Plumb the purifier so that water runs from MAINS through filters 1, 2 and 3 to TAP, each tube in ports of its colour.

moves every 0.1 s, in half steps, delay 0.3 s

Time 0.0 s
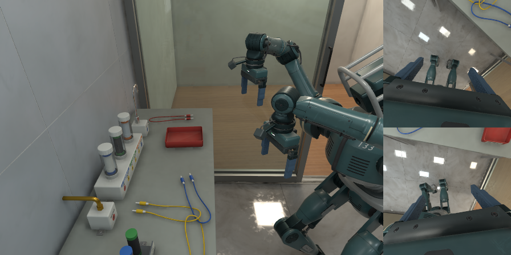C531 R560609480499600501467499594110e606580534 L565629405499600500468500595110e628588365

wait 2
L500500504504500500500
L498502511509500501500
L497502517515500502500e502502492
L496500526519500504500e505500491
L495498532525498505500e505502487
L494496538532496505500e506504482
L493490544539496504500e508506479
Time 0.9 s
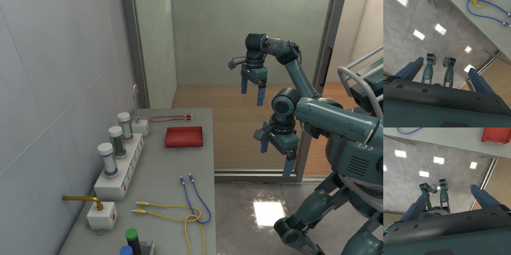C531 R560609480500600500467499594110e606580534 L565629409498599510468490594110e628589364

L491482551544494505500e509506477
L490472552548490505500e509508473
L488462553553486505500e511510469
L482450550557484506500e514512469
L480438546562480504500e515512467
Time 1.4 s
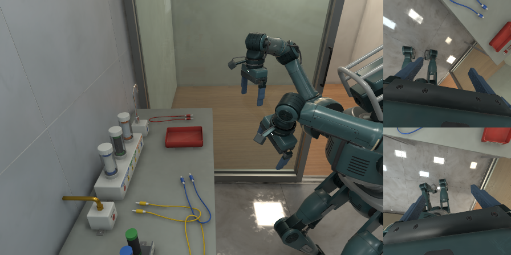C531 R560609480499600500467499594110e606580534 L563625421493589545464456582110e630590358

L474426536566474502500e517514463
L470418520568470498500e518516462
L462408501571466498500e521518461
L456404481571460493500e522520462
L450408459572456489500e522520462
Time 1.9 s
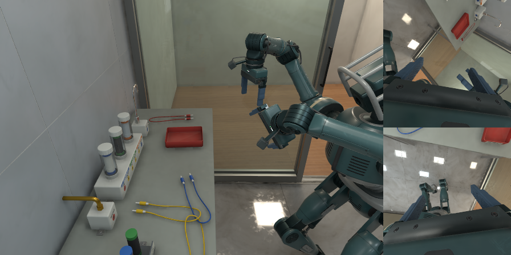C531 R560609480499600500467499594110e606580534 L558610432479555581454422542110e633593351

L448414439571452486500e525520461
L449424424565450487500e527516465
L462436422553450492500e533508471
L480444431536450498500e538498478
L502454450516452505500e543488486
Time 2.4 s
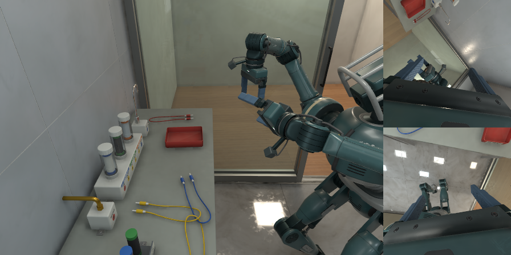C531 R560609480499600500467499594110e606580534 L544584420443498582446426461110e640598339

L521464464499454506500e546480492
L530484464492454498500e550478494
L525500441505452484500e549484492
L511528402533448464500e543498486
L499558363569444445500e535512479
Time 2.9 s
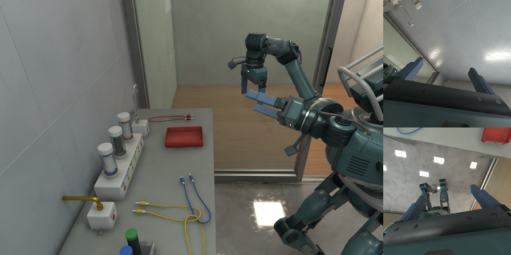C531 R560609480500600500467499594110e606580534 L545573406414487549471433432110e652595335

L499586339600442436500e530524473
L509602343614440437500e523530472
L524612364612438443500e520530474
L539616386606436446500
L550612407599438449500
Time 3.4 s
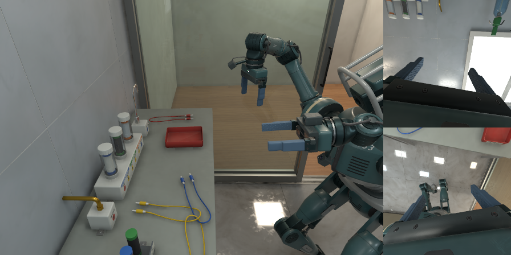C531 R560609480500600500467499594110e606580534 L547587375401515507492491401110e660597331

L561608427591438451500
L569602445581440453500
L575590463574442453500
L577578476567446453500
L576566484559450455500
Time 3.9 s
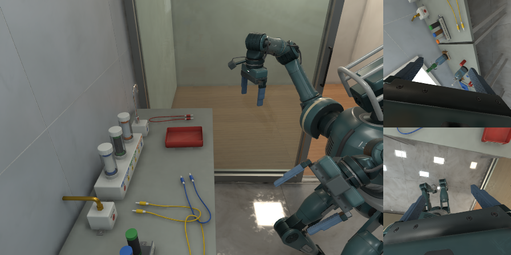C531 R560609480500600500467499594110e606580534 L561619348426567492562562452110e667607323

L574556492550454458500
L571546498545458459500
L566536502538464462500
L559526502531470467500
L552520503525474469500
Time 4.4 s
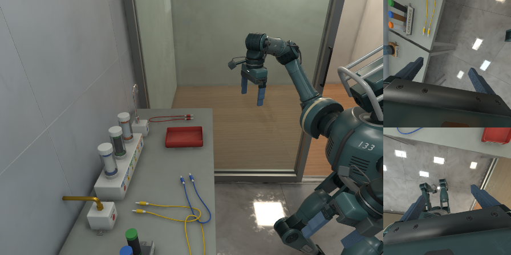C531 R560609480500600500467499594110e606580534 L581637343460591509591538518110e672613320

L544514505521478473500
L535510504517482480500
L527506505512488484500
L520504502509492489500
L509502501504496493500
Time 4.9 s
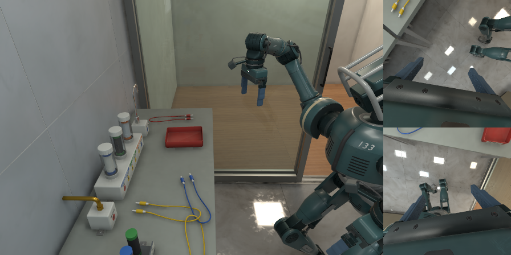C531 R560609480500600500467499594110e606580534 L594642344481595524589507545110e674617319

hold
L500500500500500500500
hold
hold
hold
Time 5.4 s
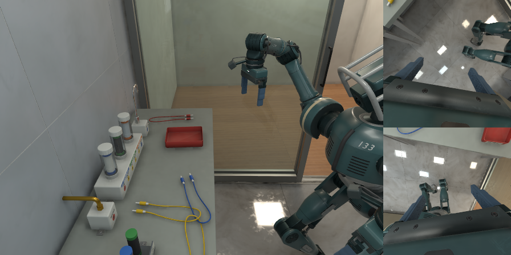C531 R560609480500600500467499594110e606580534 L597643345486595527588500548110e675617319

B501498500
B502496499
B504493498
B506490497
B507486496
L499500502 B508484496
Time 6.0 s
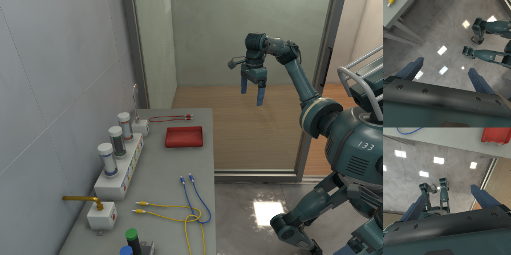C531 R560609481499600501467499594110e606580534 L597643345485595527588500548110e674617319

B510481495
B511479495
B513476494
B514474493
B515472493
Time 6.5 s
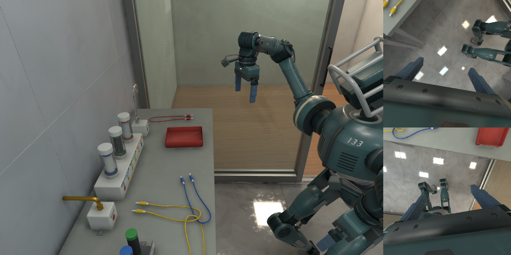C531 R554608488499600501468499595110e601580541 L589643352485595527588500547110e666617325

B516470492
B516469492
B517467491
B519465491
B520463491
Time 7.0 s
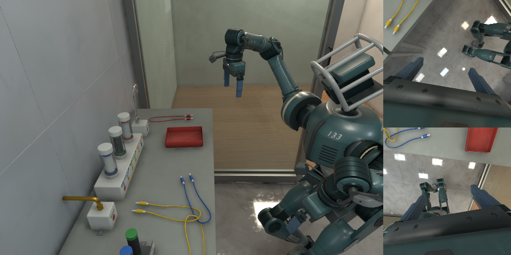C531 R542609504499600501471499596110e589580557 L573643367486595528590500544110e647617339

B520462490
B520461490
B520461490
B521460490
B521460489
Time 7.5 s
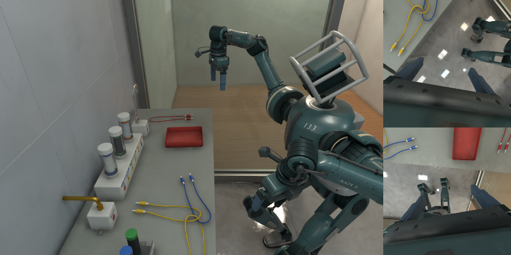C531 R528609524500600501474499597110e577580576 L554643386487595528591500541110e627617355

B521460489
B521460490
B521460490
B521461490
B520462490
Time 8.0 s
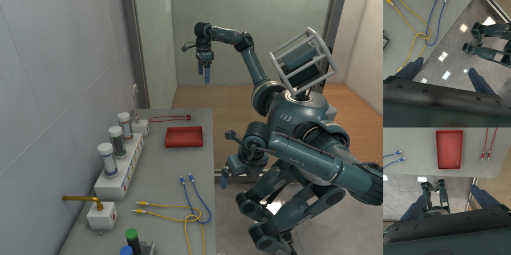C531 R515609544500600500478499597110e567580592 L536643405488595528593500538110e610617370

B520463490
B519463490
B518465491
B517467492
B517469492
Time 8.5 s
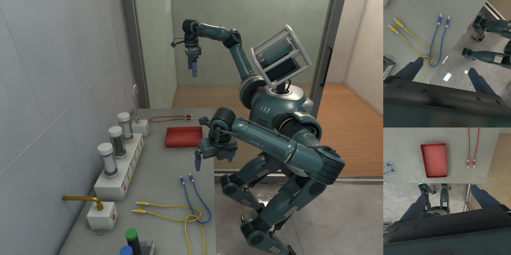C531 R501609566500600501481499598110e555580612 L517643426489595529594500534110e590617389

B516470492
B515472493
B514474494
B512477494
B510480494
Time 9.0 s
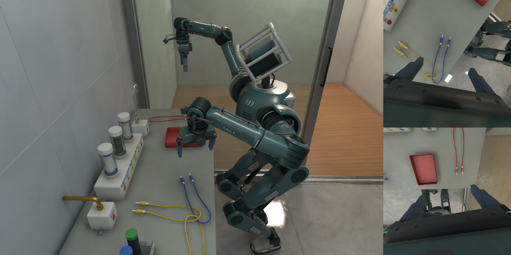C531 R490609585500600501485499599110e545580630 L502643445490595529595500531110e573617405

B509482495
B508485496
B507487497
B506490498
B504493498
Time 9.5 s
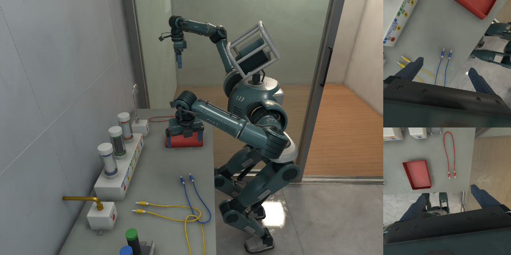C531 R483609599500600501487499599110e539580643 L491643459491595529596500529110e561617419

hold
hold
hold
hold
hold
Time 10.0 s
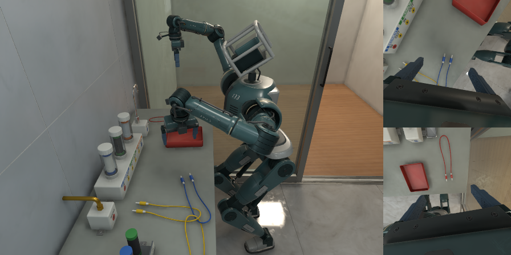C531 R481609604500600500488499599110e537580646 L488643464491595529596500528110e558617422

L500524500500500500489
L500550500500500500470
L498574499
L498588499500500500465
L499596497
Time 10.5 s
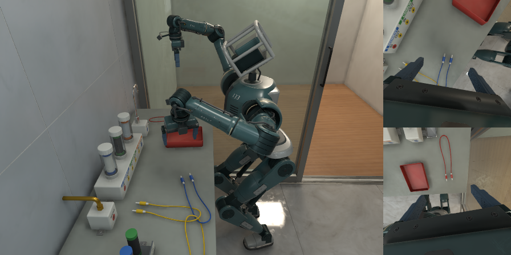C531 R481609604500600501488499599110e537580646 L488646464491595530596500528100e559619421

L499596497500500500464e511522493
L498594499e505518496
L498588499498500499472
L498574499
L498554499
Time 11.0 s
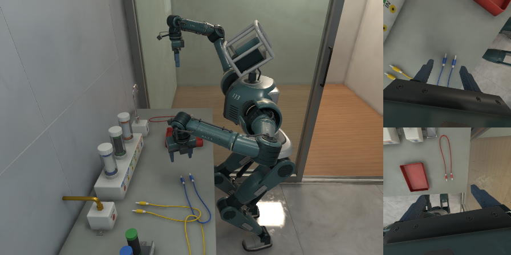C531 R481609604500600501488499599110e537580646 L487670463491595529596500528055e561627418

L500528500
hold
hold
hold
hold
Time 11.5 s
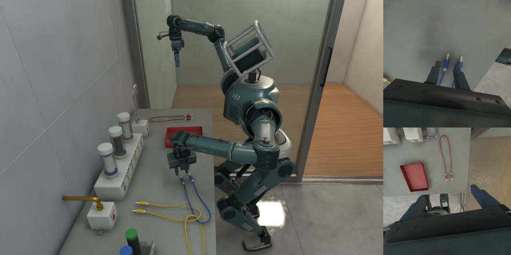C531 R481609604500600501488499599110e537580646 L487685463492595529596499528032e560630418

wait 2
L519500507503500502500
L540500514505500503500
L546498516505500503500
L543498514504498500500
L525500508
L508500502502500501500
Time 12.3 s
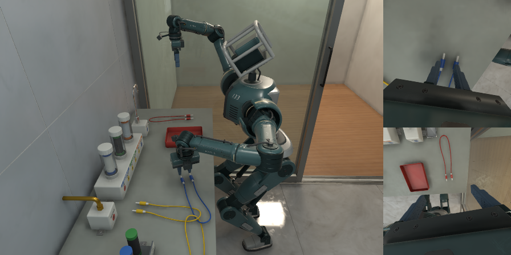C531 R481609604500600501488499599110e537580646 L492685465490595531596500528032e567634416

hold
hold
hold
hold
hold
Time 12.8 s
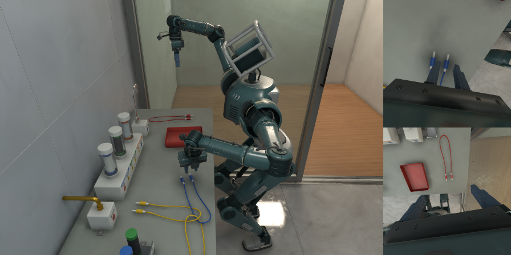C531 R481609604500600501488499599110e537580646 L497684466490594533596501529032e571635416

L502528501
L502552501
L500558500
L500548500
L500528500500500500500
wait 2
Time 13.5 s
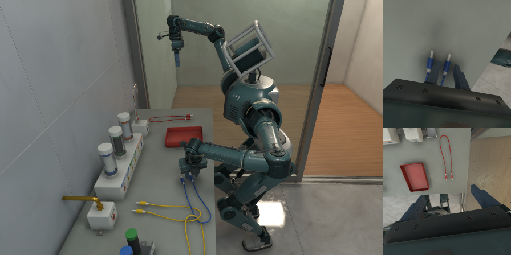C531 R481609604500600501488499599110e537580646 L497695466490594533596500529032e570637416

L500500500500500500468
hold
hold
hold
hold
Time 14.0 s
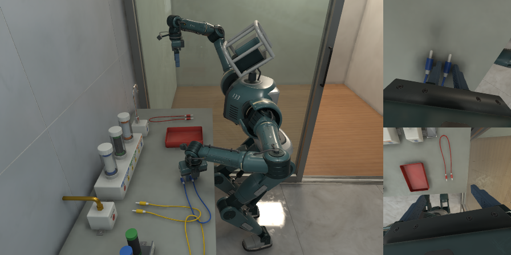C531 R481609604500600501488499599110e537580646 L497697466490594533596500529023e570637416

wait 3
L494472506500492500500
L486448515500484500500
L474442533498476499500e468468507
L462452549498470499500e449456512
L449470563498464499500e432452518
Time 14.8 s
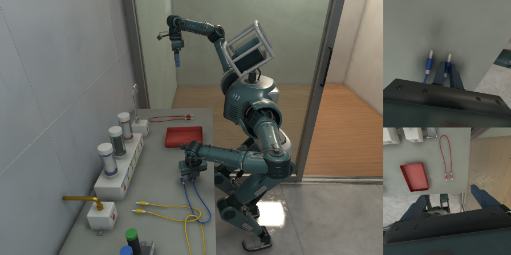C531 R481609604500600501488499599110e537580646 L496695467489594533595500531013e570637416

L442486571498462499500e417452528
L440494574498462499500e412452536
L442496575498462499500e411454545
L442494575498462499500e413456553
L440494574498462499500e415458562
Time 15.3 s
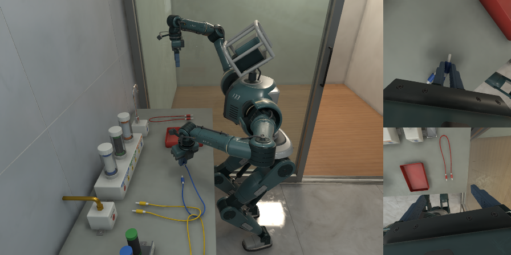C531 R481609604500600501488499599110e537580646 L486684481482595527582500557013e555626420

L443494573498462499500
L443494573498462499500
L443494573498462499500
L443494573499464497500e433478586
L443496573499464497500e439482592
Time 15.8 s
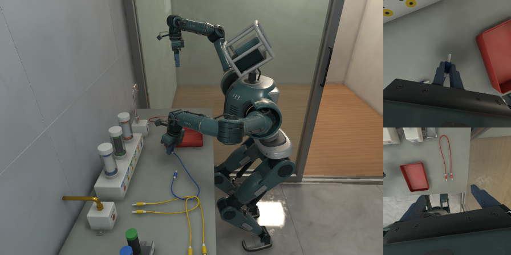C531 R481609604500600501488499599110e537580646 L469683503475595516555500583013e527613440

L442498571498462499500e445490593
L443514562500464500500e451504587
L444532548500466500500
L455546525500474500500
L469546510500482500500
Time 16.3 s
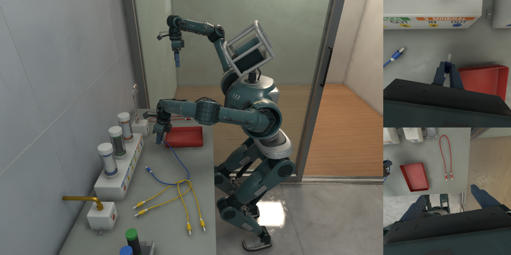C531 R481609604500600501488499599110e537580646 L455682521474596507527500596013e514610459

L484528500
L494510499
hold
hold
hold
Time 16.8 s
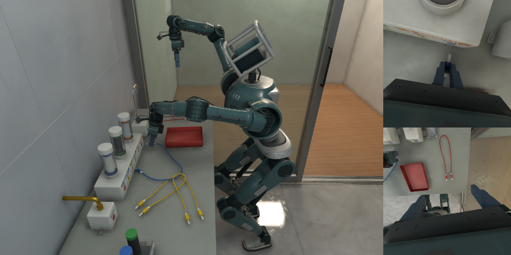C531 R481609604500600501488499599110e537580646 L444691528473596502506500600013e506616473

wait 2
L491500499499498502500
L483498497
L480500498
L481500501
L480500502
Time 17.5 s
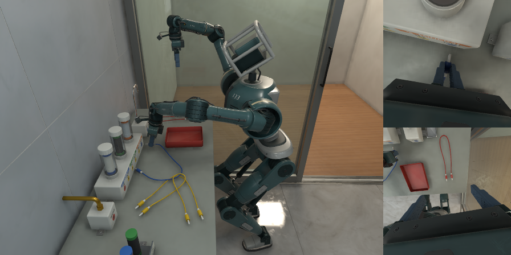C531 R481609604500600501488499599110e537580646 L443691528473596501505500600013e505616473

L477500503
L474500501
L469500501
L464500502
L462500501
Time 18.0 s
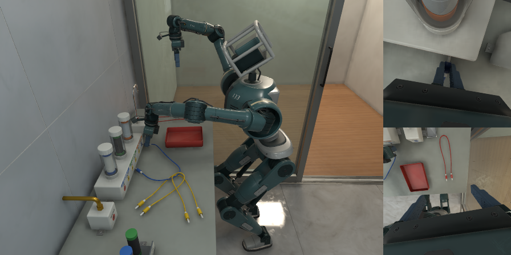C531 R481609604500600501488499599110e537580646 L438691528473596501505500600013e504619476

L462502501
hold
hold
L468500500
L465500500
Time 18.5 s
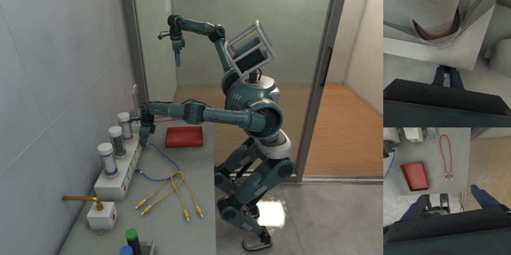C531 R482608603499600501487499599110e537580646 L435691528476597500505501600013e502622479

hold
hold
hold
L474500501e503492499
L483500502e506486494
L493500500
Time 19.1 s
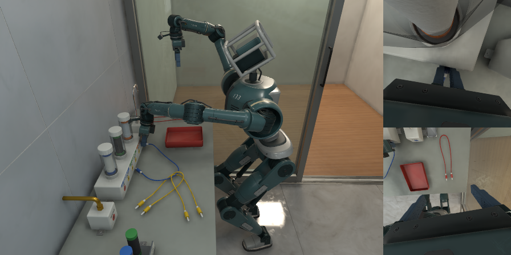C531 R482608604499600501488499599110e537580646 L435691528477597500505501600013e502622480

L499498502
L502498501
hold
hold
L501498503501500503519
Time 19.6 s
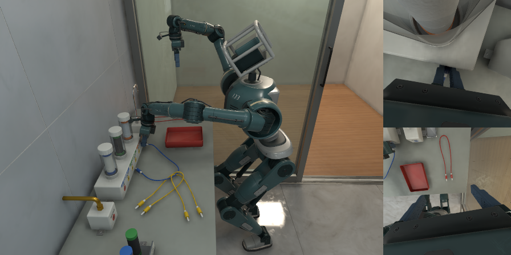C531 R481609604500600501488499599110e537580646 L435691528474597501505500600013e503620478

hold
L502498501
hold
L504496498
L518476497500498500500
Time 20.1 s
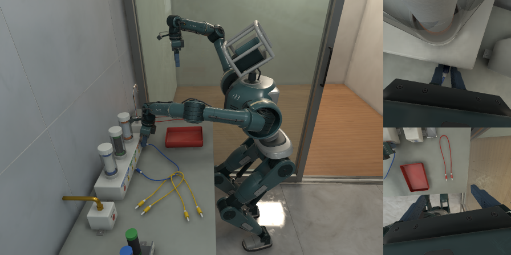C531 R481609604500600501488499599110e537580646 L435691529473596501505500600023e503619478

L533456487500496500500
L537454457500488500500
L533466424500478500500e535464440
L525482399500472500500e538472434
L516494389500470500500e538484434
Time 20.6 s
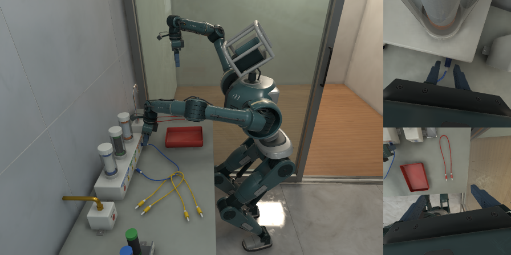C531 R481609604500600501488499599110e537580646 L440685526472596501503500600032e507613471

L512500384500468500500e536494438
L512500384500468500500
L513500387500468500500e536516435
L513500387498468499500e535520440
L513500387498468499500e536526442
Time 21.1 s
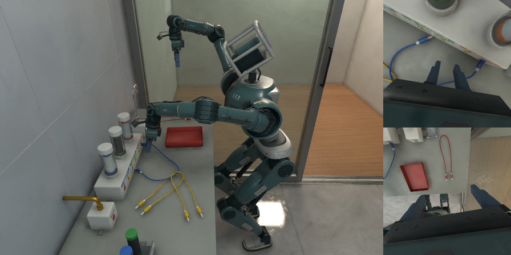C531 R481609604500600501488499599110e537580646 L445681501472596494479500598032e515609457

L513500387499468502500e539526446
L514500385499468502500
L513500387498468499500
L513502387498468499500
L513506387499468502500e529528466
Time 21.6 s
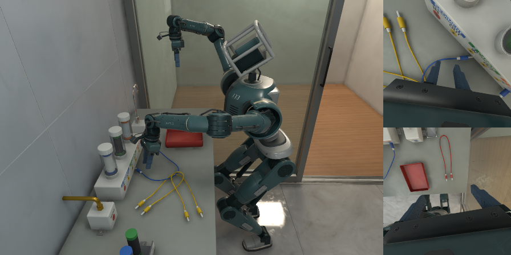C531 R481609604500600501488499599110e537580646 L448681467475596485448499586032e528616438

L513510387499468502500
L513512391497468501500
L510512408498474499500
L507510432500480500500
L504506461
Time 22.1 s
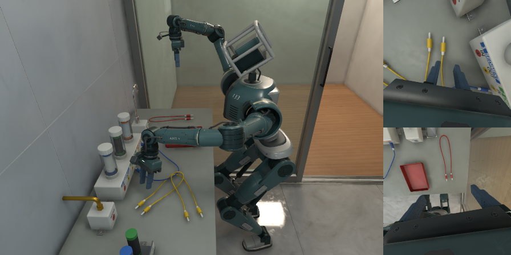C531 R481609604500600501488499599110e537580646 L451683436480596478425499566032e535622430

hold
L500500500
hold
hold
hold
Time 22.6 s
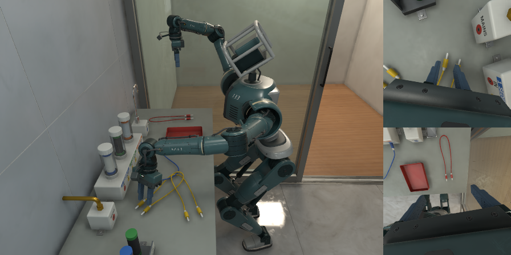C531 R481609604500600501488499599110e537580646 L453685424483596476418500557032e536624429

hold
L501528498
L502554497
L504562498
L503548499500502500500
L500528500
hold
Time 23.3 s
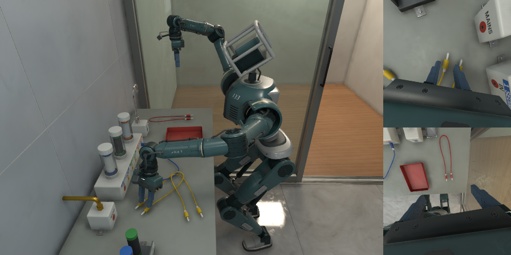C531 R481609604500600501488499599110e537580646 L453692423483595476418500557032e536627428

hold
L500502500500500500468
hold
hold
hold
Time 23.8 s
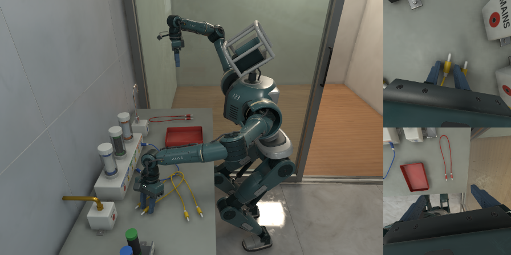C531 R481609604500600501488499599110e537580646 L453697423483595476418500558032e536629428

hold
hold
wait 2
L499478506500506500500
L495454516500514500500
L489440535500526500500
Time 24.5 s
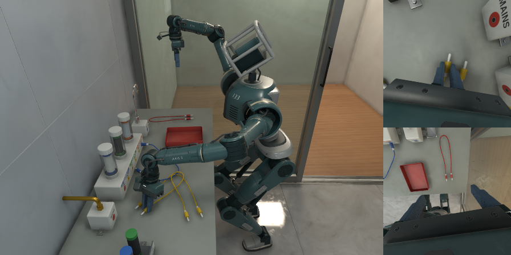C531 R481609604500600501488499599110e537580646 L453697423482595476418500558013e536629428

L486446552501538498500
L483462569501546498500
L482480578500550500500
L482490582500554500500
L482490582503554499500
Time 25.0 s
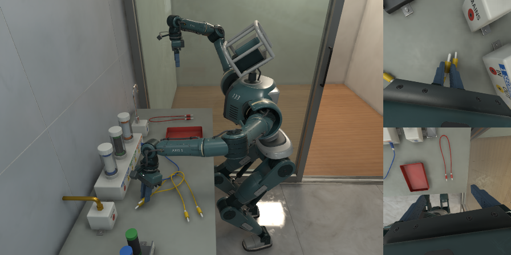C531 R481609604500600501488499599110e537580646 L451685432478596480434500575013e536625428

L482490582503554499500e479492516
L483494580501552498500
L476512569500548500500
L468536551500542500500
L469546528502528501500
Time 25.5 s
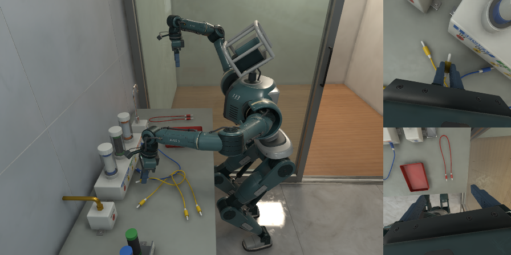C531 R481609604500600501488499599110e537580646 L447682454472596493478500597013e532624432

L475542511502516501500
L487526502
hold
hold
hold
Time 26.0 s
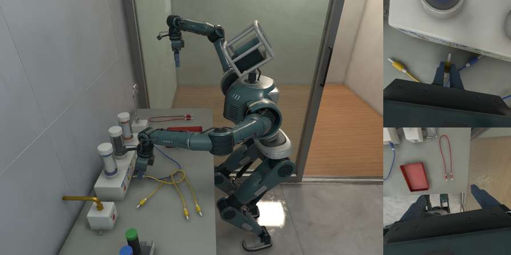C531 R481609604500600501488499599110e537580646 L440691464471596502506500600013e525629436

hold
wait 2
L492498493498502499500
L487496490
L482498494
L481498501
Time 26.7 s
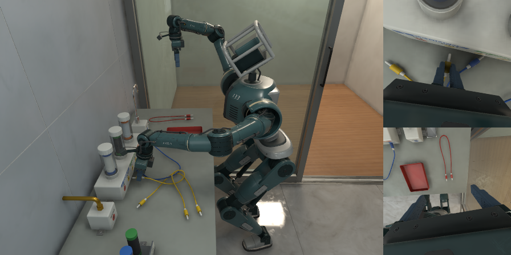C531 R481609604500600501488499599110e537580646 L439691463471596501506500600013e525629436

L478498501
L477500500
L472500500e478498522
L468500500
L465500500
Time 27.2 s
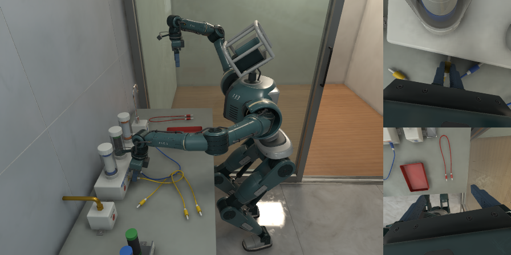C531 R481609604500600501488499599110e537580646 L435691463472596501506500600013e522630439

L458500501
L463498499
hold
L468498500
hold
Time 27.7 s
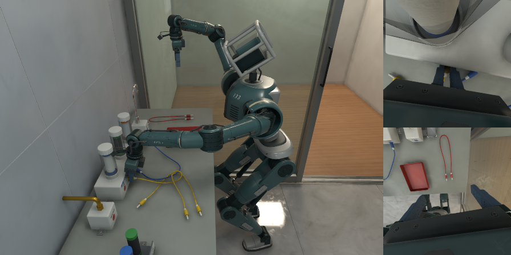C531 R482608604499600501487499599110e537580646 L431691463476597502506500600013e517630445

hold
L477498500
L486498501
L493498500
L499498502
L501498503
hold
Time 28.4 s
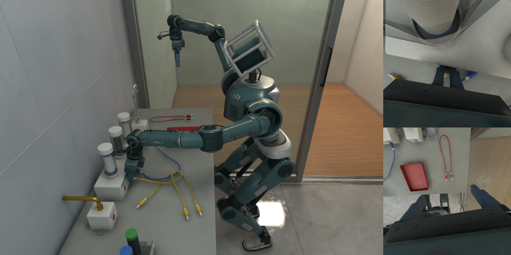C531 R481608604500600501488499599110e537580646 L431691463475597501506501600013e518630443

hold
L501498503502502501519
hold
hold
hold
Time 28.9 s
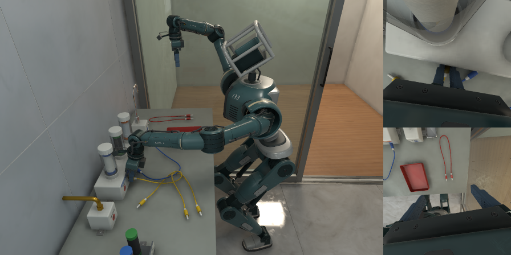C531 R481609604500600501488499599110e537580646 L431691463472596501506501600013e519630442

L503496499
L517478498500498500500
L534458494500494500500
L551454481500480500500e545468466
L561464466500464500500e553472461
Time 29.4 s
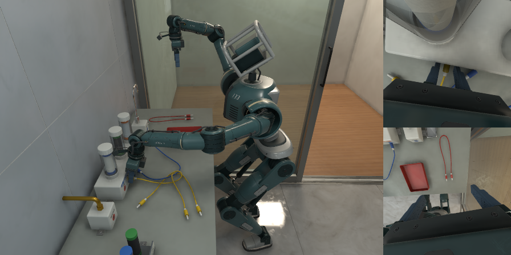C531 R481609604500600501488499599110e537580646 L432691463472596502507500600032e519630441

L563480456500450500500e554480462
L559494451499442502500e549486468
L557500450499440502500
L557500450500440500500
L557500450500440500500
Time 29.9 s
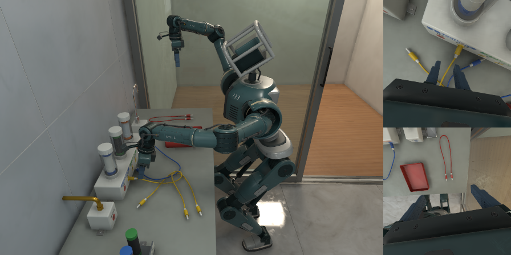C531 R481609604500600501488499599110e537580646 L446681455472596493477500597032e533623431

L557500450498440499500
L559500451498440499500
L559500451497440501500
L559502451497440501500e537502485
L559502451499440502500e536500486
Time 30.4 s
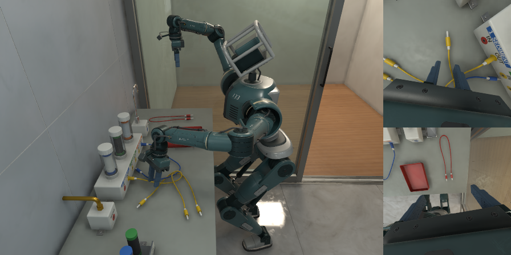C531 R481609604500600501488499599110e537580646 L462681441479595478429500570032e544623425

L561504452500440500500
L560506454498440499500
L560510454498440499500
L557512454498444499500
L548512461498452499500
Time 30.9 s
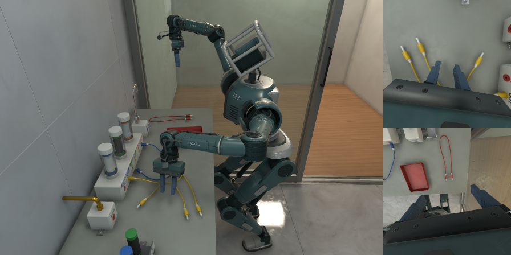C531 R481609604500600501488499599110e537580646 L478682428493595470402500521032e554626420

L537510473498464499500
L520504486498480499500
hold
L500500500
hold
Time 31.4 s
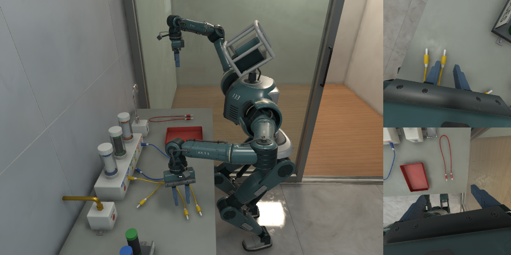C531 R481609604500600501488499599110e537580646 L490685418507595469402500478032e560629418

hold
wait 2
L504526498498500499500
L507552495496498500500
L507560495
L504548498
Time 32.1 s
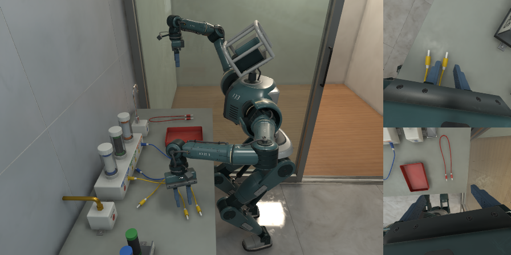C531 R481609604500600501488499599110e537580646 L491685418507594468403500477032e560629418

L502528501
hold
hold
L500502500500500500468
hold
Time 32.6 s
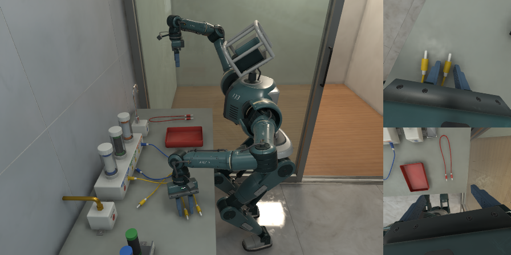C531 R481609604500600501488499599110e537580646 L492697417508594466403500476032e559632418

hold
hold
hold
hold
hold
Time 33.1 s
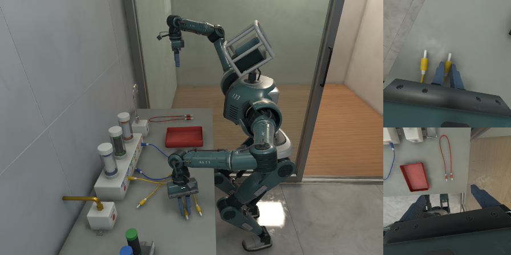C531 R481609604500600501488499599110e537580646 L492697417508594466403499476014e559632418

hold
L496474507501508498500
L490448517501516498500
L477440542502530501500
L465452568502542501500
L455470585503548499500
L451486596503552499500
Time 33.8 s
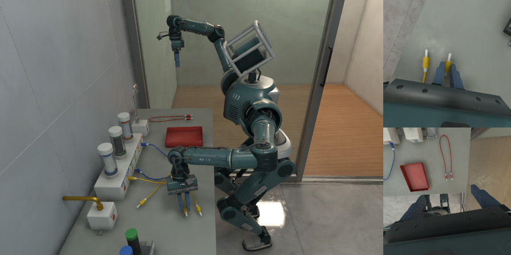C531 R481609604500600501488499599110e537580646 L491691419506594466402500482013e560631418

L450496601503552499500
L452496602503552499500e445474526
L452496602503552499500e446474529
L450494601504552500500e444480532
L450496601505552499500e441486537
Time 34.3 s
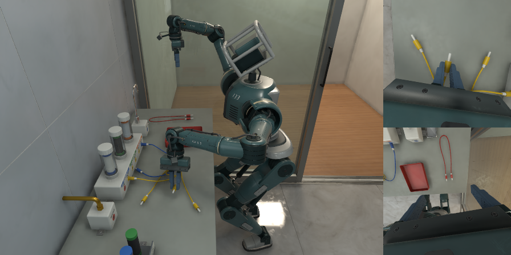C531 R481609604500600501488499599110e537580646 L478684445490594469405500530013e546625423

L451494603503554499500e442486540
L452496602503554499500e441490545
L452494602503552499500e444490548
L452496602503552499500e444494553
L454494603501552498500e444498555
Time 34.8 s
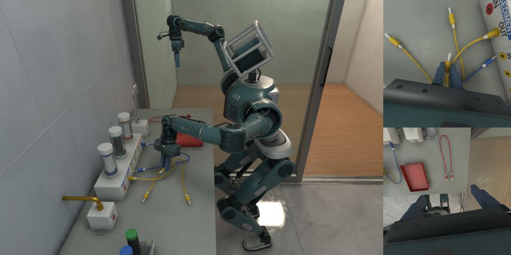C531 R481609604500600501488499599110e537580646 L467683470479595477427500569013e533621432

L454494603501552498500e448498557
L453498600501552498500
L450514589503552499500
L451534571501546498500
L457546542501534498500
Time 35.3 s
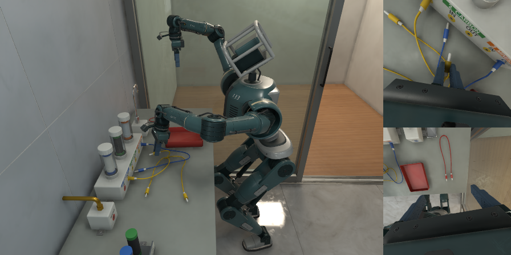C531 R481609604500600501488499599110e537580646 L454681497473596490468501595013e518619446

L468548516502522501500
L483532502
hold
L500500500500500500500
hold
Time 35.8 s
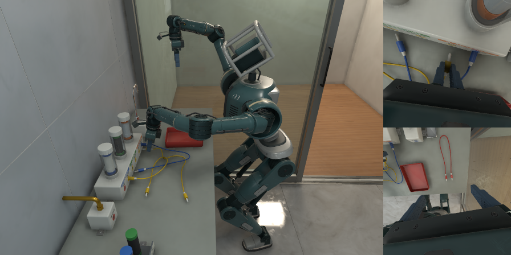C531 R481609604500600501488499599110e537580646 L442691513473596502505500600013e508628458

hold
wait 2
L491498495498502499500
L482498494
L479498497e495496513
L477500500
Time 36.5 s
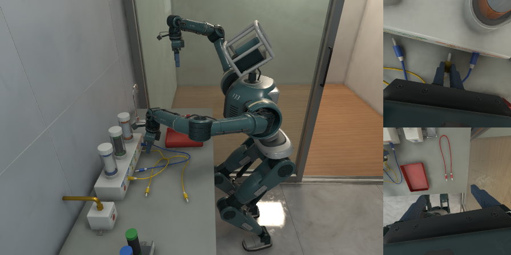C531 R481609604500600501488499599110e537580646 L442691513473596502505500600013e508628458

L471500502
L465500500
L459500499
L456500500
L456500500
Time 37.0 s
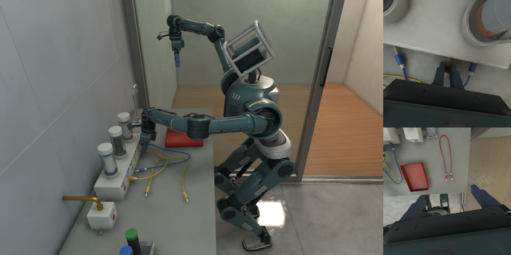C531 R481608604499600501488499599110e537580646 L437691513475597501506500600013e506629463

hold
hold
hold
L477498500
L484498500
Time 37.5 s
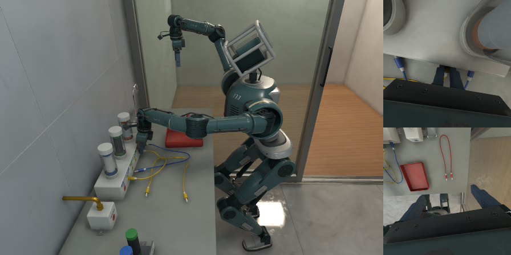C531 R482608604499600501488499599110e537580646 L434691513478598501506501600013e504630466

L492498502
L499498502
L501498503
hold
hold
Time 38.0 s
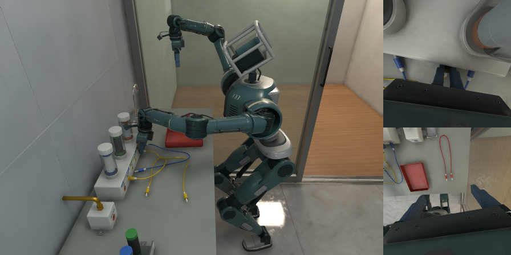C531 R481609604500600501488499599110e537580646 L434691513475597501506501600013e505629464

L501498503501502503519
hold
hold
hold
L503496499
L518476497500498500500
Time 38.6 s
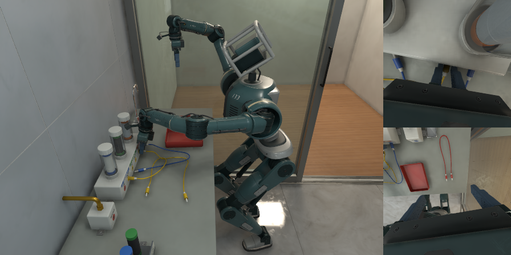C531 R481609604500600501488499599110e537580646 L435691513474596501507500600028e505629463

L531456490500494500500e519466476
L527458465501484503500
L517474440500472507500
L504494426500464507500
L494504423499462506500
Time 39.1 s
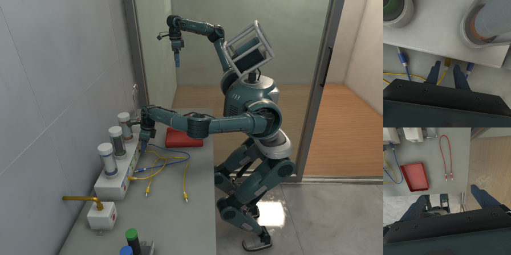C531 R481609604500600501488499599110e537580646 L439685512473596501503500600032e509624458

L488508421498462508500e517498475
L489508424498464508500e515498479
L492508435496470507500e513500482
L494506450497476505500e510500487
L496504475499486502500
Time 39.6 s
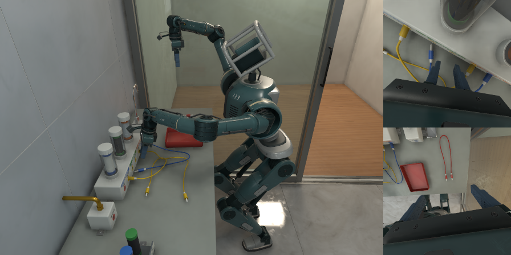C531 R481609604500600501488499599110e537580646 L439684494468594491474500596032e514623450

hold
L500500500
hold
hold
hold
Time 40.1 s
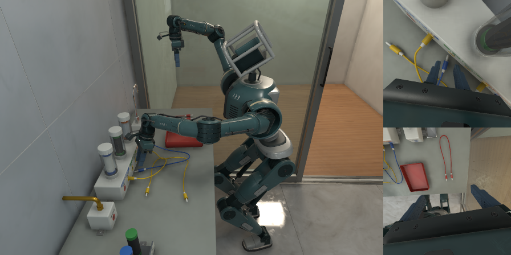C531 R481609604500600501488499599110e537580646 L437685483467593484457500590032e516623448

hold
L502526501502506497500
L504550500503512495500
L504558498503510495500
L503546499
L502526501501502498500
L500510500
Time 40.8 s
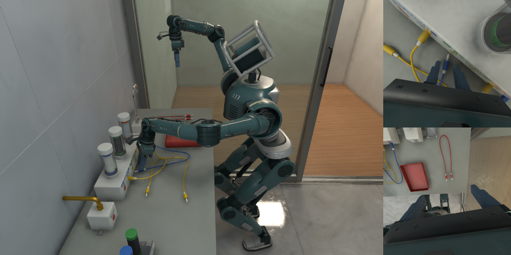C531 R481609604500600501488499599110e537580646 L438692483468594487462500592032e515626447

hold
L500500500500500500468
hold
hold
hold
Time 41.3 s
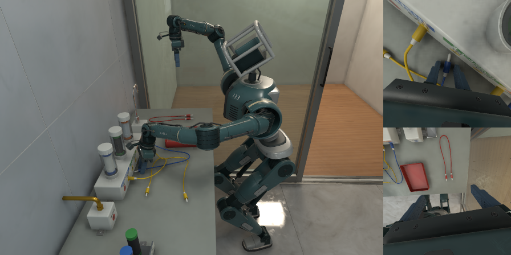C531 R481609604500600501488499599110e537580646 L438697483469594488463500593027e515630447

hold
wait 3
L510476499
L521450503
L527436521500502500500e515462495
L527442546501506498500e504462509
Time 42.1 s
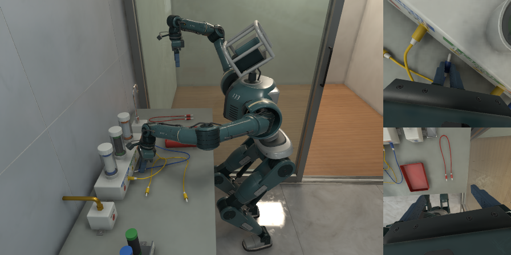C531 R481609604500600501488499599110e537580646 L438696483470594488463500593013e515629446

L519462574499510497500
L512484595499514497500
L509496607501514498500
L509498607501514498500e466492559
L507498606501516498500e467490564
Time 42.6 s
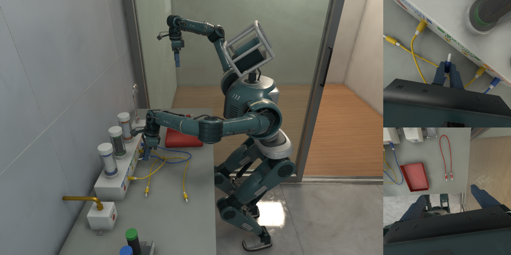C531 R481609604500600501488499599110e537580646 L444683494469595490468500595013e514622450

L506496605501516498500e471492566
L507496606502514497500
L509496607501514498500
L506496608501514498500
L507496606501514498500
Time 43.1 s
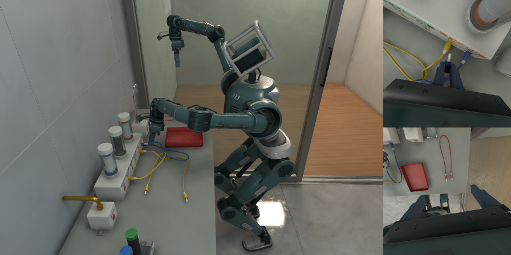C531 R481609604500600501488499599110e537580646 L446682520470595494480500598013e507620464

L508496605501516498500e485504581
L506500605501516498500e491502587
L495516595500514500500
L487536578500514500500
L477546547502512501500
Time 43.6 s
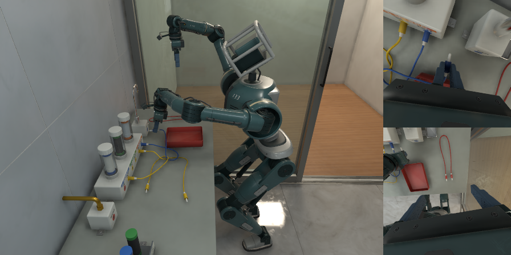C531 R481609604500600501488499599110e537580646 L449682549472596498494500600013e501621485

L477544519502508501500
L485528503
L496510500
hold
hold
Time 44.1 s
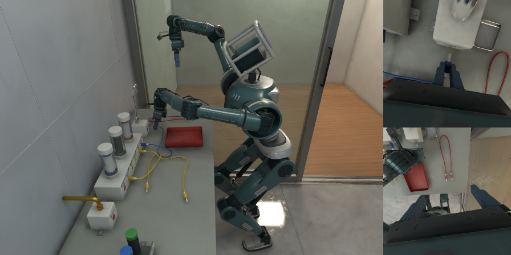C531 R481609604500600501488499599110e537580646 L445691566472596502505500600013e500630502

hold
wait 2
L493500496499500497500
L485500494
L483500497
L484500500
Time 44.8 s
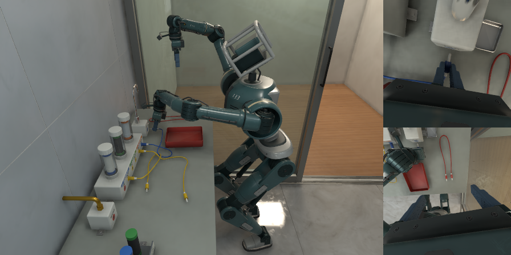C531 R481609604500600501488499599110e537580646 L444691566473596501505500600013e500630502

L481500501
L476500502
L471500502
L464500502
L462500501
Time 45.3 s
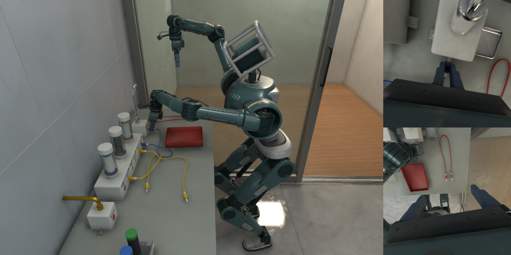C531 R481608604500600501488499599110e537580646 L440691565474597501505500600013e500632504

L453500500
L453500500
hold
hold
hold
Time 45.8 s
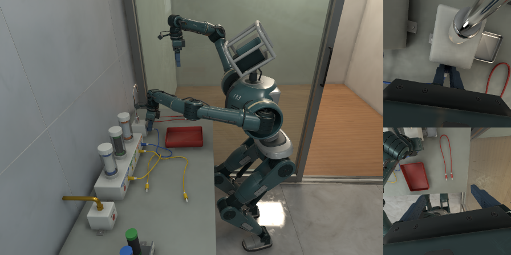C531 R482608603499600501488499599110e537580646 L437691565478598500505501600014e501635511

L473500503
L483500502
L492500502e496482479
L499498502e497484482
L501498503
hold
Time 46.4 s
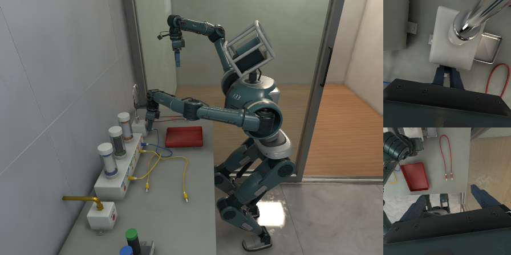C531 R481608604499600501488499599110e537580646 L437691565477597500505501600013e501634510

hold
L501498503501500503519
hold
hold
L500500500500500500500
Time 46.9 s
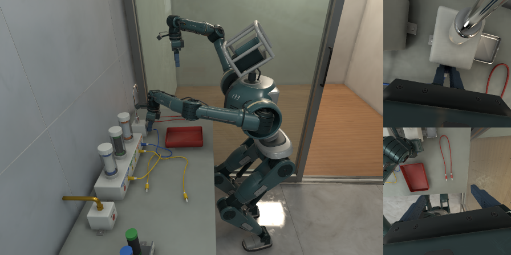C531 R481609604500600501488499599110e537580646 L437691565474597501505500600013e500633508

L503496499
L517478498
L529458489500496500500
L532454461500480500500
L528464428500466500500
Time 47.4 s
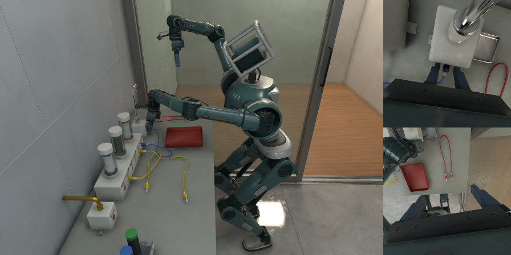C531 R481609604500600501488499599110e537580646 L438690566474597501505500600032e500631506

L517480403500454500500e504468421
L510494392500446500500e507472428
L505500389500444500500
L505500389498444499500
L505500389498444499500
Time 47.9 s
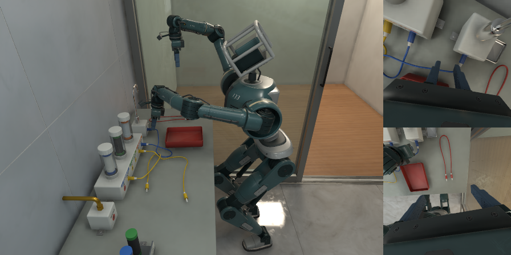C531 R481609604500600501488499599110e537580646 L445681549474596494478500598032e501622488

L505500389500444500500e518490438
L506500387500444500500e521486440
L507498388500444500500
L507500393498444499500
L506500390498444499500
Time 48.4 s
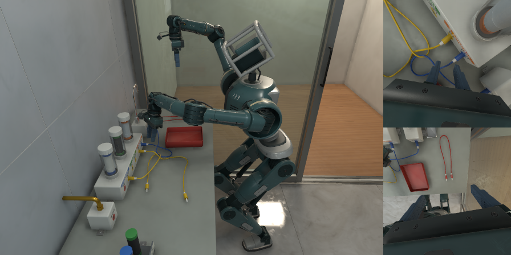C531 R481609604500600500488499599110e537580646 L446681519480596482432499573032e505619470

L505500392498446499500
L506500390500446500500e521502457
L507502393499444502500e520500463
L506502390497444501500e520504465
L507508393498446499500e518508469
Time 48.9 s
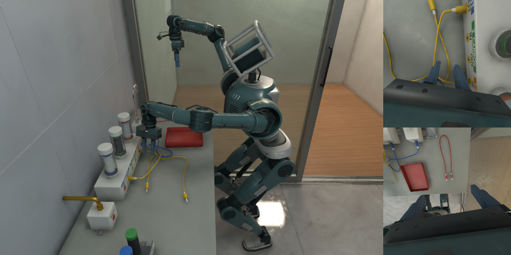C531 R481609604500600501488499599110e537580646 L447681490492596474405500530032e511619457

L506514399500448500500
L506514415498456499500
L504512438498468499500
L503506467499482502500
hold
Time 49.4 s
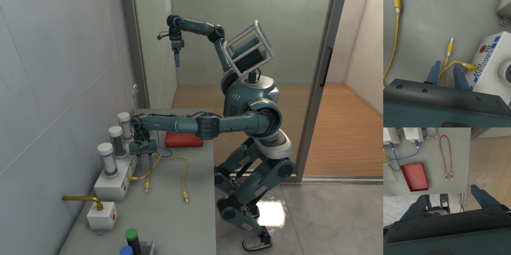C531 R481609604500600501488499599110e537580646 L449684461506596474402500480032e515622449

hold
L499500502
hold
hold
hold
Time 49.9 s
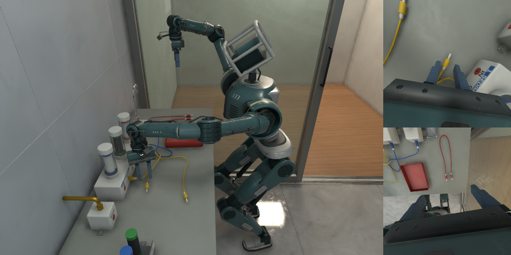C531 R481609604500600501488499599110e537580646 L449685455508596474405500468032e516623447

L499528502498500499500
L499554502
L500560500498498499500
L500548500498498499500
L500528500
hold
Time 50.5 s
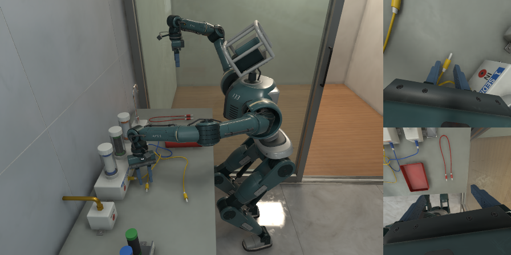C531 R481609604500600501488499599110e537580646 L449693455509596473405500468032e515627448

hold
L501500498500500500468
hold
hold
hold
hold
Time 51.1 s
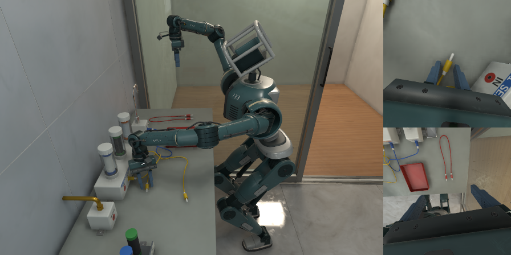C531 R481609604500600501488499599110e537580646 L449697455509596472405500468023e514629448

hold
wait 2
L499472506500508500500e503480502
L497444512500520500500e509464501
L497438521500536500500
L498454524501550498500
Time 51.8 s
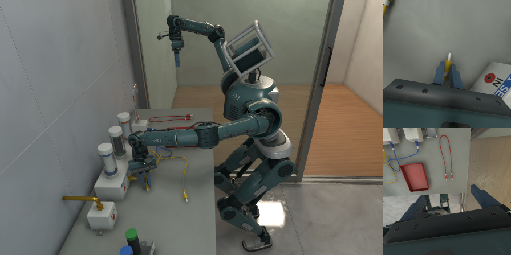C531 R481609604500600501488499599110e537580646 L449697455509596472405500468013e514628448

L496474526501558498500
L495488527502560501500
L495494527502560501500
L496494526500560500500e514490488
L496496526500560500500e513490489
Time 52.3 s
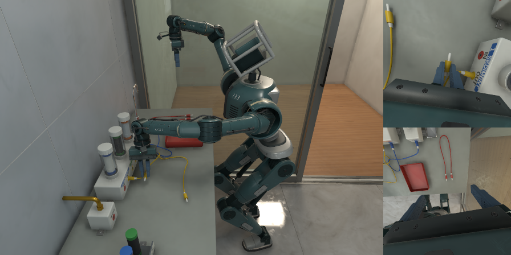C531 R481609604500600501488499599110e537580646 L448685461498596471400500509013e518622446

L497496528501562498500
L496496530501562498500
L497494528502560501500
L499494530502560501500
L499496530500562500500e512500488
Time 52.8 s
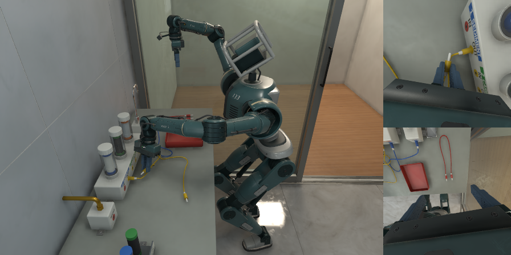C531 R481609604500600501488499599110e537580646 L447683468483596476418500557013e521621443

L499496530500562500500e507500492
L498498531501560498500e507504492
L491512527501558498500e500514496
L482532522500554500500e490524501
L475546515502540501500e485528505
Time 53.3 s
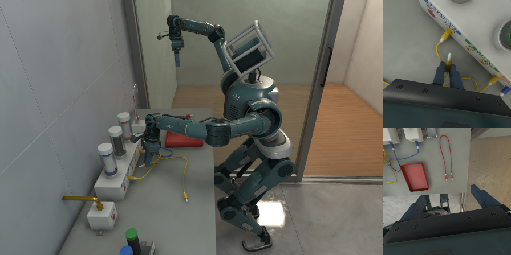C531 R481609604500600501488499599110e537580646 L447682477472596491468500595013e524622439

L474548508502526501500
L483532502500512500500
hold
hold
hold
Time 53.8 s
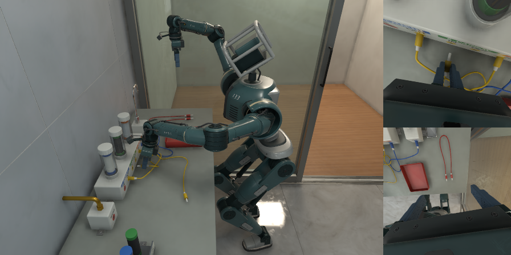C531 R481609604500600501488499599110e537580646 L442691481471596502505499600013e521628440

hold
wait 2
L493496496
L488494493498502499500
L484496495
L480498498
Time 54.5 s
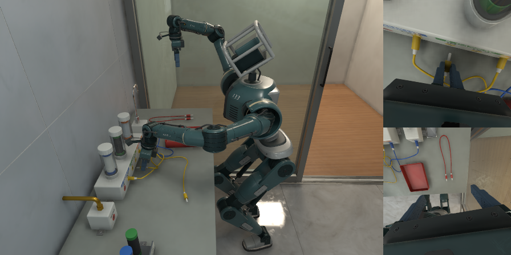C531 R481609604500600501488499599110e537580646 L441692481471596502505500600013e520628441

L479500500
L476500502
L473500503
L469498501
L462500501
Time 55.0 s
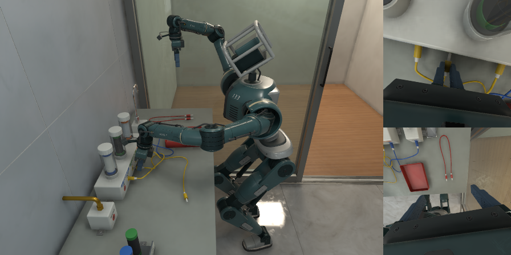C531 R481609604500600501488499599110e537580646 L436691480471596501506500600013e517629444

L458500501
L458500501
hold
hold
hold
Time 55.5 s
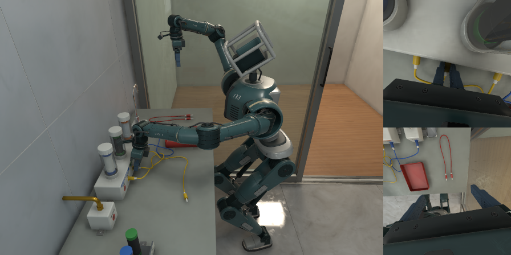C531 R482608604499600501487499599110e537580646 L433691480475597501506500600014e513630449

L477498500
L486498501
L494498503e512490488
L501498503
L502498504
hold
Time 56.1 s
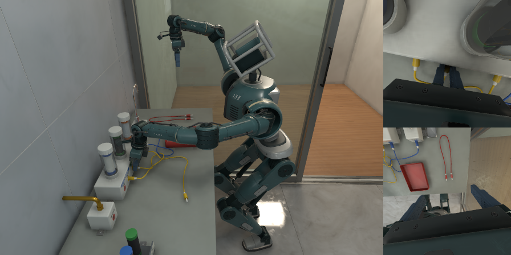C531 R481608604499600501488499599110e537580646 L433691480475597501506501600013e514630448

hold
L502496504502502501519
hold
hold
hold
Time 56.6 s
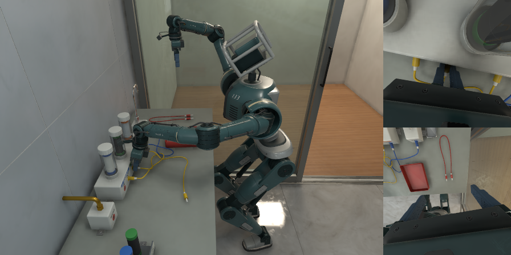C531 R481609604500600501488499599110e537580646 L433691480472596501505501600013e515629447

L503498499
L517478498
L534458494500494500500
L550454483500478500500
L561464471500462500500
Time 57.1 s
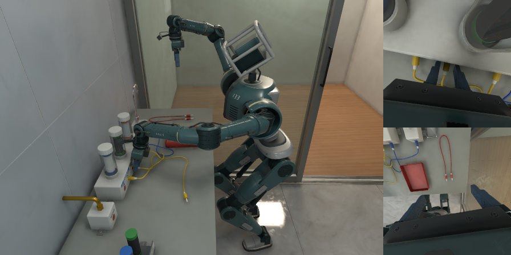C531 R481609604500600501488499599110e537580646 L434690481472596502506500600032e517628445

L560480461500450500500e543476467
L556494456500444500500e537482473
L555500453498440499500e533488475
L555500453499440497500e532494477
L554500455501440498500e532498477
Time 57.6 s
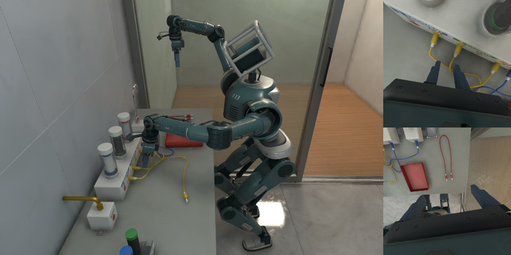C531 R481609604500600501488499599110e537580646 L448681474472596493476500597032e527622436

L556500456500440500500e534496478
L557500454500440500500
L557500454500440500500
L556500456500438500500
L558502457499438497500
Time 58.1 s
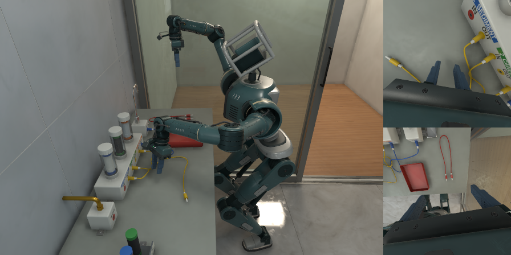C531 R481609604500600501488499599110e537580646 L463681461480596480428500570032e536621430

L558506457499440497500
L558508457500440500500e536506482
L557510459500440500500e536510482
L556512461500442500500e535512484
L547512467500452500500
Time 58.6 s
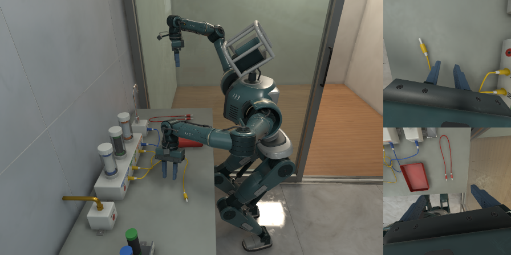C531 R481609604500600501488499599110e537580646 L478682449494596473402500520032e546623424

L535508476500464500500
L519504488498480499500
hold
L500500500
hold
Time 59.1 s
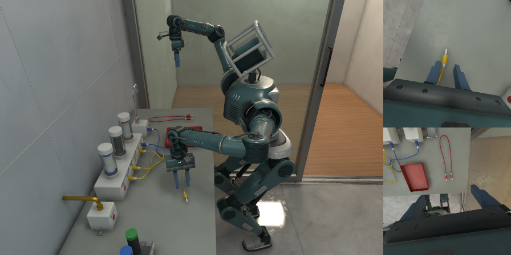C531 R481609604500600501488499599110e537580646 L490685440506596473403500477032e553626420

hold
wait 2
L502528497
L506554494498498499500
L506560494
L501548498
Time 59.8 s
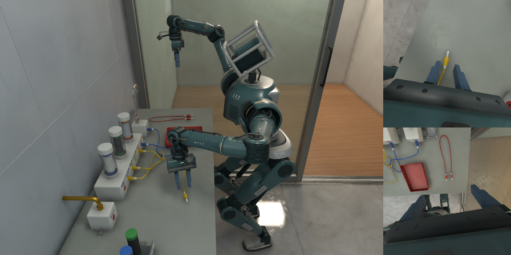C531 R481609604500600501488499599110e537580646 L490687440507596472403500476032e553626420

L502528501
hold
hold
L500500500500500500468
hold
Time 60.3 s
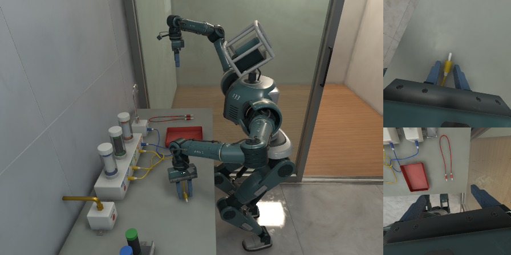C531 R481609604500600501488499599110e537580646 L491697439507596472403500475032e552630420

hold
hold
hold
hold
hold
hold
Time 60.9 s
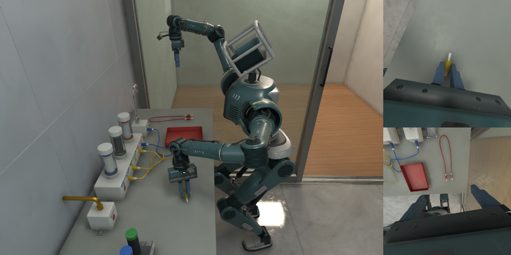C531 R481609604500600501488499599110e537580646 L491697439507596472403500475013e552630420

L494472506500508500500
L486446515500518500500e497478505
L473442530500534500500e484470511
L459454546500546500500
L451470557500554500500
L447486562500558500500
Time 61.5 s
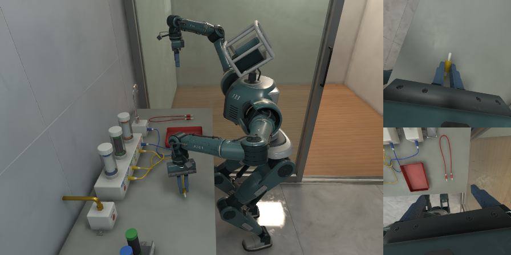C531 R481609604500600501488499599110e537580646 L488688443503596471401500488013e551626421

L446494564500560500500
L445494565502560501500e456484528
L444494567502560501500e458484529
L447494566500560500500e457490530
L447496566500560500500e459494530
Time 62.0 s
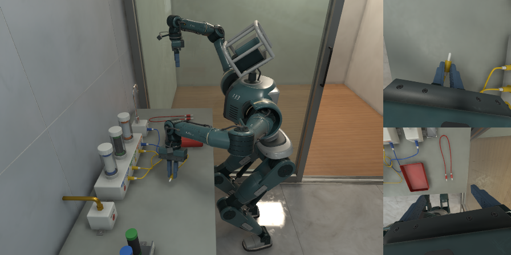C531 R481609604500600501488499599110e537580646 L474684460488596473409500541013e539621428

L447494566502560501500e462496529
L447494566502560501500e461500531
L449494567500560500500e463498532
L449494567500558500500
L447498566502558501500
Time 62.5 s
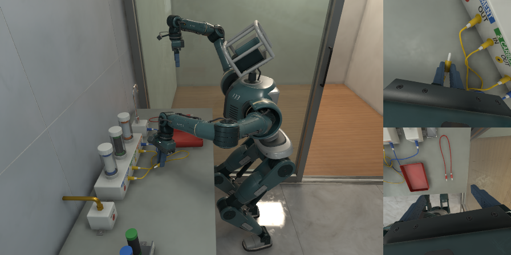C531 R481609604500600501488499599110e537580646 L460682478475596484445500583013e528619436

L447514559502556501500
L447532548500552500500
L455544529500538500500
L468546511500524500500
L485530503
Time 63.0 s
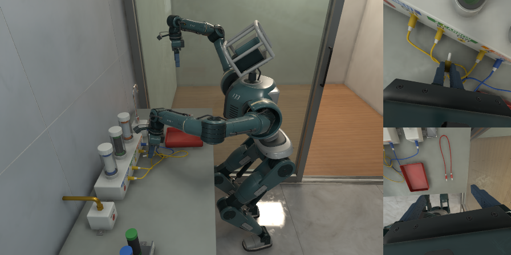C531 R481609604500600501488499599110e537580646 L447683493471596497489500599013e520621444

hold
L500500500
L501500498500500500500
hold
L500500500
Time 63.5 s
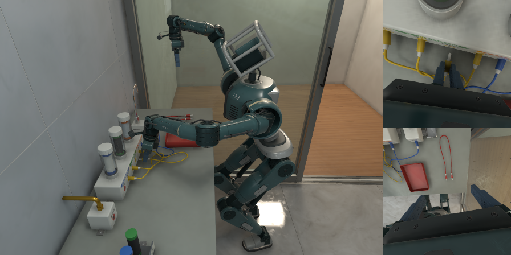C531 R481609604500600501488499599110e537580646 L442691496471596501505500600013e515627448

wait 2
L493498496501502498500e497496505
L488496493502502497500e496496507
L484496495499502497500
L483500497
L479502500
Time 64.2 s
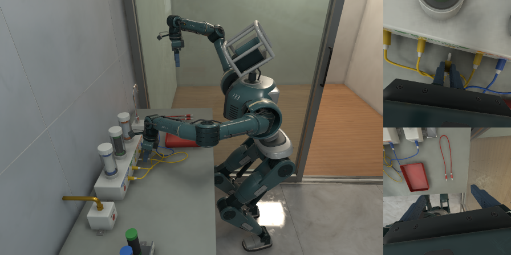C531 R481609604500600501488499599110e537580646 L441691496472596502506500600013e514627448

L477500503
L473498503
L467498501
L462500501
L458500501
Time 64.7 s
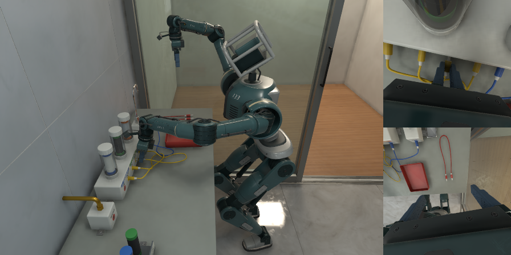C531 R481608604499600501488499599110e537580646 L436691495474597501506500600013e511628452

L458498501
hold
hold
hold
L476498502
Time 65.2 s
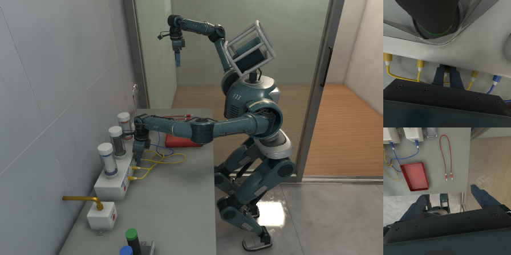C531 R482608604499600501487499599110e537580646 L434691495477597501506500600013e509629456

L485498503
L494498503
L501498503
L502498504
hold
hold
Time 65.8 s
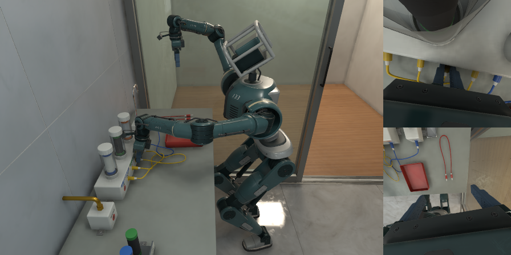C531 R481609604500600501488499599110e537580646 L433691495475597501506501600013e510629454

L502496504502502501519
L502496504
L502498501501500503500
L500500500
L503496499
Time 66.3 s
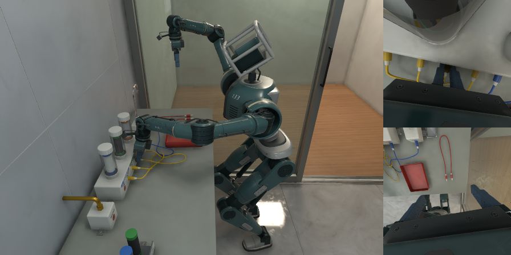C531 R481609604500600501488499599110e537580646 L434691496473596502506500600017e510629453

L516476500500502500500e511480490
L532456505500506500500e520468482
L542454523500522500500
L542466543501542498500
L533480559501554498500
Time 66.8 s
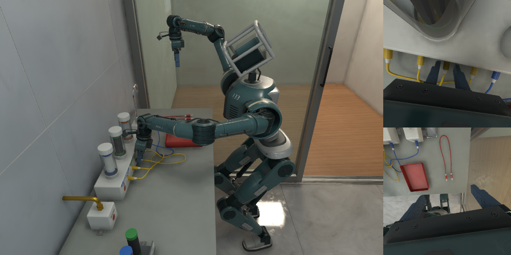C531 R481609604500600501488499599110e537580646 L436687496472596502507500600032e513625451

L525492564500560500500
L525500568500562500500e490504513
L523500567500562500500e487504518
L524498565502562501500e484510519
L525498564503562499500e483512520
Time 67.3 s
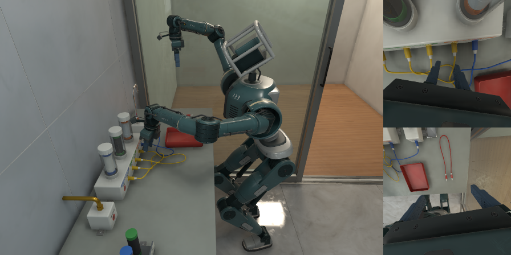C531 R481609604500600501488499599110e537580646 L446681509476596513549500587032e513624450

L525498564501562498500e482508527
L524498565500562500500
L525500564500562500500
L525500564500562500500
L525498564502562501500
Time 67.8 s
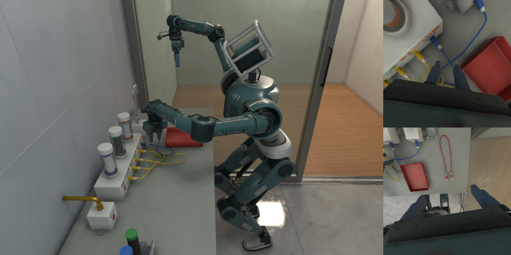C531 R481609604500600501488499599110e537580646 L452680525486596524586500551032e510626455

L526498562503562499500e480508546
L526498562501562498500
L525498561500562500500
L526498559502562501500
L526498559502562501500
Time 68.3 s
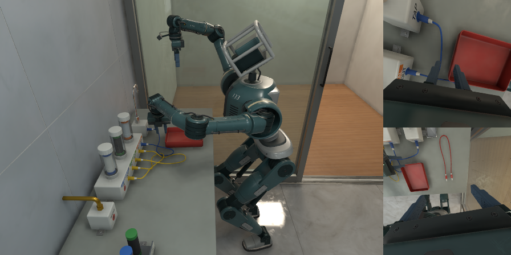C531 R481609604500600501488499599110e537580646 L460680544503596528600500490032e503630470

L526498559500562500500e488504567
L526498559500562500500e489498577
L524498558500562500500e496498579
L522498557500560500500
L518498548503550499500
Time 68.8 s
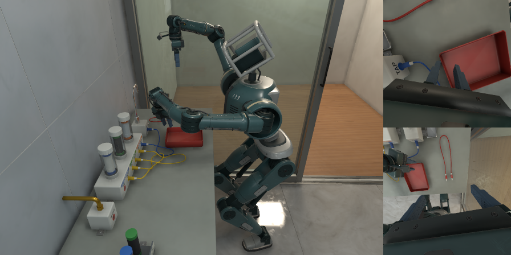C531 R481609604500600501488499599110e537580646 L466680558517596523581500442032e500632483

L515500534503538499500
L508500518500520500500
hold
hold
hold
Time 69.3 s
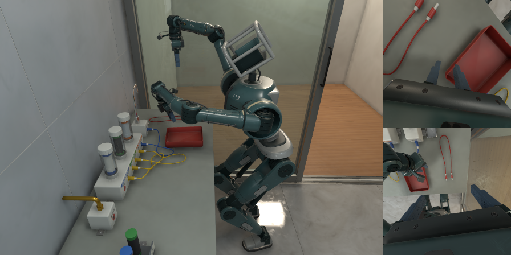C531 R481609604500600501488499599110e537580646 L472679572527595512542500409032e500633503

hold
B500500499
B499501491
B498503476
B496506459
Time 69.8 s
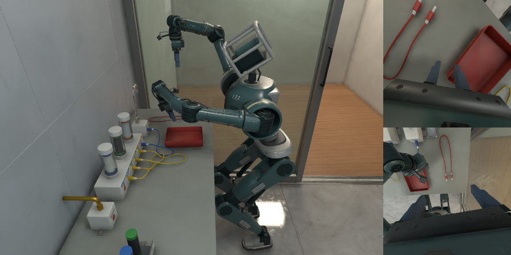C531 R481609604500600501488499599110e537580646 L472679572527596512541500409032e500633504

B495508445
B494509436
B494509433
B494509434
B495508441
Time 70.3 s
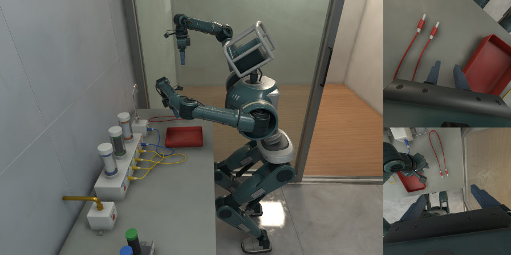C531 R493609616500600501504499600110e555580649 L479679586528596507527500404032e495633514

B496506452
B497504467
B499502484
hold
hold
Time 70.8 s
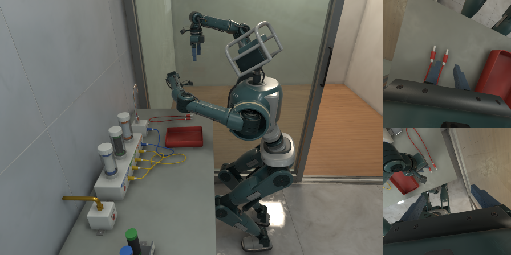C531 R510609629500600501523500597110e578580649 L491679603529596502507499400032e493633529

hold
hold
hold
L503524499501502498500
L506548497500504496500
L506562497501504494500
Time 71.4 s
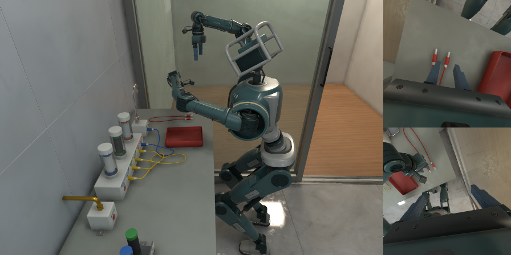C531 R511609629500600501524499597110e579580649 L491679603529596502506500400032e492633529

L506562497501504494500
L504556498
L501542498
L501522498
hold
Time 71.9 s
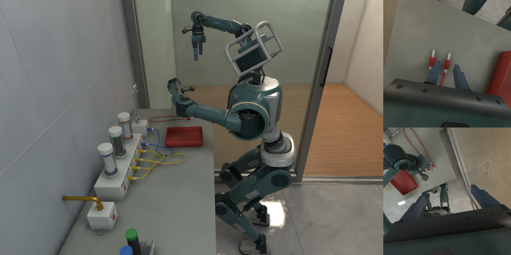C531 R511609629500600501524499597110e579580649 L493693602533594501503500400032e491642528

hold
L499500502500500500468
hold
L500500500
hold
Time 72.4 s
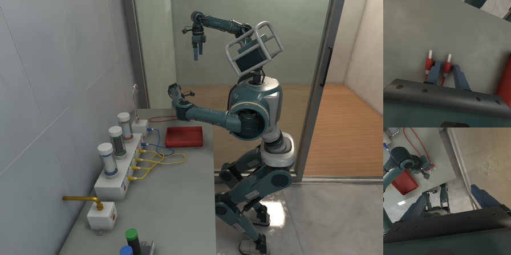C531 R511609629500600501524499597110e579580649 L493697602533594501503500400031e491644528

hold
hold
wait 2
Re500500500 L501472498500498500500e498478499
L502438497498494499500e499458495
L501404487499486497500
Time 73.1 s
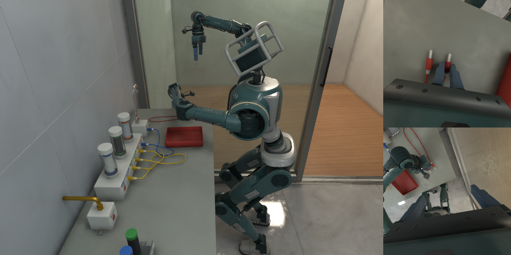C531 R511609629500600501524499597110e579580649 L493697602533594501503500400013e491644528

L501386475501478494500
L501376459503470490500
L499376446503466488500e481446426
L497378438502464485500e486448417
L497380433505462484500e490454415
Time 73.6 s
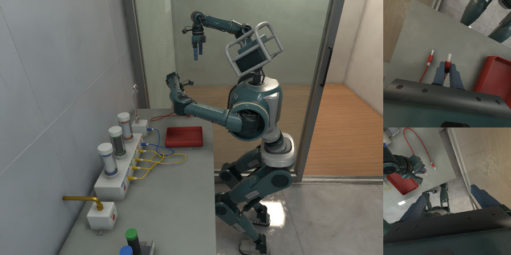C531 R511609629500600501524499597110e578581649 L493671597536593508519501402013e488631519

L498384432506460485500e495460414
L497380431506460485500e502460413
L494384427508460486500e508462412
L493392422508458486500e513468406
L490402411510454487500e519476396
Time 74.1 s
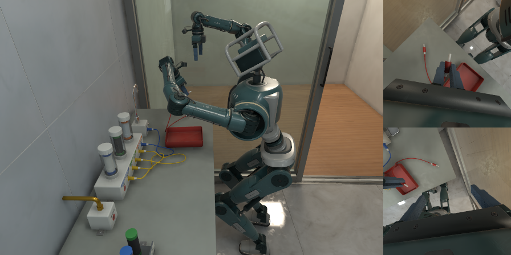C531 R511609629500600501524499597110e579580649 L492639579542587527553501415013e486619496

L488410402511452490500e528482389
L486422394512450491500e537490385
L484434389512448491500e544500385
L482444380511446493500e554510383
L480456377512448495500e562516390
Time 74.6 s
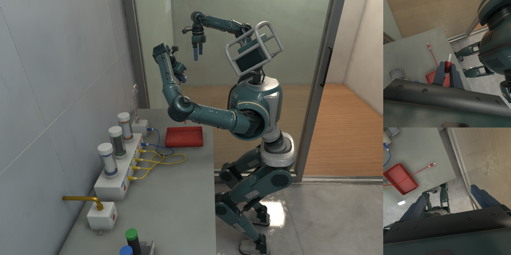C531 R511609629500600501524499597110e579580649 L490615557535580549581501441013e490613474

L478466371511446497500
L477474369511446497500
L477482366512448500500
L475490365511448502500
L476496363509446501500e577540436
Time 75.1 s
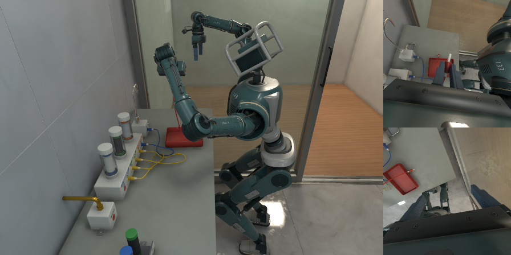C531 R511609629500600501524499597110e579580649 L484602520505570571600500493013e509618438

L476500363508446502500
L477500361509448505500
L475502360509448505500
L475504358507448504500
L473508357504446505500
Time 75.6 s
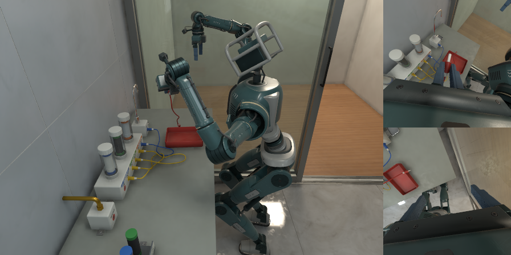C531 R511609629500600501524499597110e579580649 L477600483467562571591500542013e528630422

L471516360504446505500
L469526359502448504500
L467540362499448502500
L464554368498448499500e535528492
Re499502497 L463572381497454494500e531530495
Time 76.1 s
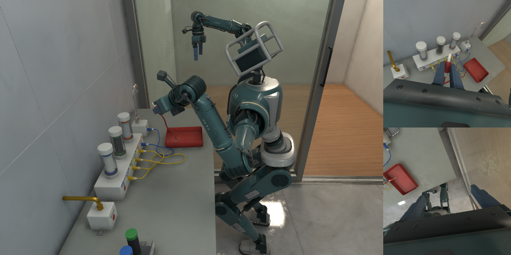C531 R511609629500600501524499597110e579580649 L469604445435557550561500579013e541639417

L459590395494458490500e530526497
L458606422493466484500e527520497
L458624445494474478500
L459632471495482474500
L460636488493488473500
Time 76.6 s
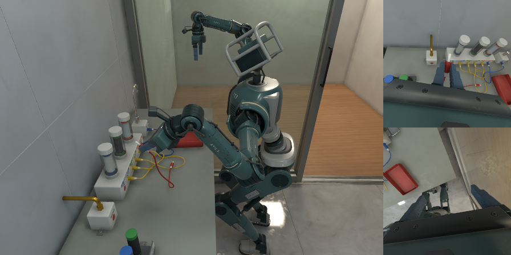C531 R511608629500600501524499597110e579580649 L459625415425563519524500597013e549646415

L463638499494492471500
L464636502497494470500
L465632500497494470500
L465626500497494470500
L469606501498494468500
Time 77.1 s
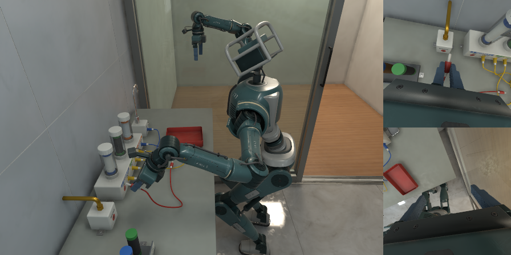C531 R511609629500600501524499597110e579580649 L448661411442581507513500599013e549645415

L474584501498494468500
L479562500497494470500
L484544500496496475500
L493522500499498486500
L497506501
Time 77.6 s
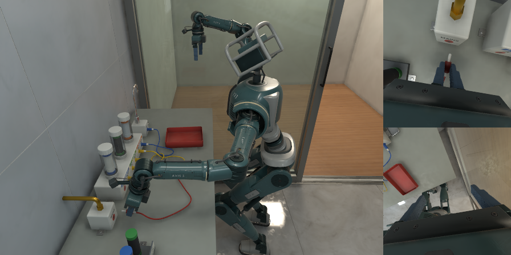C531 R511609629500600501524499597110e579580649 L441687411465594503508500600013e536642418

hold
L500500500
hold
hold
L493500496498498499500
L486500492
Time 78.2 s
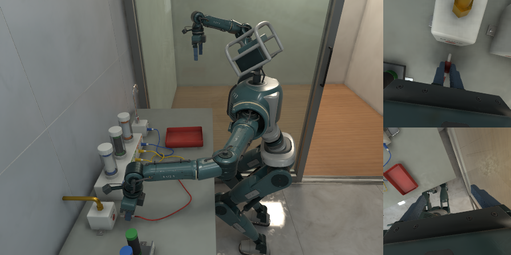C531 R511609629500600501524499597110e579580649 L439691411474596502506500600013e528641421

L481500493
L480500498
L481500501
L481500501e481492512
L478500501e478490515
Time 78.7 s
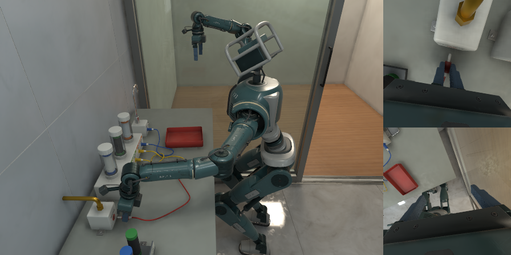C531 R511609629500600501524499597110e579580649 L436691410474597501505500600013e524640423

L476498502
L471498502
L467500501
L462500501
L456500500499498506500
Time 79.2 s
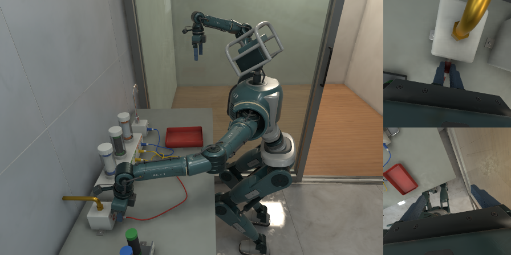C531 R511609629500600501524499597110e579580649 L430691410475597501505500600013e517639427

L456500500
L465500500
hold
hold
hold
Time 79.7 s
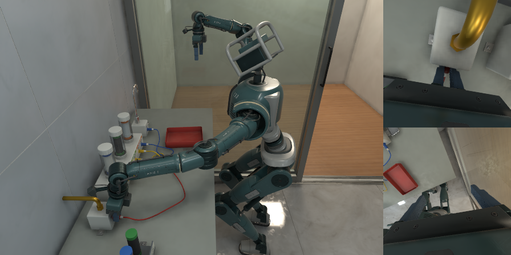C531 R512608629499600501524500597110e579580649 L428691410478598502505499600013e512639431

L475500499
L484500500
L493500500
L500500500
L502500501
hold
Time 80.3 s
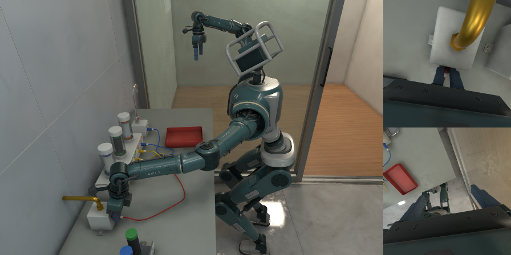C531 R511609629500600501524499597110e579580649 L428691410476597501505500600013e514639429

hold
L502498501502500501519
L502498501
hold
hold
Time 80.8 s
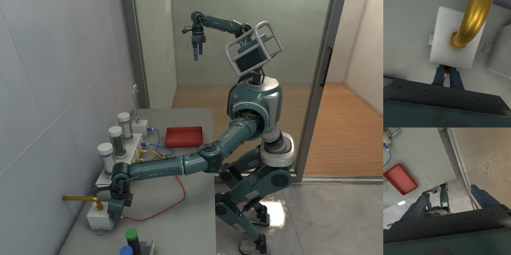C531 R511609629500600501524499597110e579580649 L429691410474597501505500600017e516639428

L503498499
L516478500500502500500
L532458505500504500500
L545456531500518500500
L549464559500534500500
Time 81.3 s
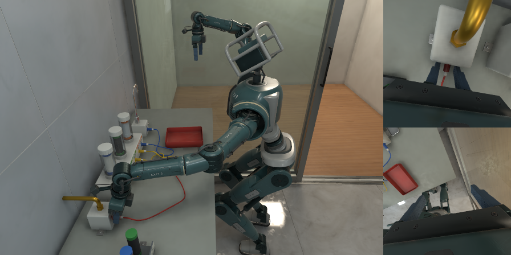C531 R511609629500600501524499597110e579580649 L429691410474597501505500600032e517639427

L548480584500548500500
L545492598501556498500
L541500605501558498500
L541502605503560499500
L542502606503560499500
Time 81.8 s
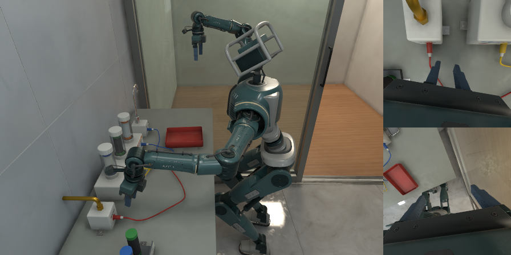C531 R511609629500600501524499597110e579580649 L442681427475596509537501593032e531640420

L542500606503560499500
L543500604503560499500
L543500604503560499500
L543502604503560499500
L543504601501558498500
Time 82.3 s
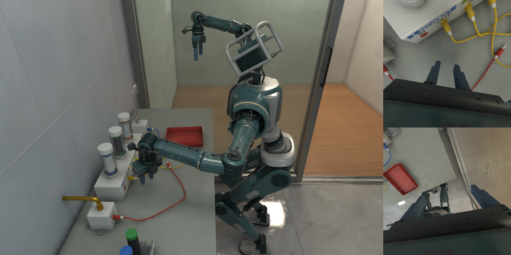C531 R511609629500600501524499597110e579580649 L454681454483596521580501560032e533641419

Re500500500 L543508601501558498500e472486512
L541514596503556499500
L533512578503546499500
L527512557501534498500
L514506531500518500500
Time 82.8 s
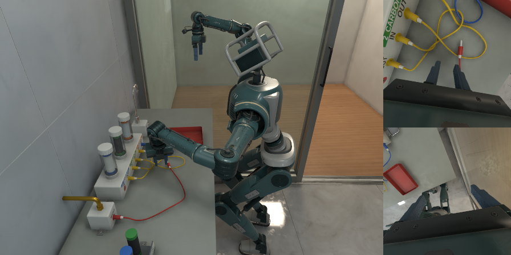C531 R511609629500600501524499597110e579580649 L465683482497596527600500510032e527639422

L506502510502506501500
hold
L500500500
hold
hold
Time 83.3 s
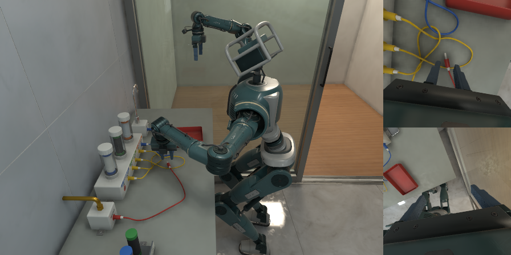C531 R511609629500600501524499597110e579580649 L469685489502596528600500493032e524638423

hold
L502526501500494500496
L505552503500486500500
L505558503500488500500
L502548501500494500500
L500528500
hold
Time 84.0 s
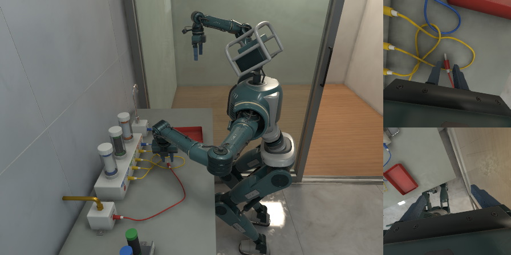C531 R511609629500600501524499597110e579580649 L470692490500596528600500499028e525640423

hold
L501500498500500500472
hold
hold
hold
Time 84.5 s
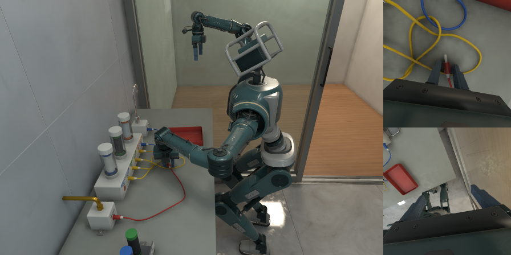C531 R511609629500600501524499597110e579580649 L470697490500596528600500501028e524640423

hold
hold
L494472494500490500500
L489444484500480500500
L478440466500464500500
L468454451500452500500
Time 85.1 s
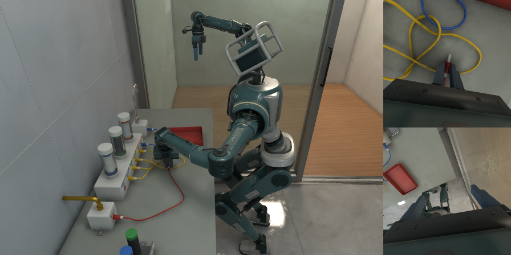C531 R511609629500600501524499597110e579580649 L470697490500596528600500501013e525640423

L461472440500442500500
L459486436500438500500
L460494435500438500500
L461496433499438502500
L461494433499438502500
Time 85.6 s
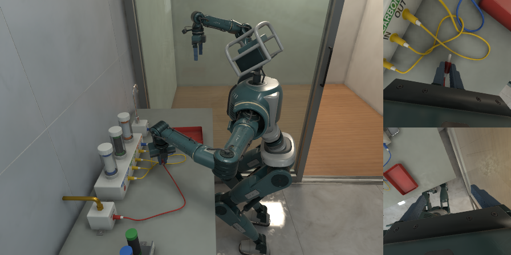C531 R511609629500600501524499597110e579580649 L462684478488596526591500542013e530640420

L461494433499438502500
L461494433500438500500
L461498433499438502500
L456512440499440502500
L455528450499444502500
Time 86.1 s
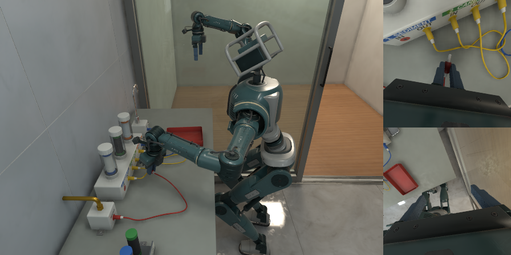C531 R511609629500600501524499597110e579580649 L451683460475596516553500585013e532641419

L460544470500458500500e475494511
Re501496503 L467548490499476502500e475494511
L482532499499490502500
L495512501
hold
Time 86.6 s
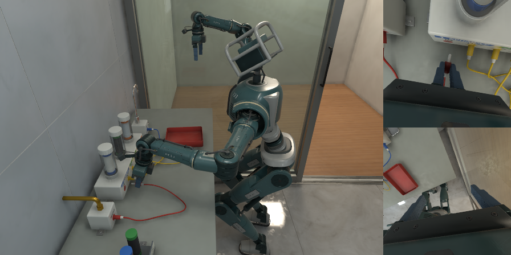C531 R511608629500600501524499597110e579580649 L440689448471596503508500600013e527640422

hold
hold
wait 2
L493496496501498498500
L485492494499496497500
L480494498
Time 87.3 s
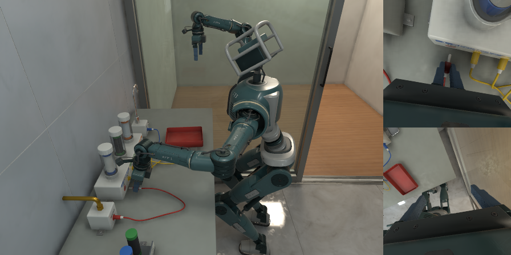C531 R511609629500600501524499597110e579580649 L439692448470595502506500600013e526640422

L481498501
L479500500
L477500500
L472500500
L468500500
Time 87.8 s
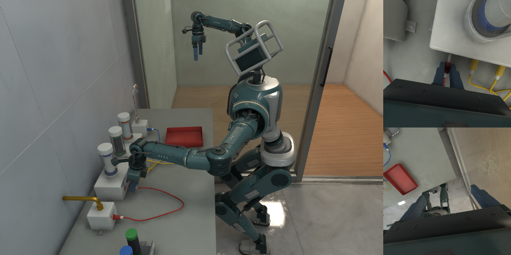C531 R511609629500600501524499597110e579580649 L434691447471596501505500600013e522639424

L463500499e475490518
L456500500
L459500499
L466498499499498509500
hold
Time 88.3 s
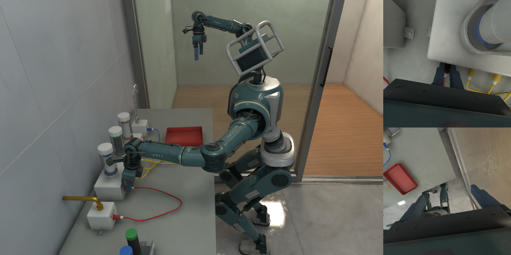C531 R512608629499600501524500597110e579580649 L430691448474597502505500600014e517638428

hold
L475498499
L484500500
L493500500
L500500500
hold
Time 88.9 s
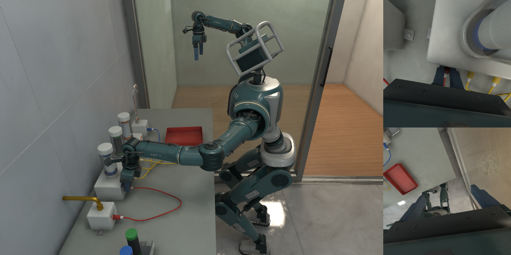C531 R511608629500600501524499597110e579580649 L430691448474597501505500600013e517638427

hold
hold
L500498500
L500498500501500503519
hold
hold
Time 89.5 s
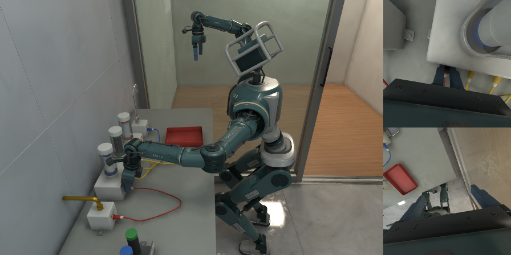C531 R511609629500600501524499597110e579580649 L430691448471596501505500600013e518638426

hold
L504498500
L519478499
L534454497500500500515
L550436497
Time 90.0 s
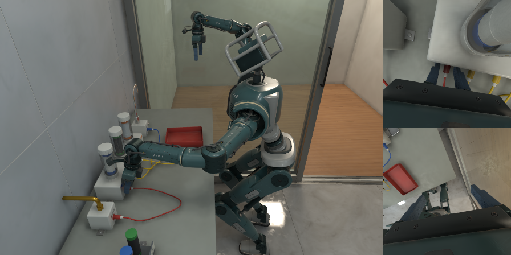C531 R511609629500600501524499597110e579580649 L430691448470596501505500600032e519638426

L564428498500500500538
L571424498
L574424497501500498535
L564436498
L548454498
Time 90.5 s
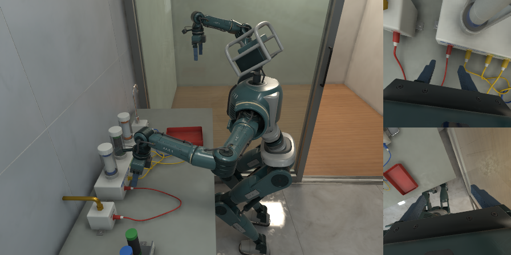C531 R511609629500600501524499597110e579580649 L445674447470595501505500600064e530639420

L526474499
L510490499
hold
L500502500
hold
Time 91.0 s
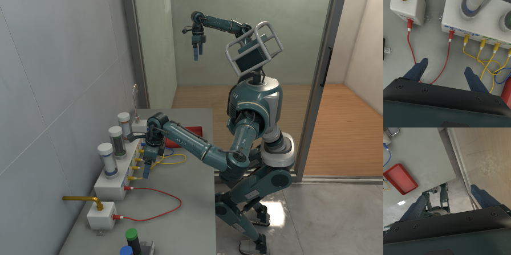C531 R511609629500600501524499597110e579580649 L455664446470595502504500600090e536640418

hold
hold
hold
hold
hold
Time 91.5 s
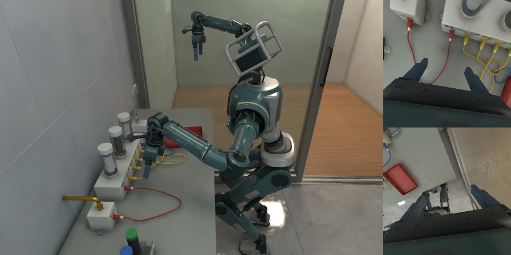C531 R511609629500600501524499597110e579580649 L455664446471596502504500600090e536640418

hold
hold
hold
hold
hold
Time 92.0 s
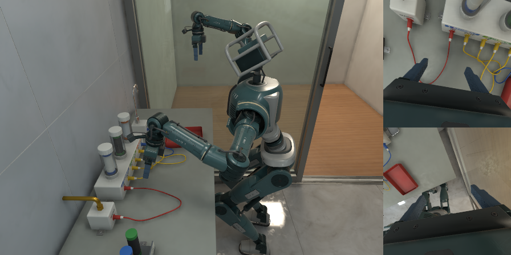C531 R511609629500600501524499597110e579580649 L455664446471596502504500600090e536640418

done
